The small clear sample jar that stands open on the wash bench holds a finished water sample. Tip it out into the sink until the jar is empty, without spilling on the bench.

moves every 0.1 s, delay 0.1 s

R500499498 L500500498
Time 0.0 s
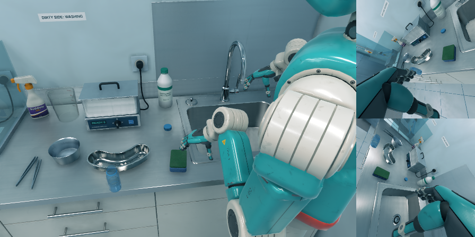C536 R564598418500600500420500560064t510492581i514569582m503570583r492570580l481569568e626571385 L515615368500600500580500440063t510508581i514431582m503430583r492430580l481431568e534600307

hold
R499501499499502501500
R496502499497505503500
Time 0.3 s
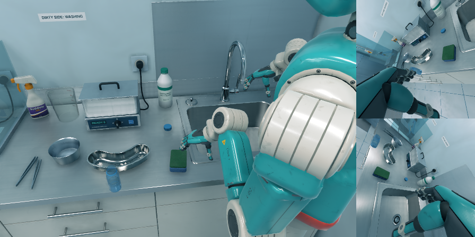C536 R564598418500600500420500560064t510492581i514569582m503570583r492570580l481569568e626571385 L515615368500600500580500440063t510508581i514431582m503430583r492430580l481431568e534600307

R492504499495507505500e494509501
R489506500493510507500e491513500
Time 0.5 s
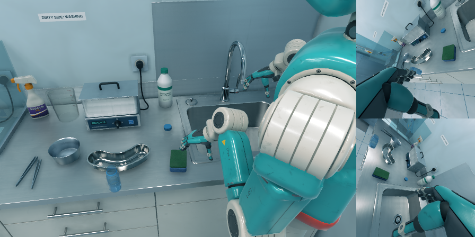C536 R563598418498600498422500563064t510492581i514569582m503570583r492570580l481569568e625571385 L515615368500600500580500440063t510508581i514431582m503430583r492430580l481431568e534600307

R485507500491512509500e489515501
R480507499490514511500e486516502
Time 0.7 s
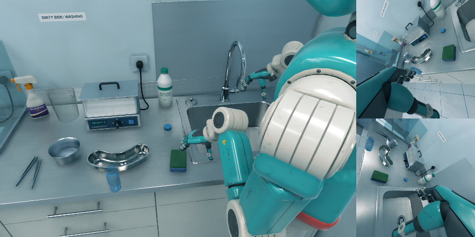C536 R560600418493599493427500568064t510492581i514569582m503570583r492570580l481569568e623574385 L515615368500600500580500440063t510508581i514431582m503430583r492430580l481431568e534600307

R474508498488515512500e482518504
R469508497486516513500
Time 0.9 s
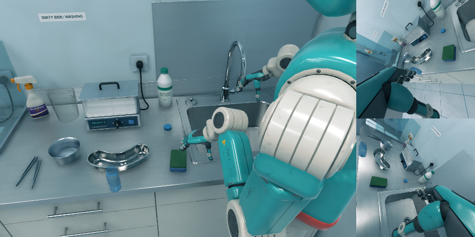C536 R556601418484598486435500576064t510492581i514569582m503570583r492570580l481569568e620578385 L515615368500600500580500440063t510508581i514431582m503430583r492430580l481431568e534600307

R463506496484516513500
R456504494483515513500e468517509
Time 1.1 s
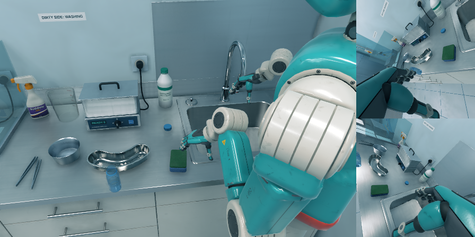C536 R549603418472594479444502583064t510492581i514569582m503570583r492570580l481569568e615582386 L515615368500600500580500440063t510508581i514431582m503430583r492430580l481431568e534600307

R450500491484514514500e465514511
R446496488484513513500e461511511
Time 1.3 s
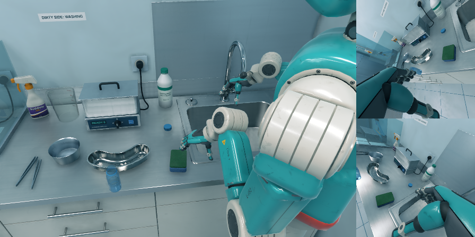C536 R539604417461587471453508588064t510492581i514569582m503570583r492570580l481569568e608586388 L515615368500600500580500440063t510508581i514431582m503430583r492430580l481431568e534600307

R443491485485511512500e457508512 L501499498
R442485483487510511500e455502513
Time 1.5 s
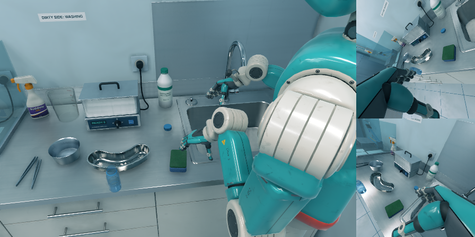C536 R527604414449579465461515591064t510492581i514569582m503570583r492570580l481569568e600588391 L515615368500600500580500440063t510508581i514431582m503430583r492430580l481431568e534600307

R442481481489509511500e454497514
R444476479491507510500e454491513
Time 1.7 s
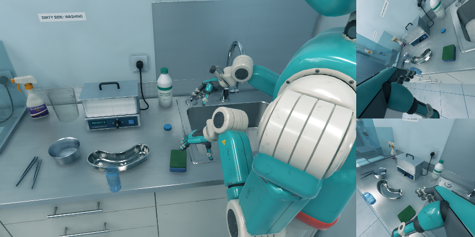C536 R514601411440571462467521592064t510492581i514569582m503570583r492570580l481569568e590589393 L515615368500600500580500440063t510508581i514431582m503430583r492430580l481431568e534600307

R447473477494507509500e454485513
R451470477497507509500e456480511
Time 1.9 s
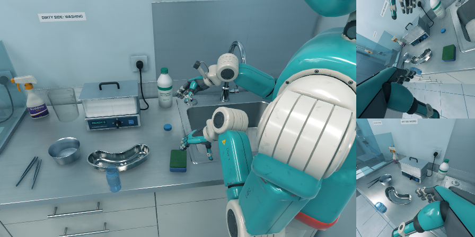C536 R501596407433563461470526592064t510492581i514569582m503570583r492570580l481569568e580588396 L515615368500600500580500440063t510508581i514431582m503430583r492430580l481431568e535600307

R456469478500506509500e459477509
R462468480502506509500e462473508
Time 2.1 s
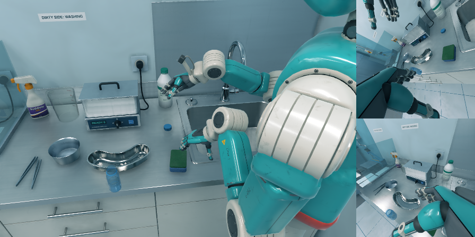C536 R490589402427558463473526593064t510492581i514569582m503570583r492570580l481569568e571583399 L515615368500600500580500440063t510508581i514431582m503430583r492430580l481431568e535600307

R468468483504506509500e466471506
R473469486506506510500e471470504
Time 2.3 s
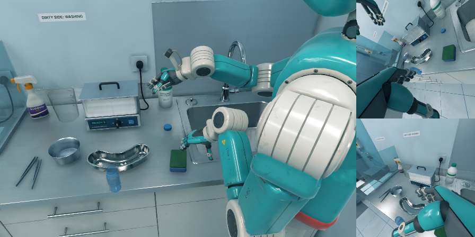C536 R481583398422553467476523594064t510492581i514569582m503570583r492570580l481569568e562578400 L515615368500600500580500440063t510508581i514431582m503430583r492430580l481431568e535600307

R477470488506506510500e475471502
R482472491506506510500e479473500
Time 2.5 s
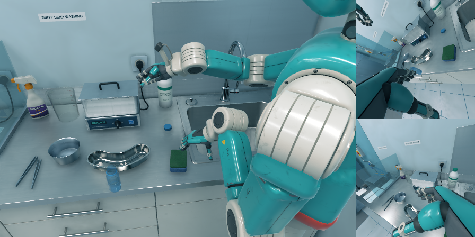C536 R474576396417549473479517596064t510492581i514569582m503570583r492570580l481569568e556571401 L515615368500600500580500440063t510508581i514431582m503430583r492430580l481431568e535600307

R486474493507505509500e483475499
R489477495507504508500e487477499
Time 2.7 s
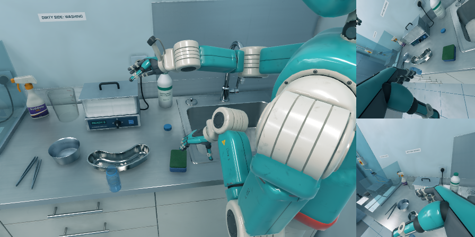C536 R470570394413544479482511598064t510492581i514569582m503570583r492570580l481569568e552566402 L515615367500600500580500440063t510508581i514431582m503430583r492430580l481431568e535600307

R492481496505503507500e490483498
R495485498504502506500e493488498
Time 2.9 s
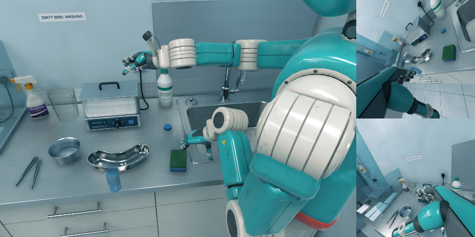C536 R467565393410539484485505599064t510492581i514569582m503570583r492570580l481569568e549560401 L515615367500600500580500440063t510508581i514431582m503430583r492430580l481431568e535600307

R498490498503501504500e496491499
R500495499
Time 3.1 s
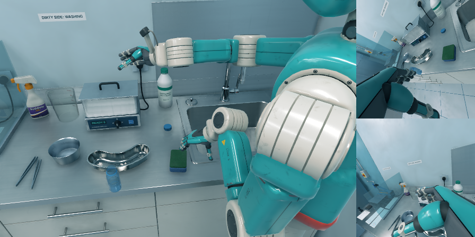C536 R466561393408536486486501599064t510492581i514569582m503570583r492570580l481569568e547558401 L515615367500600500580500440063t510508581i514431582m503430583r492430580l481431568e535600307

R501498499
hold
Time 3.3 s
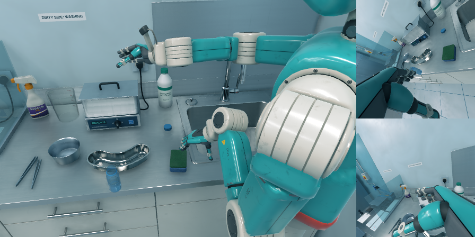C536 R465560393407534487486500599064t510492581i514569582m503570583r492570580l481569568e547556401 L515615367500600500580500440063t510508581i514431582m503430583r492430580l481431568e535600307

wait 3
R502499498
R502499497
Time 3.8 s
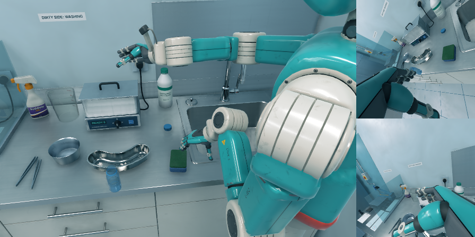C536 R465560393407534487486500599064t510492581i514569582m503570583r492570580l481569568e547556401 L515615367500600500580500440063t510508581i514431582m503430583r492430580l481431568e535600307

hold
hold
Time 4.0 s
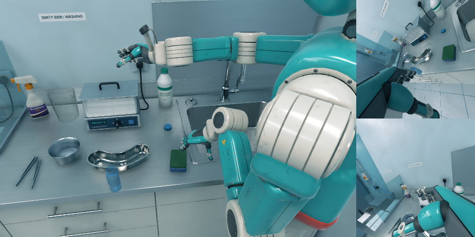C536 R465560393407534487486500599064t510492581i514569582m503570583r492570580l481569568e547556401 L515615367500600500580500440063t510508581i514431582m503430583r492430580l481431568e535600307

hold
R502500499 L501500499
R502502499e499502500 L501502499e499503502
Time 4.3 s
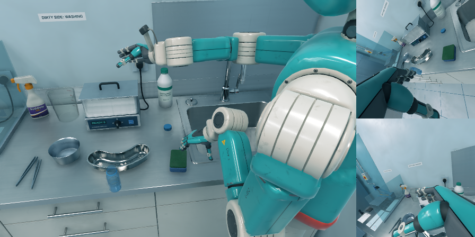C536 R465560393407534487486500599064t510492581i514569582m503570583r492570580l481569568e547557401 L515615367500600500580500440063t510508581i514431582m503430583r492430580l481431568e535600307

R501506499e499506500 L501506499e499507502
R501509499e499510499 L500509499e498510502
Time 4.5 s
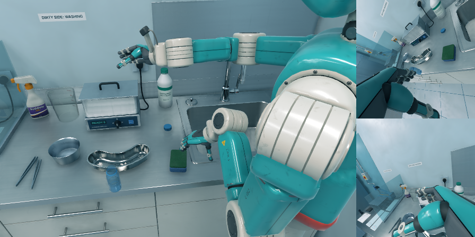C536 R466561393407534487486500599064t510492581i514569582m503570583r492570580l481569568e547557401 L515616367500600500580500440063t510508581i514431582m503430583r492430580l481431568e535600307

R501512498e499513499 L500512499e498513502
R501515498e499516499 L501516499e499517502
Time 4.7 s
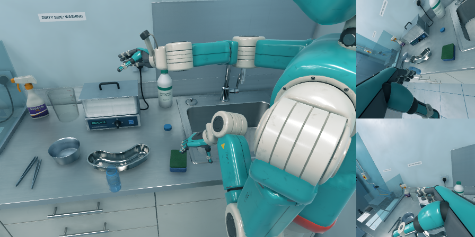C536 R465563393407534487486500599064t510492581i514569582m503570583r492570580l481569568e547559401 L515619368500600500580500440063t510508581i514431582m503430583r492430580l481431568e535602307

R501518499e499519500 L501519499e499520502
R501521499e499522500 L501521499e499521501
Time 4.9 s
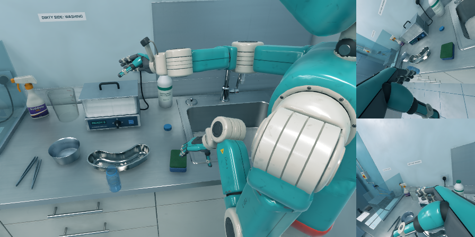C536 R465567393407534487486500599064t510492581i514569582m503570583r492570580l481569568e547563401 L515623368500600500580500440063t510508581i514431582m503430583r492430580l481431568e535606307

R501524499e499524499 L501524499e499521500
R501526499e500524499 L501526499e499521499
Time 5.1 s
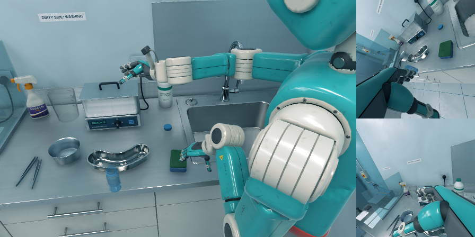C536 R465572393407534487486500599064t510492581i514569582m503570583r492570580l481569568e547567401 L515628368500600500580500440063t510508581i514431582m503430583r492430580l481431568e535611307

R502523498e499522500 L501522499e499521500
R502521498e499521500 L501520498e499521501
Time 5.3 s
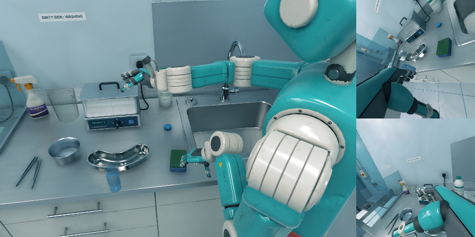C536 R465578393407534487486500599064t510492581i514569582m503570583r492570580l481569568e547573401 L515633368500600500580500440063t510508581i514431582m503430583r492430580l481431568e535615306

R501520499e499521500 L501520499e499521501
R501520499e499521500 L501520499e499521502
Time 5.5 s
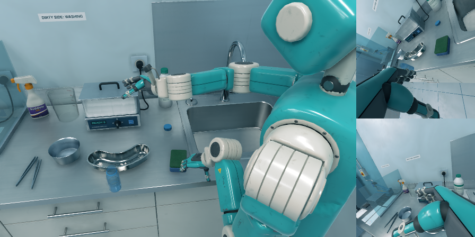C536 R466583393407534487486500599064t510492581i514569582m503570583r492570580l481569568e547577401 L515638367500600500580500440063t510508581i514431582m503430583r492430580l481431568e535620306

R501520499e499521500 L501520499e499521502
R501520499e499522500 L500521499e499521501
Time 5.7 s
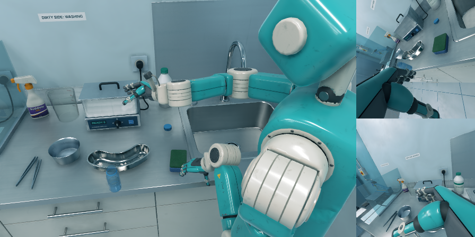C536 R465587393407534487486500599064t510492581i514569582m503570583r492570580l481569568e547582402 L515642367500600500580500440063t510508581i514431582m503430583r492430580l481431568e535624306

R501519499e499521500 L500520499e499521501
R501520499e499521500 L501520499e499521501
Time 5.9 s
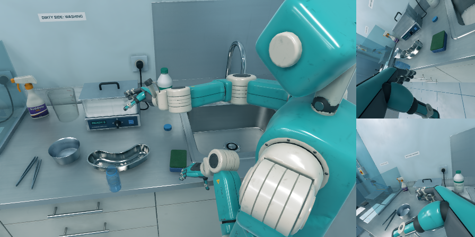C536 R465592393407534487486500599064t510492581i514569582m503570583r492570580l481569568e547587402 L515647368500600500580500440063t510508581i514431582m503430583r492430580l481431568e535629306

R501520499e499521500 L501520499e498521502
R501521498e499522500 L501521499e498521501
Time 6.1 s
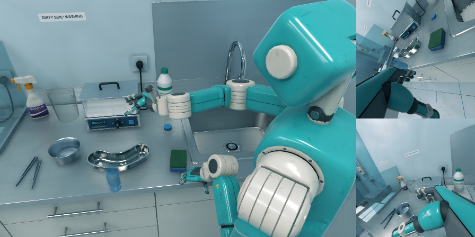C536 R465596393407534487486500599064t510492581i514569582m503570583r492570580l481569568e547591402 L515652368500600500580500440063t510508581i514431582m503430583r492430580l481431568e535634306

R501520498e499521500 L501520499e499521501
R501521499e499521500 L501521499e499521501
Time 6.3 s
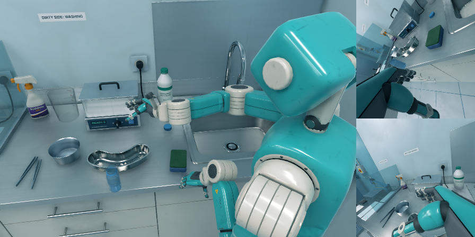C536 R465601393407534487486500599064t510492581i514569582m503570583r492570580l481569568e547596402 L515656368500600500580500440063t510508581i514431582m503430583r492430580l481431568e535638306

R501520499e499521500 L501521499e499521501
R501519499e499521500 L501520499e499521502
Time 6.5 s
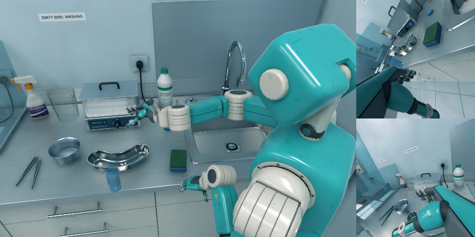C536 R465606393407534487486500599064t510492581i514569582m503570583r492570580l481569568e547601402 L515661367500600500580500440063t510508581i514431582m503430583r492430580l481431568e535643306

R501521499e499522500 L501521499e499521501
R502521499e499521500 L500520499e499521501
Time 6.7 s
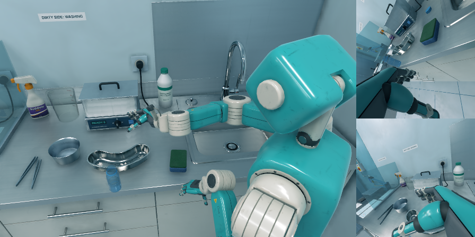C536 R465610393407534487486500599064t510492581i514569582m503570583r492570580l481569568e546605402 L515665367500600500580500440063t510508581i514431582m503430583r492430580l481431568e535647306

R501519499e499520500 L500519499e499521502
R501520499e498521500 L501520499e499521501
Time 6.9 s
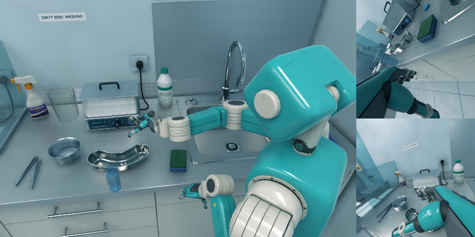C536 R465615393407534487486500599064t510492581i514569582m503570583r492570580l481569568e546610402 L515670367500600500580500440063t510508581i514431582m503430583r492430580l481431568e535652306

R501520499e499522500 L501521499e498521501
R501519499e498521500 L501519499e498521502
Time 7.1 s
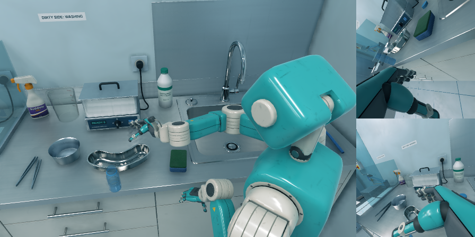C536 R465619393407534487486500599064t510492581i514569582m503570583r492570580l481569568e546614403 L515675367500600500580500440063t510508581i514431582m503430583r492430580l481431568e535657306

R501519498e498521500 L501519499e499521502
R501521498e499521500 L501521499e499521501
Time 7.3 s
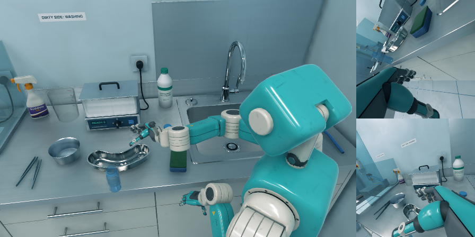C536 R465624393407534487486500599064t510492581i514569582m503570583r492570580l481569568e546619403 L515679367500600500580500440063t510508581i514431582m503430583r492430580l481431568e534661306

R501521499e499522501 L501521499e499521501
R501520499e499522501 L500521499e499521502
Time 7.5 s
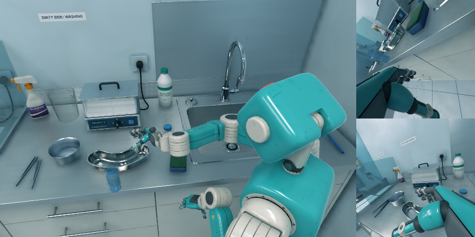C536 R465628393407534487486500599064t510492581i514569582m503570583r492570580l481569568e546624403 L515684367500600500580500440063t510508581i514431582m503430583r492430580l481431568e534666306

R501520499e498521501 L500520499e499521502
R501520499e498521501 L501520499e499521502
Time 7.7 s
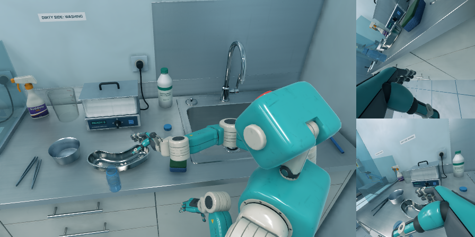C536 R465633393407534487486500599064t510492581i514569582m503570583r492570580l481569568e546629403 L515688367500600500580500440063t510508581i514431582m503430583r492430580l481431568e534670306

R501520499e499522501 L501520499e499521502
R501520499e499522501 L501520499e498521502
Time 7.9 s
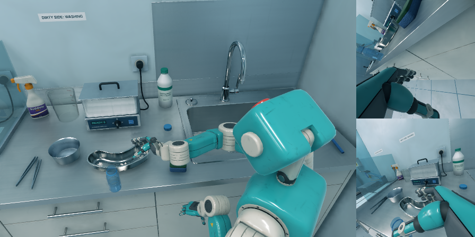C536 R465638393407534487486500599064t510492581i514569582m503570583r492570580l481569568e546633404 L515693367500600500580500440063t510508581i514431582m503430583r492430580l481431568e534675306

R501520499e498522501 L501520499e498521502
R501520499e498522501 L500521499e499521502
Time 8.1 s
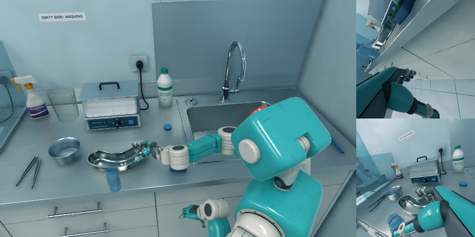C536 R465642393407534487486500599064t510492581i514569582m503570583r492570580l481569568e545638404 L515697367500600500580500440063t510508581i514431582m503430583r492430580l481431568e534680306

R501521499e498522501 L500521499e497521501
R501520499e498521501 L501520499e493521501
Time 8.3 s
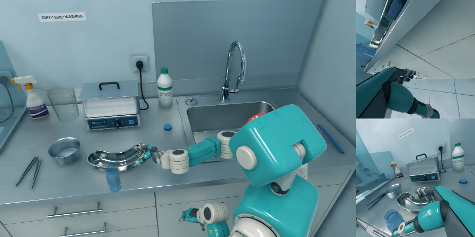C536 R465647393407534487486500599064t510492581i514569582m503570583r492570580l481569568e545643404 L515702367500600500580500440063t510508581i514431582m503430583r492430580l481431568e534684306

R501516499e498520501 L501517499e491521502
R501513499e498518502 L501514499e492520504
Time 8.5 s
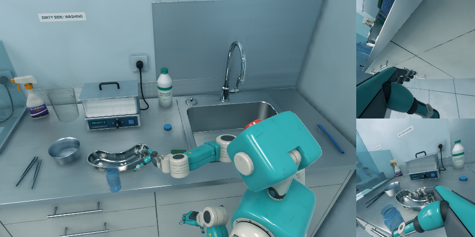C536 R465651393407534487486500599064t510492581i514569582m503570583r492570580l481569568e545647405 L515706367500600500580500440063t510508581i514431582m503430583r492430580l481431568e533689306

R501510499e498513501 L501510500e494515503
R501506499e499508500 L500506499e497508502
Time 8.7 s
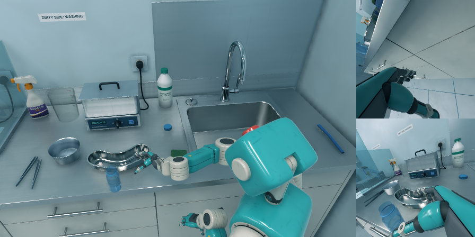C536 R465654393407534487486500599064t510492581i514569582m503570583r492570580l481569568e544651405 L515709367500600500580500440063t510508581i514431582m503430583r492430580l481431568e532693307

L500503499e499503501
hold
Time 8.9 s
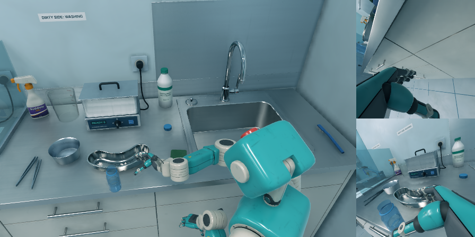C536 R465655393407534487486500599064t510492581i514569582m503570583r492570580l481569568e544653405 L515710367500600500580500440063t510508581i514431582m503430583r492430580l481431568e531695307

hold
R500502499
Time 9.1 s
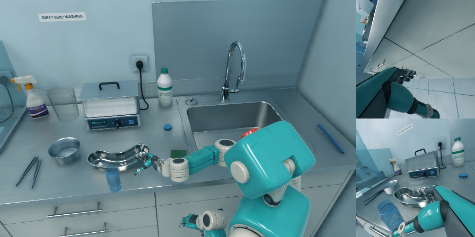C536 R465655393407534487486500599064t510492581i514569582m503570583r492570580l481569568e544653405 L515710367500600500580500440063t510508581i514431582m503430583r492430580l481431568e531696307

R495506498
R489510497
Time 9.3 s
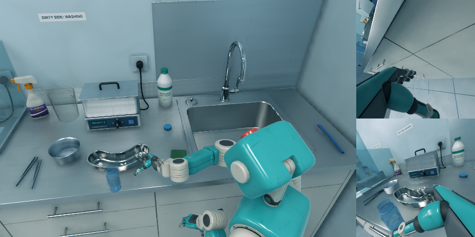C536 R465655393407534487486500599064t510492581i514569582m503570583r492570580l481569568e544654405 L515710367500600500580500440063t510508581i514431582m503430583r492430580l481431568e531696307

R482515496
R478518496
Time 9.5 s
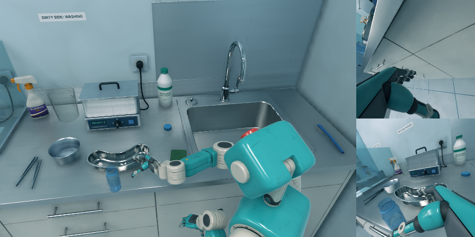C536 R462658392407534487486500599064t510492581i514569582m503570583r492570580l481569568e543654403 L515710367500600500580500440063t510508581i514431582m503430583r492430580l481431568e531696307

R477517496
R478515496
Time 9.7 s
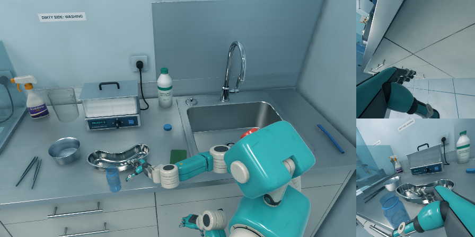C536 R456662392407534487486500599064t510492581i514569582m503570583r492570580l481569568e540656400 L515710367500600500580500440063t510508581i514431582m503430583r492430580l481431568e531696307

R480513496
R482510497
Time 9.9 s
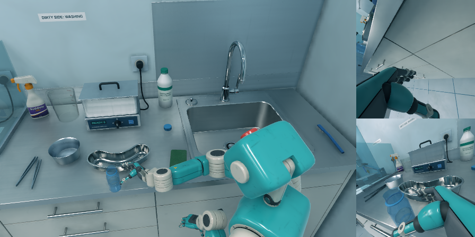C536 R451665391407534487486500599064t510492581i514569582m503570583r492570580l481569568e537657396 L515710367500600500580500440063t510508581i514431582m503430583r492430580l481431568e531696307

R485507497
R488505497
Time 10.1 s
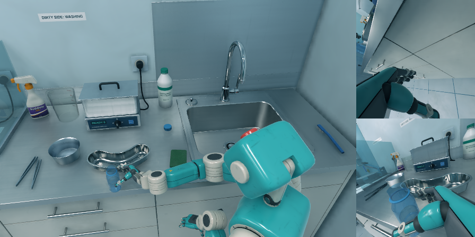C536 R447667390407534487486500599064t510492581i514569582m503570583r492570580l481569568e534657391 L515710367500600500580500440063t510508581i514431582m503430583r492430580l481431568e531696307

R492503498
R496501499
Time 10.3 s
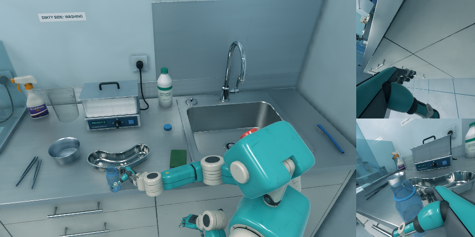C536 R444668390407534487486500599064t510492581i514569582m503570583r492570580l481569568e532656388 L515710367500600500580500440063t510508581i514431582m503430583r492430580l481431568e531696307

R499500499
hold
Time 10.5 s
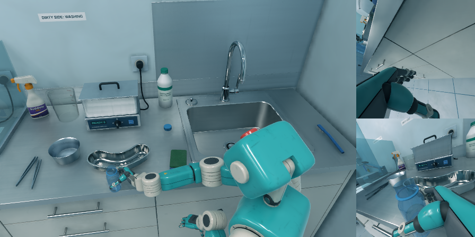C536 R443669390407534487486500599064t510492581i514569582m503570583r492570580l481569568e531656386 L515710367500600500580500440063t510508581i514431582m503430583r492430580l481431568e531696307

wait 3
R502499500
R502499501
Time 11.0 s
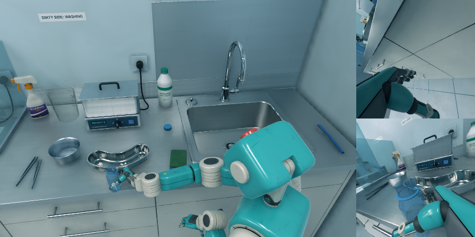C536 R443669390407534487486500599064t510492581i514569582m503570583r492570580l481569568e530656385 L515710367500600500580500440063t510508581i514431582m503430583r492430580l481431568e531696307

hold
hold
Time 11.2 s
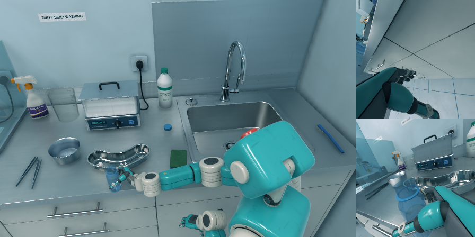C536 R443669390407534487486500599064t510492581i514569582m503570583r492570580l481569568e530656385 L515710367500600500580500440063t510508581i514431582m503430583r492430580l481431568e531696307

hold
Rt500505501i500495501m500495500r500495500l500497502
hold
Rt500506500i500494500m500495500r500495500l500496502
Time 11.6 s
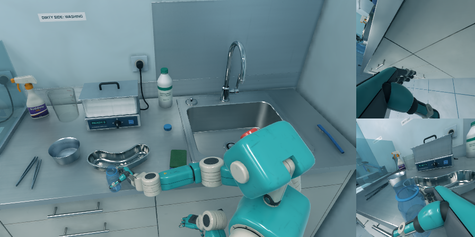C536 R443669390407534487486500599064t510494582i514568583m503569583r492569580l481568568e530656385 L515710367500600500580500440063t510508581i514431582m503430583r492430580l481431568e531696307

Rt500504500i500496500m500495500r500495500l500496502
Rt500504500i500496500m500495500r500495500
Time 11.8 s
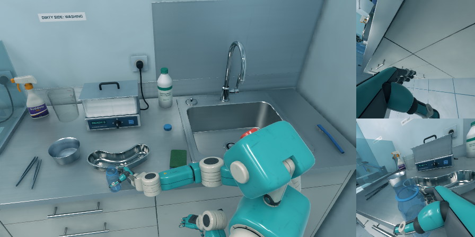C536 R443669390407534487486500599055t510499582i514563583m503564583r492564580l481565570e530656385 L515710367500600500580500440063t510508581i514431582m503430583r492430580l481431568e531696307

Rt500505500i500496500m500495500r500495500l500497501
Rt500505500i500496500m500495500r500495500l501496501
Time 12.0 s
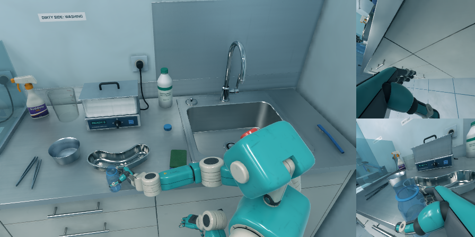C536 R443669390407534487486500599051t510500582i514561583m503562583r492562580l481563571e530656385 L515710367500600500580500440063t510508581i514431582m503430583r492430580l481431568e531696307

Rt500504500i500496500m500495500r500495500l500496501
Rt500505500i500496500m500495500r500495500l500493501
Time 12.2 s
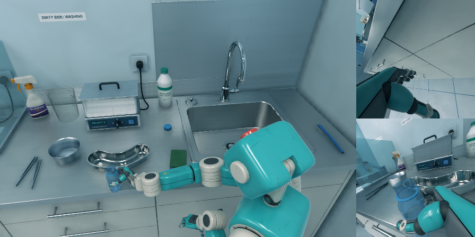C536 R443669390407534487486500599045t510503582i514558583m503559583r492559580l482560571e530656385 L515710367500600500580500440063t510508581i514431582m503430583r492430580l481431568e531696307

Ri500496500m500495500r500495500l500493500
Rt500499500i500496500m500495500r500499500
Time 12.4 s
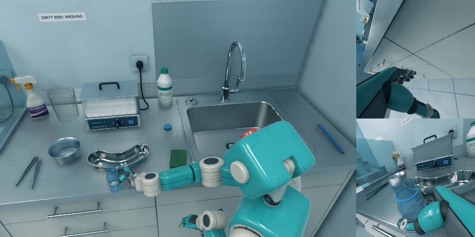C536 R443669390407534487486500599041t510505582i514556583m503555583r492556580l482557572e530656385 L515710367500600500580500440063t510508581i514431582m503430583r492430580l481431568e531696307

Rt500499500i500495500m500500499l500495500
Ri500495500m500501500r500501500l500494500
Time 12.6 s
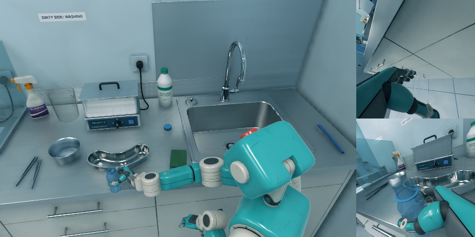C536 R443669390407534487486500599039t510505582i514553583m503554583r492555580l482552572e530656385 L515710367500600500580500440063t510508581i514431582m503430583r492430580l481431568e531696307

Ri500494500l500494500
Rt500508500i500497499m500498500r500499500l501500500
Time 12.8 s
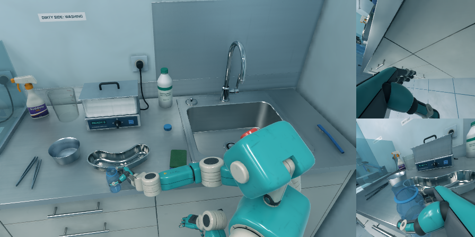C536 R443669390407534487486500599040t510503582i514551583m503554582r492555580l482550572e530656385 L515710367500600500580500440063t510508581i514431582m503430583r492430580l481431568e531696307

Rt500517499i500496499m500495499l500501500
Rt501523497i500493498m500494499r500498500l501500500
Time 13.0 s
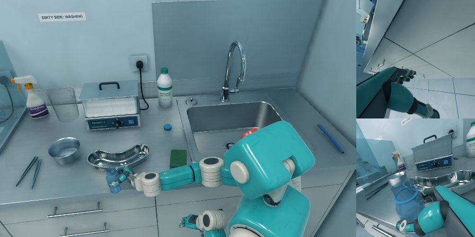C536 R443669390407534487486500599040t510502582i514550583m503554583r492555580l482548572e530656385 L515710367500600500580500440063t510508581i514431582m503430583r492430580l481431568e531696307

Rt500519497i500490498r500498500l500499500
R503497499t500518497i500487498m500493499r500497500l500498500
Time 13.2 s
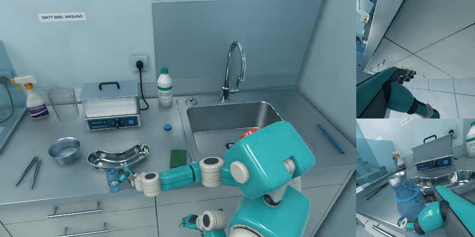C536 R443669390407534487486500599036t511506582i514551583m503553582r492555580l482550572e530656385 L515710367500600500580500440063t510508581i514431582m503430583r492430580l481431568e531696307

R503493499
R504487500e500491505
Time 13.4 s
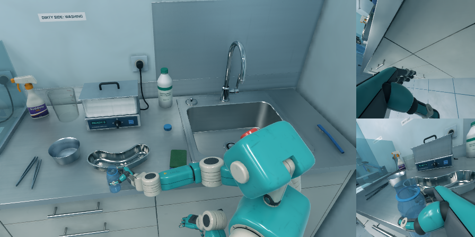C536 R443668390407535487486500599035t511507582i514551583m503553583r492554580l481550572e530656386 L515710367500600500580500440063t510508581i514431582m503430583r492430580l481431568e531696307

R506481500t499519497i499489498m500494499l501498500e502486510
R507482500e503488510
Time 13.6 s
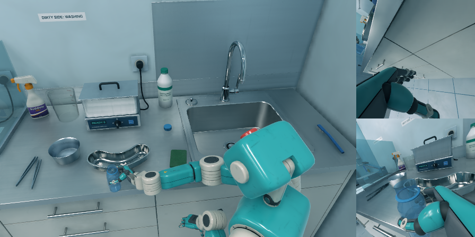C536 R444666390407534487486500599035t511506582i514550583m503552583r492553580l481550572e531654387 L515710367500600500580500440063t510508581i514431582m503430583r492430580l481431568e531696307

R507486501e503492508
R506491500
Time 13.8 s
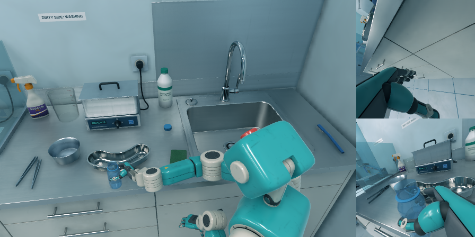C536 R445662390407534487486500599035t510506582i514550583m502552583r492553580l481550572e531651389 L515710367500600500580500440063t510508581i514431582m503430583r492430580l481431568e531696307

hold
hold
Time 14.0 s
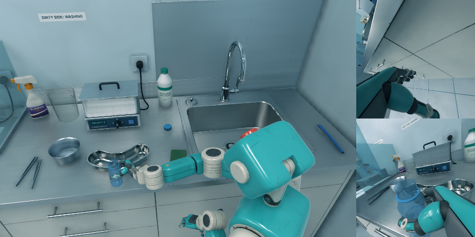C536 R446660390407534487486500599035t510506582i514550583m502552583r492553580l481550572e532650391 L515710367500600500580500440063t510508581i514431582m503430583r492430580l481431568e531696307

R502499500
hold
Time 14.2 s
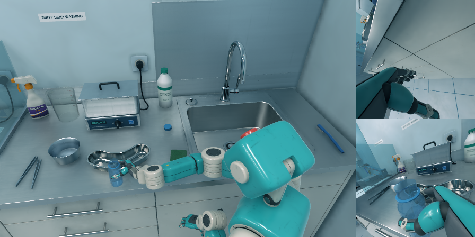C536 R446660390407534487486500599035t510506582i514550583m502552583r492553580l481550572e532650391 L515710367500600500580500440063t510508581i514431582m503430583r492430580l481431568e531696307

hold
R506497502
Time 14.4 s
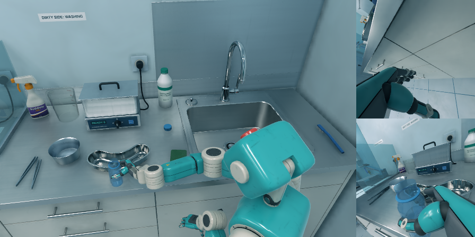C536 R446660390407534487486500599035t510506582i514550583m502552583r492553580l481550572e532650391 L515710367500600500580500440063t510508581i514431582m503430583r492430580l481431568e531696307

R512493505500501501500
R522489511500503501500
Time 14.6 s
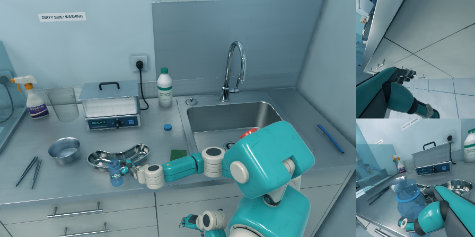C536 R447660391407534487486500599035t510506582i514550583m502552583r492553580l481550572e532650392 L515710367500600500580500440063t510508581i514431582m503430583r492430580l481431568e531696307

R531487516500505500500
R539486521500508500500
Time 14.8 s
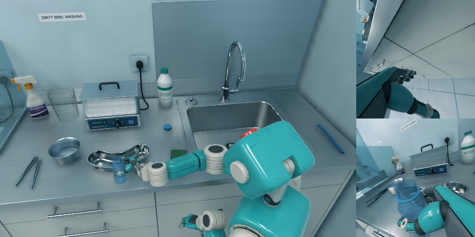C536 R451658393407534489488500599035t510506582i514550583m502552583r492553580l481550572e535650396 L515710367500600500580500440063t510508581i514431582m503430583r492430580l481431568e531696307

R544487525500512500500
R545489527500514500500
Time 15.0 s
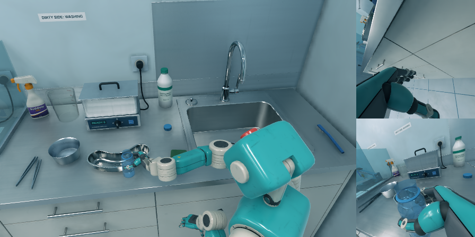C536 R459655398406534494494500600035t510506582i513550583m502552583r492553580l481550572e540651402 L515710367500600500580500440063t510508581i514431582m503430583r492430580l481431568e531696307

R545490527500514500500
R545492528500514500500
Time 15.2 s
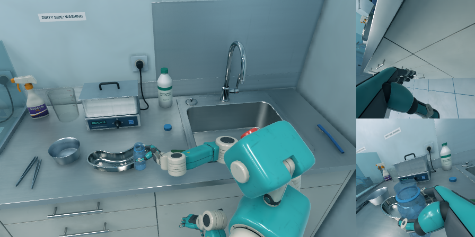C536 R469652404406534504504500600035t510506582i513550583m502552583r492553580l481550572e546651407 L515710367500600500580500440063t510508581i514431582m503430583r492430580l481431568e531696307

R545494528500514500500
R545496528500514500500
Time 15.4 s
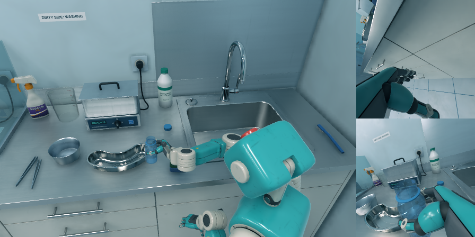C536 R478651410407534514514500599035t510506582i513550583m502552583r492553580l481550572e552651411 L515710367500600500580500440063t510508581i514431582m503430583r492430580l481431568e531696307

R545497529500514500500e533498513
R545497529500514500500e534495511
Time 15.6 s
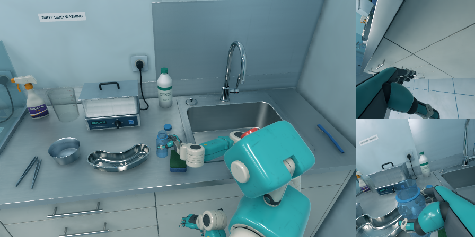C536 R488650417409534523525500597035t510506582i513550583m502552583r492553580l481550572e559652415 L515710367500600500580500440063t510508581i514431582m503430583r492430580l481431568e531696307

R544498528501514500500e534495508
R542499528502513497500
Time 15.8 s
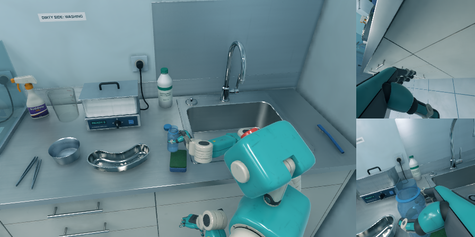C536 R498649424412534532534500594035t510506582i513550583m502552583r492553580l481550572e567651417 L515710368500600500580500440063t510508581i514431582m503430583r492430580l481431568e531696307

R540499527503512493500
R538499525504510488500
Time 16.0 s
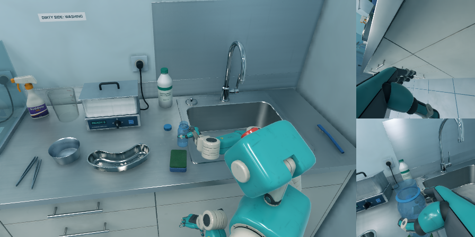C536 R507649431416535541544498590035t510506582i513550583m502552583r492553580l481550572e575650418 L515710368500600500580500440063t510508581i514431582m503430583r492430580l481431568e531695307

R536500523505509485500
R534500522505508484500
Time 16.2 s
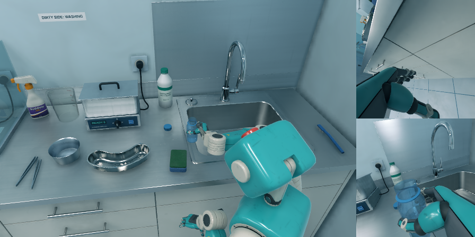C536 R516649437423540549550492586035t510506582i513550583m502552583r492553580l481550572e582648419 L515710368500600500580500440063t510508581i514431582m503430583r492430580l481431568e531695307

R534500523505508483500
R536501525504509483500
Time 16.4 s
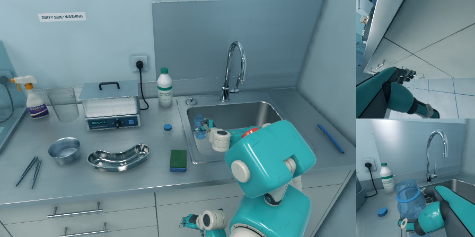C536 R524650442431547555554482583035t510506582i513550583m502552583r492553580l481550572e587647418 L515710368500600500580500440063t510508581i514431582m503430583r492430580l481431568e531695307

R538502526503510484500t498519497l502498500
R539502526502510484500
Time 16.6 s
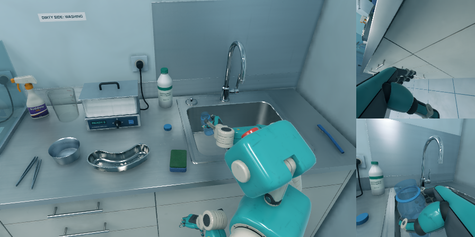C536 R532650448441554561556473578035t510506582i513550583m502552583r492553580l481550572e593645417 L515710368500600500580500440063t510508581i514431582m503430583r492430580l481431568e531695307

R539503526502509484500
R538504526501507484500
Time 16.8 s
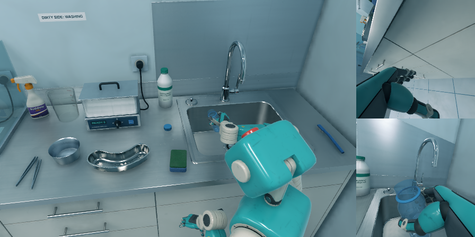C536 R540651454453559566558465573035t509506582i513550583m502552583r492554581l482550572e598644416 L515710368500600500580500440063t510508581i514431582m503430583r492430580l481431568e531695307

R536504524500504485500t500519497m501494498l500499500
R532504521500500487500
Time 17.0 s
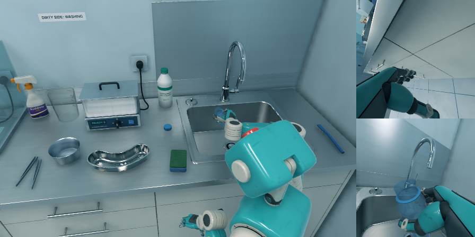C536 R549652460464563568557457570035t509506582i513550583m502552583r492554581l482550572e603642414 L515710368500600500580500440063t510508581i514431582m503430583r492430580l481431568e531695307

R528503518500498489500
R524503515500499491500
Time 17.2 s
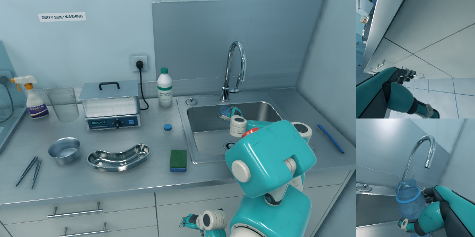C536 R558654467472567568552451570035t509506582i514550583m503552583r492554581l482550572e609640410 L515710368500600500580500440063t510508581i514431582m503430583r492430580l481431568e531695307

R520503513500499492500
R515503510500498491500
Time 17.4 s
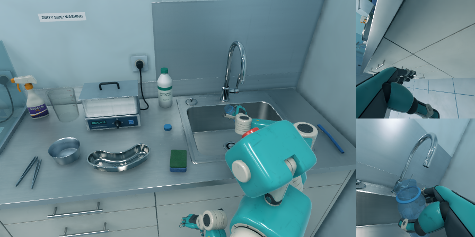C536 R562655469475569568549448570035t509506582i514550583m503552583r492554581l482550572e610639410 L515710368500600500580500440063t510508581i514431582m503430583r492430580l481431568e531695307

R512502506500498490500
R506500503500498487500
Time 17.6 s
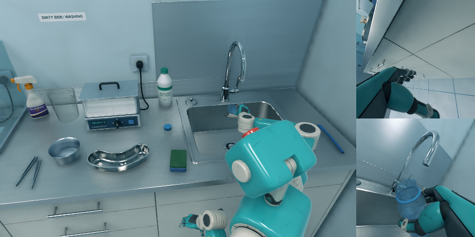C536 R565656472479571567544445571035t509506582i514550583m503552583r492554581l482550572e611638409 L515710368500600500580500440063t510508581i514431582m503430583r492430580l481431568e531695307

R501499500500498484500
R499498498500497482500
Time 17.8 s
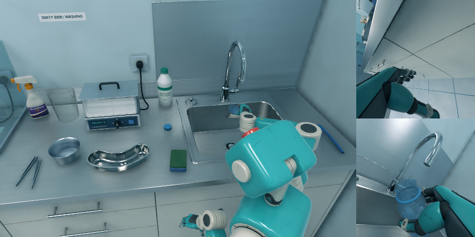C536 R567656473484572567538442572035t509506582i514550583m503552583r492554581l482550572e612638408 L515710368500600500580500440063t510508581i514431582m503430583r492430580l481431568e531695307

R499498498500497481500
R499499498500497481500t501519497
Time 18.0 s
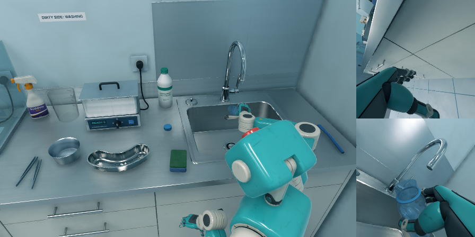C536 R567656473493574567528437573035t509506582i514550583m503552583r492554581l482550572e611638409 L515710368500600500580500440063t510508581i514431582m503430583r492430580l481431568e531695307

R499499498500497481500
R499499498500496481500
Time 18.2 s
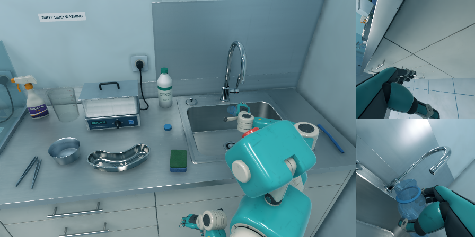C536 R567656473502575567517434573035t509506582i514550583m503552583r492554581l482550572e610639409 L515710368500600500580500440063t510508581i514431582m503430583r492430580l481431568e531695307

R499499498500496482500
R499499498500497482500
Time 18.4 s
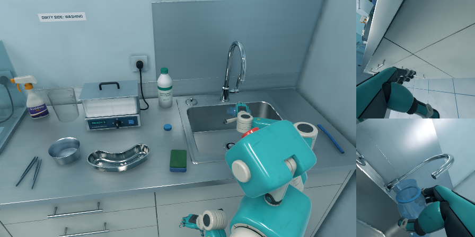C536 R567656473511574567505432574035t510506582i514550583m503552582r492554581l482550572e610639410 L515710368500600500580500440063t510508581i514431582m503430583r492430580l481431568e531695307

R498500498499497481500
R498500499499497481500
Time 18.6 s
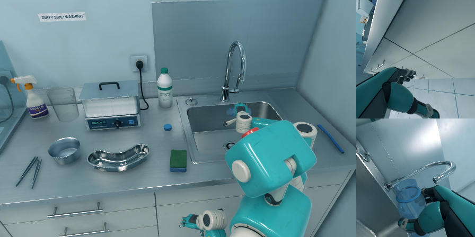C536 R567656473519572567494433574035t510506582i514550583m503552582r492554581l482550572e609639410 L515710368500600500580500440063t510508581i514431582m503430583r492430580l481431568e531695307

R499499499500497482500
R500499498500497482500
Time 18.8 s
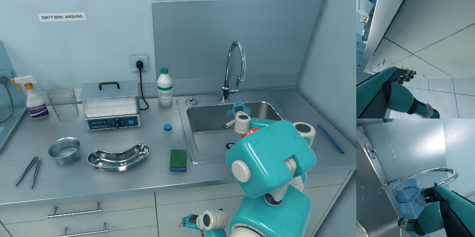C536 R567656473528569567483435574035t510506582i514550583m503552582r492554581l482550572e608640411 L515710368500600500580500440063t510508581i514431582m503430583r492430580l481431568e531695307

R500500498500497481500
R499500498500497481500
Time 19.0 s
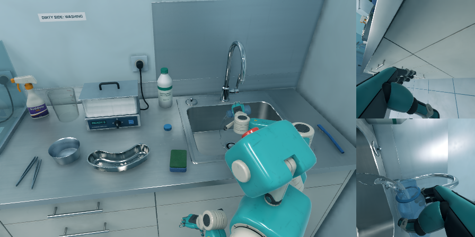C536 R567656473536564568472438573035t510506582i514550583m503552582r492554581l482550572e608640411 L515710368500600500580500440063t510508581i514431582m503430583r492430580l481431568e531695307

R499499498500497482500
R499499498500496482500
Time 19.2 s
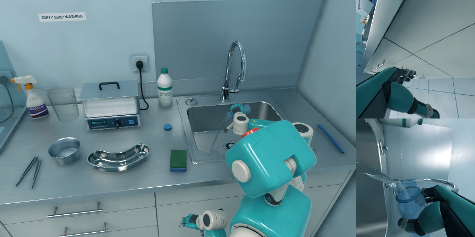C536 R567656473543559569462443573035t510506582i514550583m503552582r492554581l482550572e607641412 L515710368500600500580500440063t510508581i514431582m503430583r492430580l481431568e531695307

R500500498500496481500
R500501498500497481500
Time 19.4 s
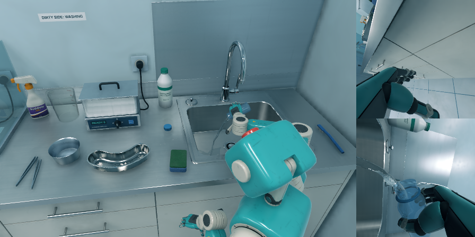C536 R567656473549552570452449572035t510506582i514550583m503552582r492554581l482550572e607641412 L515710368500600500580500440063t510508581i514431582m503430583r492430580l481431568e531695307

R499500498500497482500
R499500498499497482500
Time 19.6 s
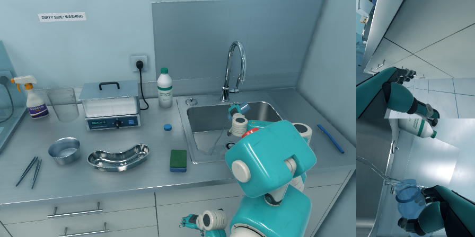C536 R567656473554545571444457570035t510506582i514550583m503552582r492554581l482550572e607641412 L515710368500600500580500440063t510508581i514431582m503430583r492430580l481431568e531695307

R500500498499497483500
R501500499500498488500
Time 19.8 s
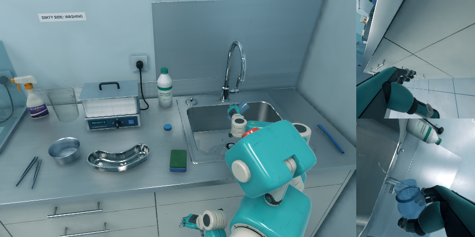C536 R567656473558538572437465569035t510506582i514550583m503552582r492554581l482550572e606642412 L515710368500600500580500440063t510508581i514431582m503430583r492430580l481431568e531695307

R501499499500499492500
R500499498
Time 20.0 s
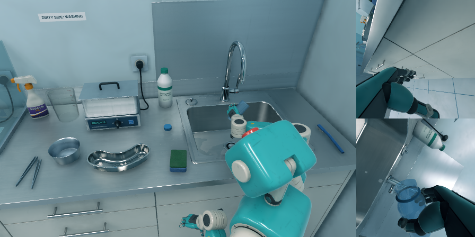C536 R567656473560532573432472568035t510506582i514550583m503552582r492554581l482550572e606642412 L515710368500600500580500440063t510508581i514431582m503430583r492430580l481431568e531695307

hold
hold
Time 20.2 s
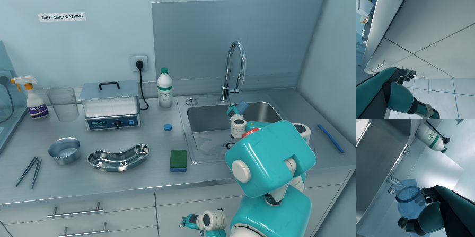C536 R567656473561530573431475568035t510506582i514550583m503552582r492554581l482550572e606642412 L515710368500600500580500440063t510508581i514431582m503430583r492430580l481431568e531695307

hold
hold
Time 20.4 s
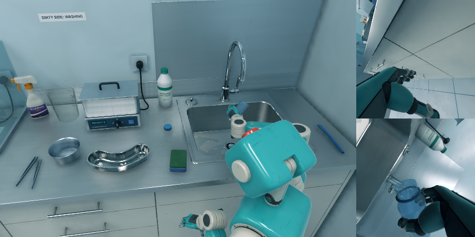C536 R567656473561530573431474568035t510506582i514550583m503552582r492554581l482550572e606642412 L515710368500600500580500440063t510508581i514431582m503430583r492430580l481431568e531695307

hold
R499499497
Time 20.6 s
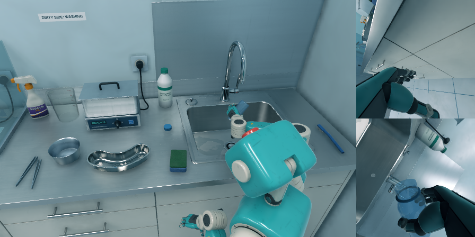C536 R567656473561530573431474568035t510506582i514550583m503552582r492554581l482550572e606642412 L515710368500600500580500440063t510508581i514431582m503430583r492430580l481431568e531695307

hold
hold
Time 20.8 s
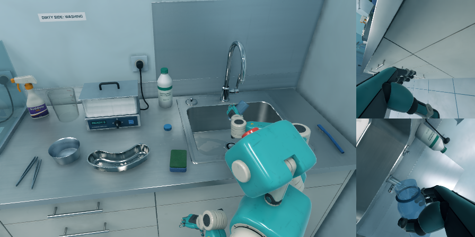C536 R567656473561530573431474568035t510506582i514550583m503552582r492554581l482550572e606642412 L515710368500600500580500440063t510508581i514431582m503430583r492430580l481431568e531695307

hold
R500498499501501502500
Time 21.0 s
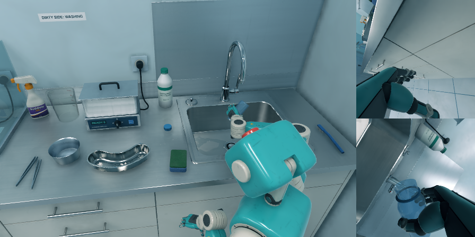C536 R566656473561530573431474568035t510506582i514550583m503552582r492554581l482550572e606642412 L515710368500600500580500440063t510508581i514431582m503430583r492430580l481431568e531695307

R501498499501501506500
R501498498501502512500
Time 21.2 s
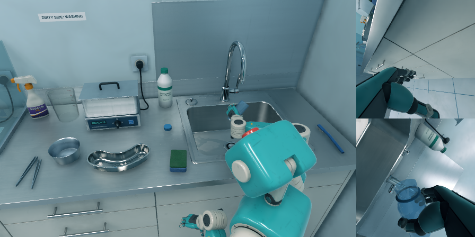C536 R566656473561531573432473568035t510506582i514550583m503552582r492554581l482550572e606642412 L515710368500600500580500440063t510508581i514431582m503430583r492430580l481431568e531695307

R501498498501503516500
R501498498501503518500
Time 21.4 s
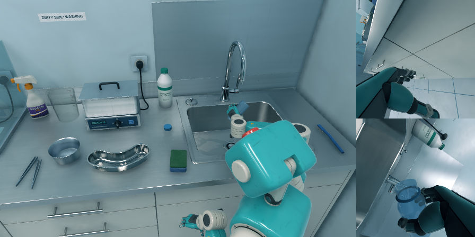C536 R567656473559535572435467569035t510506582i514550583m503552582r492554581l482550572e606642412 L515710368500600500580500440063t510508581i514431582m503430583r492430580l481431568e531695307

R501498499500503519500
R501498499500503519500
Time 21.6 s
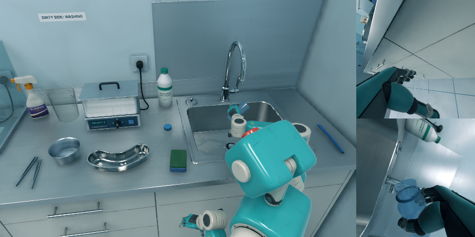C536 R567656473556543571442459570035t510506582i514550583m503552582r492554581l482550572e606642412 L515710368500600500580500440063t510508581i514431582m503430583r492430580l481431568e531695307

R501498498501504519500
R501498498501504519500m499495499r501497499l500498500
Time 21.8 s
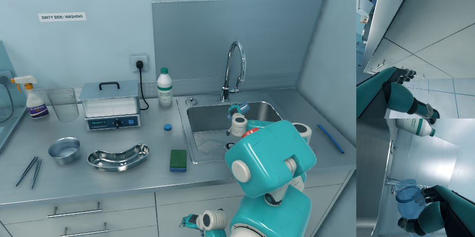C536 R567656473551550570450451571035t510506582i514550583m503552582r492554581l482550572e606641412 L515710368500600500580500440063t510508581i514431582m503430583r492430580l481431568e531695307

R501498499500503519500
R501498499500503519500
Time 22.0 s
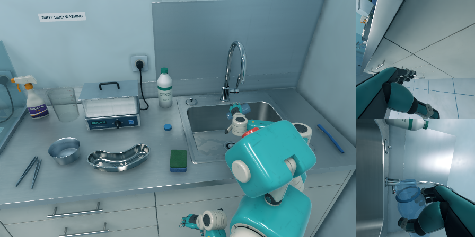C536 R567656473545557569460444573035t510506582i514550583m503552582r492553580l482550572e607641412 L515710368500600500580500440063t510508581i514431582m503430583r492430580l481431568e531695307

R501498498501503519500
R502498498501503519500
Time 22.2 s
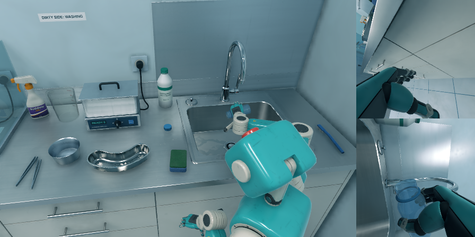C536 R567656473538563568470439573035t510506582i513550583m502552583r492553580l481550572e607641411 L515710368500600500580500440063t510508581i514431582m503430583r492430580l481431568e531695307

R502498498500503519500
R501499498500503519500
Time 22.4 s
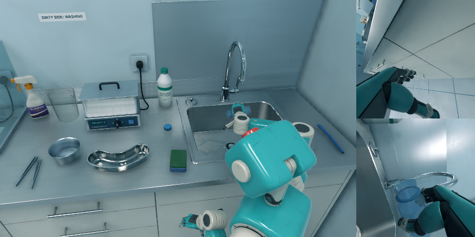C536 R567656473530567567481435574035t510506582i513550583m502552583r492553580l481550572e608640411 L515710368500600500580500440063t510508581i514431582m503430583r492430580l481431568e531695307

R499498497501503518500
R490496490500500517500
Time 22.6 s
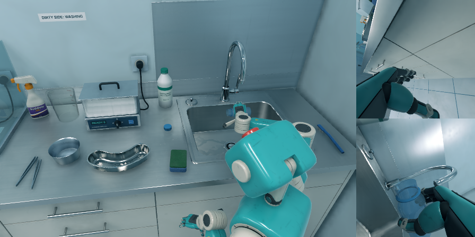C536 R567656473521571567492433574035t510506582i513550583m502552583r492553580l481550572e609640411 L515710368500600500580500440063t510508581i514431582m503430583r492430580l481431568e531695307

R479493482500497517500
R468491475500494516500
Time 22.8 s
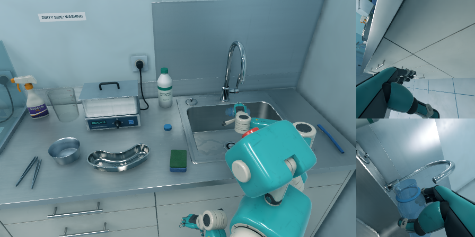C536 R565655471512574567501433574035t510506582i513550583m502552583r492553580l481550572e609640411 L515710368500600500580500440063t510508581i514431582m503430583r492430580l481431568e531695307

R461491470499492515500
R458492468498491515500
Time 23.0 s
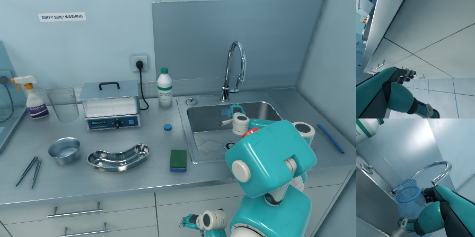C536 R558654466500574567507433574035t510506582i513550583m502552583r492553580l481550572e607640411 L515710368500600500580500440063t510508581i514431582m503430583r492430580l481431568e531695307

R457493467498491515500
R457493467497491515500
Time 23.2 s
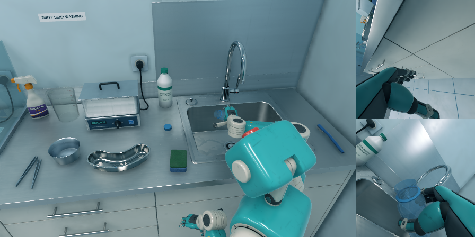C536 R548652460488575565509435576035t510506582i513550583m502552583r492553580l481550572e604642413 L515710367500600500580500440063t510508581i514431582m503430583r492430580l481431568e531695307

R458494467496491515500e471509510
R458495468496491514500t499519497r500498500e467509508
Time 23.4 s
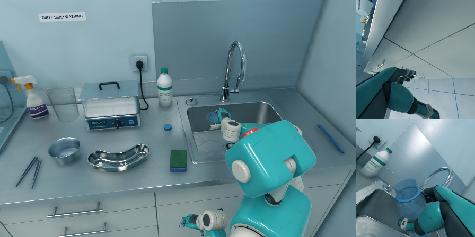C536 R538651453475574562511438578035t510506582i513550583m502552583r492553580l481550572e598645416 L515710368500600500580500440063t510508581i514431582m503430583r492430580l481431568e531695307

R457495468495491514500e463512506
R457497467494491514500e461513503
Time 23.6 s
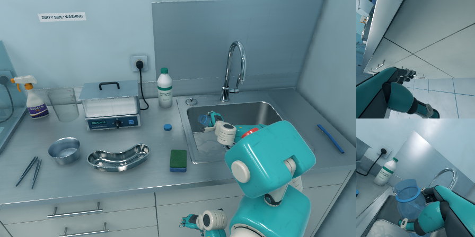C536 R529650446463572558513442580035t510506582i513550583m502552583r492553580l481550572e591647418 L515710368500600500580500440063t510508581i514431582m503430583r492430580l481431568e531695307

R457498467494491513500e462511501
R458498468494491513500e463509498
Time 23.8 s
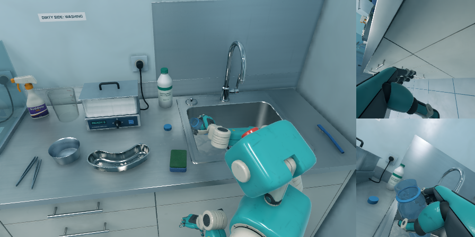C536 R519649439451570552513447584035t510506582i513550583m502552583r492553580l481550572e582650418 L515710368500600500580500440063t510508581i514431582m503430583r492430580l481431568e531695307

R457499468493491513500
R457500468492491512500
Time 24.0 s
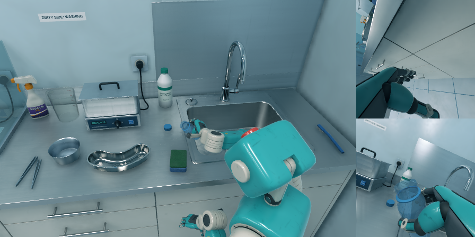C536 R509649432441567545512452587035t510506582i513550583m502552583r492553580l481550572e574651418 L515710368500600500580500440063t510508581i514431582m503430583r492430580l481431568e531695307

R457501468492491512500
R457501469492491512500
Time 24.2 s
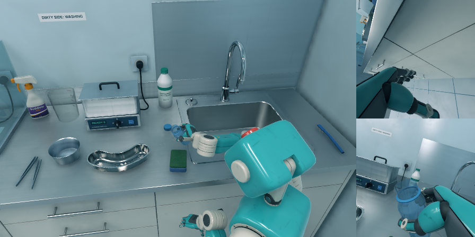C536 R499649425433564537510459591035t510506582i513550583m502552583r492553580l481550572e565654416 L515710368500600500580500440063t510508581i514431582m503430583r492430580l481431568e531695307

R457502469491491511500e468505484
R457504469490491511500e469504482
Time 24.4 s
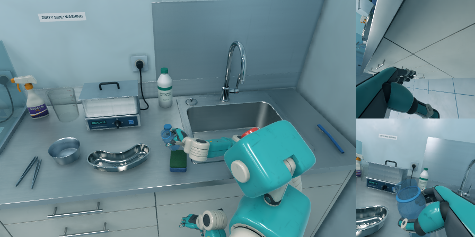C536 R490649418425560528508465594035t510506582i513550583m502552583r492553580l481550572e558656413 L515710367500600500580500440063t510508581i514431582m503430583r492430580l481431568e531695307

R457505469490491511500e471505480
R456507470489490510500e472505477
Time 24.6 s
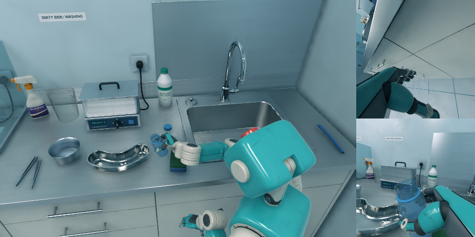C536 R480650411419555519504473596035t510506582i513550583m502552583r492553580l481550572e551657409 L515710367500600500580500440063t510508581i514431582m503430583r492430580l481431568e531695307

R457508471489490509500e474504475
R460510473489491508500e477503475
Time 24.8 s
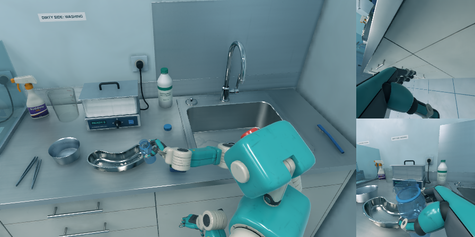C536 R470651405414550508498481598035t510506582i513550583m502552583r492553580l481550572e545658404 L515710367500600500580500440063t510508581i514431582m503430583r492430580l481431568e531695307

R463512476490493508500e479501475
R467514480492494506500
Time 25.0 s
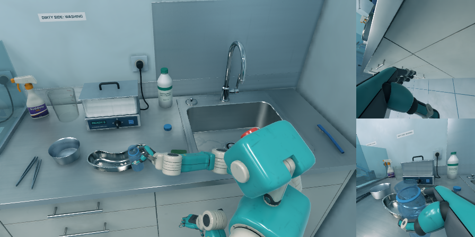C536 R460654399411545498493489599035t510506582i513550583m502552583r492553580l481550572e540658398 L515710367500600500580500440063t510508581i514431582m503430583r492430580l481431568e531695307

R472515484495496503500
R478516488497498502500e486492480
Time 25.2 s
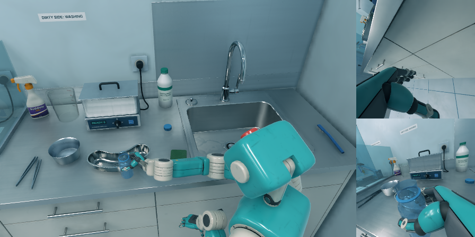C536 R453657394409540491488495599035t510506582i513550583m502552583r492553580l481550572e536658393 L515710367500600500580500440063t510508581i514431582m503430583r492430580l481431568e531695307

R483516491t498519497i501489498m501494499r499498500l501498500e488489484
R490515495500500500500e491492487
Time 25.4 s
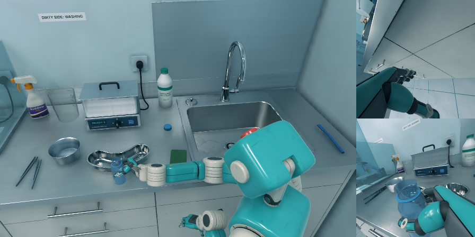C536 R447660391408539489487497599035t510506582i513550583m502552583r492553580l481550572e532657388 L515710367500600500580500440063t510508581i514431582m503430583r492430580l481431568e531695307

R495513497e494496490
R498511499e496497493
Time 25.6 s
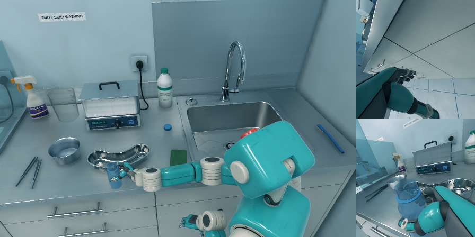C536 R444664390408538489487497599035t509506582i515550583m503552583r491554580l482550572e530655386 L515710367500600500580500440063t510508581i514431582m503430583r492430580l481431568e531695307

R500509499e498499495
R502505500e499499498
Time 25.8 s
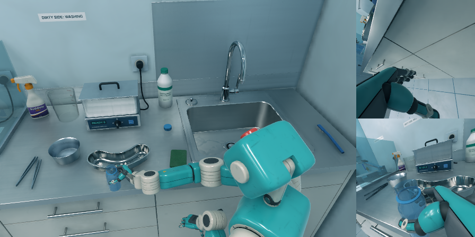C536 R443667389408539489487497599035t509506582i515550583m503552583r491554580l482550572e530655384 L515710367500600500580500440063t510508581i514431582m503430583r492430580l481431568e531695307

R502503500t501519497i499490498e499499498
Re500499498
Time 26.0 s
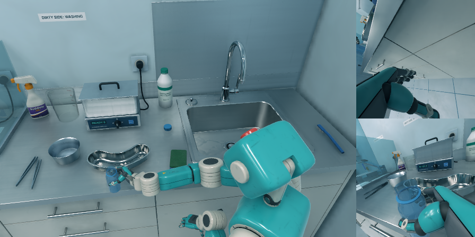C536 R443668390408539489487497599035t509506582i515550583m503552583r491554580l482550572e530655384 L515710367500600500580500440063t510508581i514431582m503430583r492430580l481431568e531695307

hold
hold
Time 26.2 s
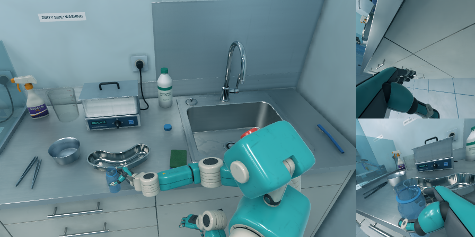C536 R443669390408539489487497599035t510506582i514550583m503552583r491554580l482550572e529655384 L515710367500600500580500440063t510508581i514431582m503430583r492430580l481431568e531695307

hold
R503499500
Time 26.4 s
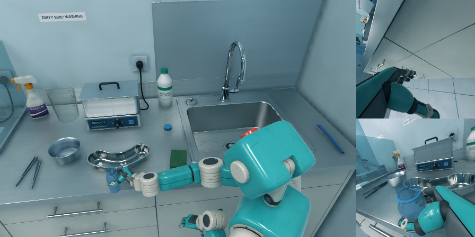C536 R443669390408539489487497599035t510506582i514550583m503552583r491553580l482550572e530655384 L515710367500600500580500440063t510508581i514431582m503430583r492430580l481431568e531695307

R504499500
hold
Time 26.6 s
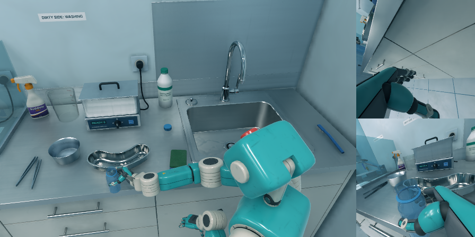C536 R443669390408539489487497599035t510506582i514550583m503552583r491553580l482550572e530655384 L515710367500600500580500440063t510508581i514431582m503430583r492430580l481431568e531695307

hold
R502499500
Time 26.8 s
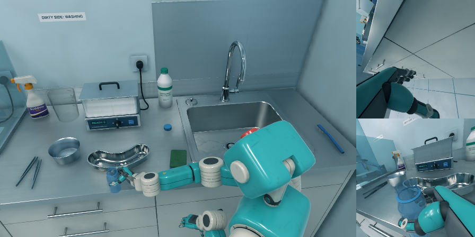C536 R443669390408539489487497599035t510506582i514550583m503552583r491553580l482550572e530655385 L515710367500600500580500440063t510508581i514431582m503430583r492430580l481431568e531695307

hold
hold
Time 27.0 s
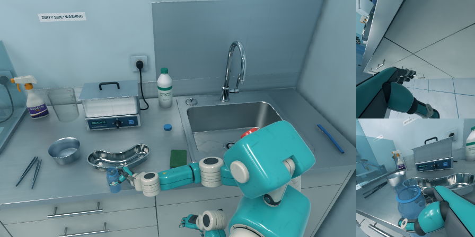C536 R443669390408539489487497599035t510506582i514550583m503552583r491553580l482550572e530655385 L515710367500600500580500440063t510508581i514431582m503430583r492430580l481431568e531695307

R502498501
R502497503
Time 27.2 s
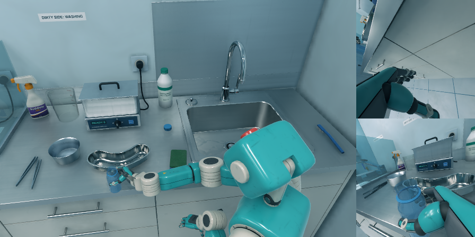C536 R443669390408539489487497599035t510506582i514550583m503552583r491553580l482550572e530655385 L515710367500600500580500440063t510508581i514431582m503430583r492430580l481431568e531695307

R502498504e499494502
R502499504
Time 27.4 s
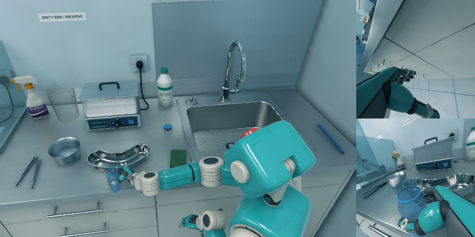C536 R443668390408539489487497599035t510506582i514550583m503552583r491553580l482550572e530655385 L515710367500600500580500440063t510508581i514431582m503430583r492430580l481431568e531695307

R502500503m500494498r501498500l500499500
R502501501
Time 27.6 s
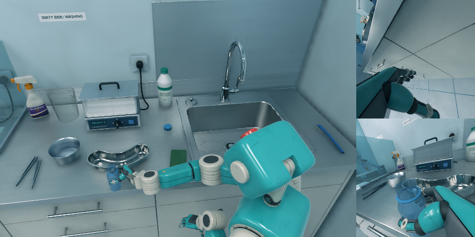C536 R443668391408539489487497599035t510506582i514550583m503552583r491553580l482550572e530653386 L515710367500600500580500440063t510508581i514431582m503430583r492430580l481431568e531696307

hold
hold
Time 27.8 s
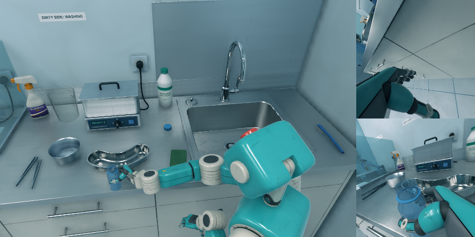C536 R443668392408539489487497599035t510506582i514550583m503552583r492553580l482550572e530654386 L515710367500600500580500440063t510508581i514431582m503430583r492430580l481431568e531696307

hold
Rt500510499i500495499m500497499r500499500l500499500
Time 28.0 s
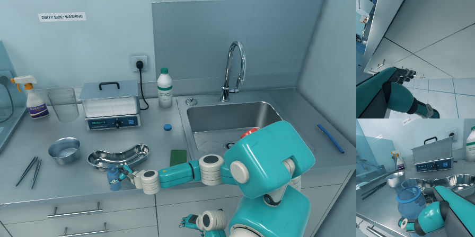C536 R443669392408539489487497599035t510506582i514550583m503552583r492554580l482550572e530654386 L515710367500600500580500440063t510508581i514431582m503430583r492430580l481431568e531696307

Rt499500500i500499500m500499500r499500500l499500500
Rt500498500i500502500m500502500r500502500l500502500
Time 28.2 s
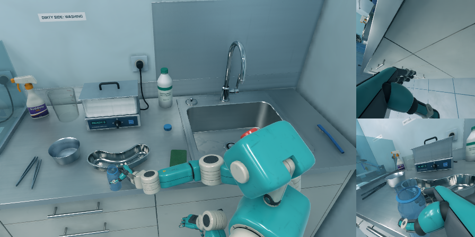C536 R443669392408539489487497599036t510506582i514550583m503552582r492554580l481550572e530654386 L515710367500600500580500440063t510508581i514431582m503430583r492430580l481431568e531696307

Rt500497500i500504500m500504500r500505500l500505500
Rt500491500i500514500m500512500r500510500l500512499
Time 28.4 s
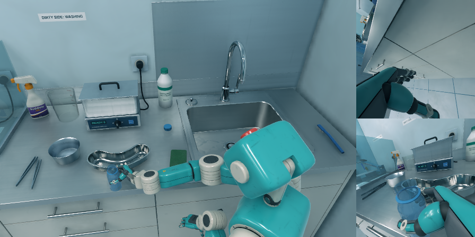C536 R443669392408539489487497599039t510504582i514551583m503553583r491554580l481551572e530654386 L515710367500600500580500440063t510508581i514431582m503430583r492430580l481431568e531696307

Rt500488499i500518499m500516500r500513500l500515496
Rt500491499
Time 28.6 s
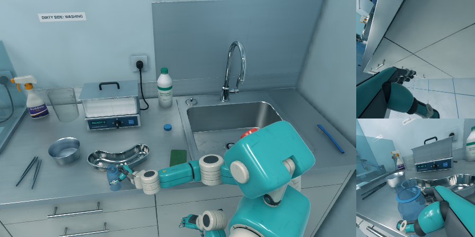C536 R443669392408539489487497599047t510500582i514557583m503557583r491559581l481557572e530654386 L515710367500600500580500440063t510508581i514431582m503430583r492430580l481431568e531696307

Ri500505499r500506500l501506497
hold
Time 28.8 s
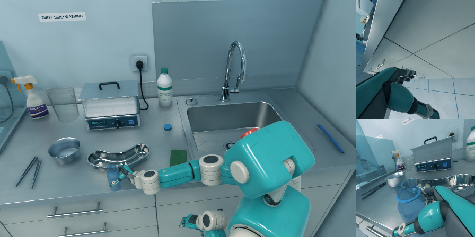C536 R443669392408539489487497599064t510492581i514569582m503568583r491567581l481565570e530654386 L515710367500600500580500440063t510508581i514431582m503430583r492430580l481431568e531696307

Rt500501500
R504498499
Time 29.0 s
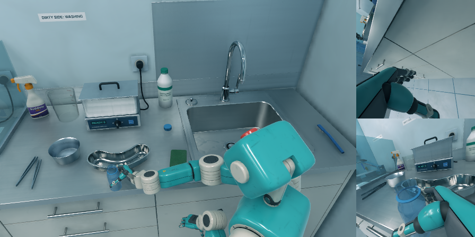C536 R443669392408539489487497599064t510492581i514570582m503570583r491570581l482567568e530654386 L515710367500600500580500440063t510508581i514431582m503430583r492430580l481431568e531696307

R508497499
R515494500
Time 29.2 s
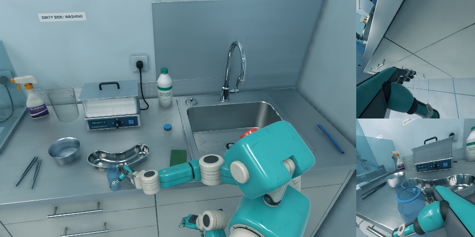C536 R443668392408539489487497599064t510493581i514570582m503570583r491570581l482568568e530654386 L515710367500600500580500440063t510508581i514431582m503430583r492430580l481431568e531696307

R523489501
R528484502
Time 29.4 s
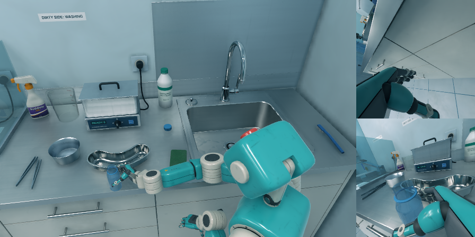C536 R446667392408539489487497599064t510493581i514570582m503570583r491570581l482569568e532654389 L515710367500600500580500440063t510508581i514431582m503430583r492430580l481431568e531696307

R529480503e518494526
R529475503e516490523
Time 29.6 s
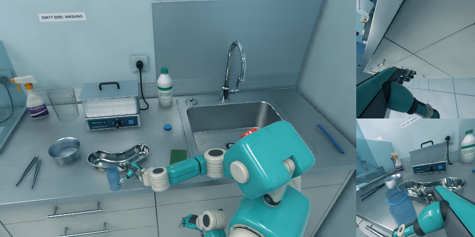C536 R452664392408539489487497599064t510493581i514570582m503570583r491570581l482569568e536654395 L515710367500600500580500440063t510508581i514431582m503430583r492430580l481431568e531696307

R528470503e515488520
R526467502e514486517
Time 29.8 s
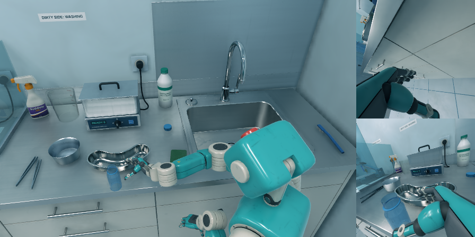C536 R458659393408539489487497599064t510493581i514570582m503570583r491570581l482569568e539652401 L515710367500600500580500440063t510508581i514431582m503430583r492430580l481431568e531695307

R524464502e512484514
R519467501e509485510
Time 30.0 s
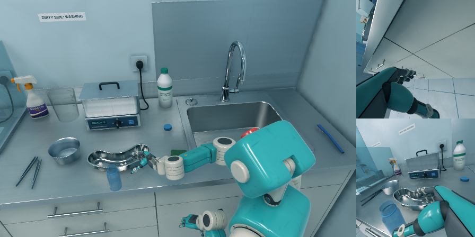C536 R464652394408539489487497599064t510493581i514570582m503570583r491570581l482569568e543649405 L515710367500600500580500440063t510508581i514431582m503430583r492430580l481431568e531695307

R513475500e504488505
R507485500
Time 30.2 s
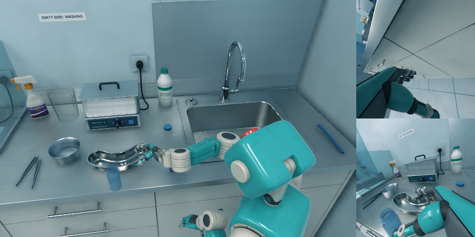C536 R468645395408539489487497599064t510493581i514570582m503570583r491570581l482569568e545646407 L515710367500600500580500440063t510508581i514431582m503430583r492430580l481431568e531695307

R503493499
hold
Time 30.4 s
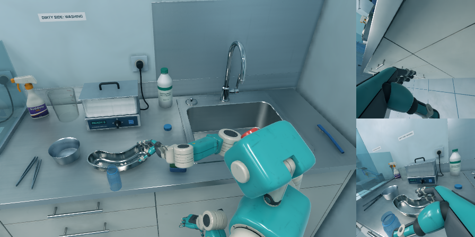C536 R469641395408539489487497599064t510493581i514570582m503570583r491570581l482569568e545644408 L515710367500600500580500440063t510508581i514431582m503430583r492430580l481431568e531696307

hold
hold
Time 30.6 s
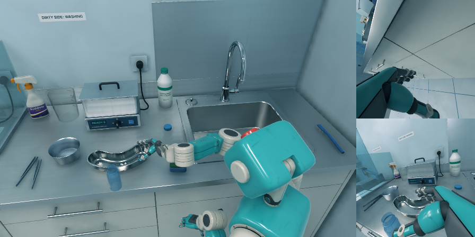C536 R470641395408539489487497599064t510493581i514570582m503570583r491570581l482569568e545644408 L515710367500600500580500440063t510508581i514431582m503430583r492430580l481431568e531696307

R501500499
hold
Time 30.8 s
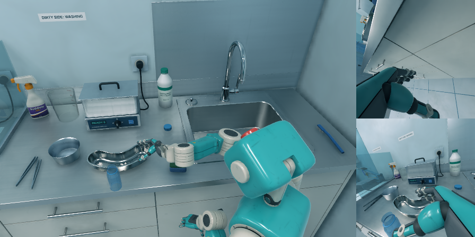C536 R470641395408539489487497599064t510493581i514570582m503570583r491570581l482569568e545644408 L515710367500600500580500440063t510508581i514431582m503430583r492430580l481431568e531696307

R500500499
hold
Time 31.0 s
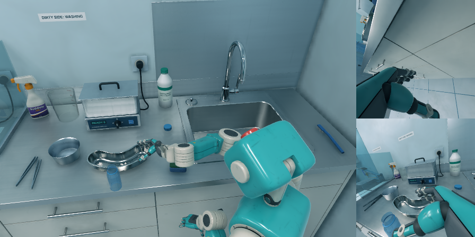C536 R470641395408539489487497599064t510493581i514570582m503570583r491570581l482569568e545644408 L515710367500600500580500440063t510508581i514431582m503430583r492430580l481431568e531696307

R500500499
hold
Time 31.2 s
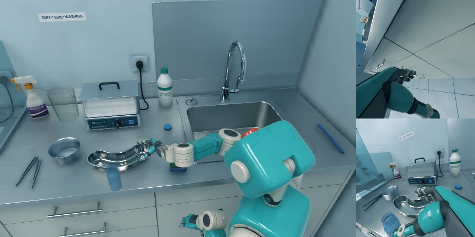C536 R469641395408539489487497599064t510493581i514570582m503570583r491570581l482569568e545644408 L515710367500600500580500440063t510508581i514431582m503430583r492430580l481431568e531696307

hold
hold
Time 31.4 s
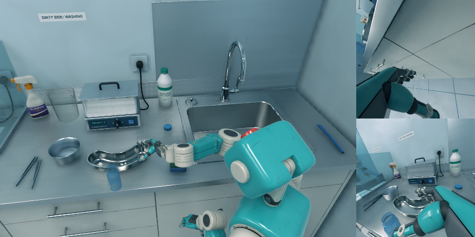C536 R469641395408539489487497599064t510493581i514570582m503570583r491570581l482569568e545644408 L515710367500600500580500440063t510508581i514431582m503430583r492430580l481431568e531696307

hold
hold
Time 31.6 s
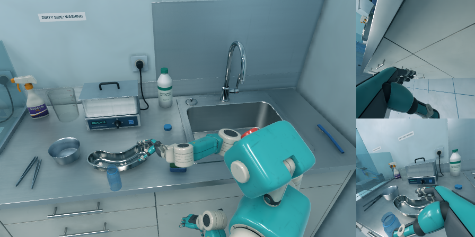C536 R469641395408539489487497599064t510493581i514570582m503570583r491570581l482569568e545644408 L515710367500600500580500440063t510508581i514431582m503430583r492430580l481431568e531696307

hold
hold
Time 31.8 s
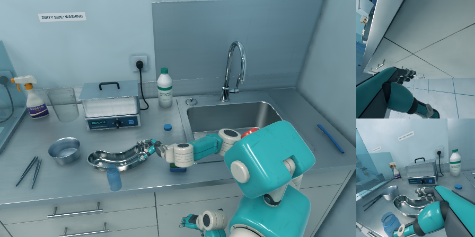C536 R469641395408539489487497599064t510493581i514570582m503570583r491570581l482569568e545644408 L515710367500600500580500440063t510508581i514431582m503430583r492430580l481431568e531696307

hold
hold
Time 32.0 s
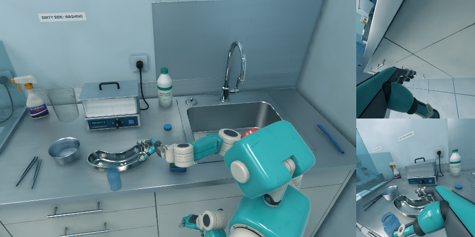C536 R469641395408539489487497599064t510493581i514570582m503570583r491570581l482569568e545644408 L515710367500600500580500440063t510508581i514431582m503430583r492430580l481431568e531696307

hold
hold
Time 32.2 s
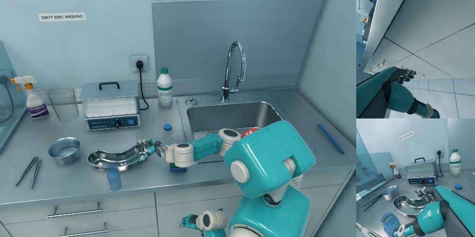C536 R469641395408539489487497599064t510493581i514570582m503570583r491570581l482569568e545644408 L515710367500600500580500440063t510508581i514431582m503430583r492430580l481431568e531696307

hold
hold
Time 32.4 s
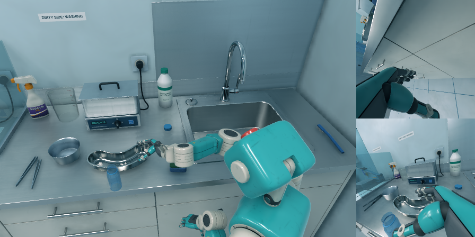C536 R469641395408539489487497599064t510493581i514570582m503570583r491570581l482569568e545644408 L515710367500600500580500440063t510508581i514431582m503430583r492430580l481431568e531696307

hold
hold
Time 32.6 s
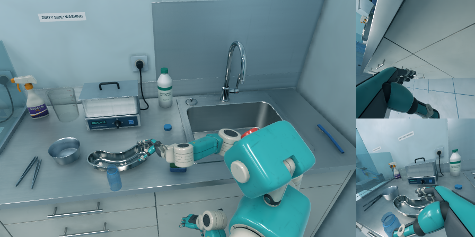C536 R469641395408539489487497599064t510493581i514570582m503570583r491570581l482569568e545644408 L515710367500600500580500440063t510508581i514431582m503430583r492430580l481431568e531696307

done
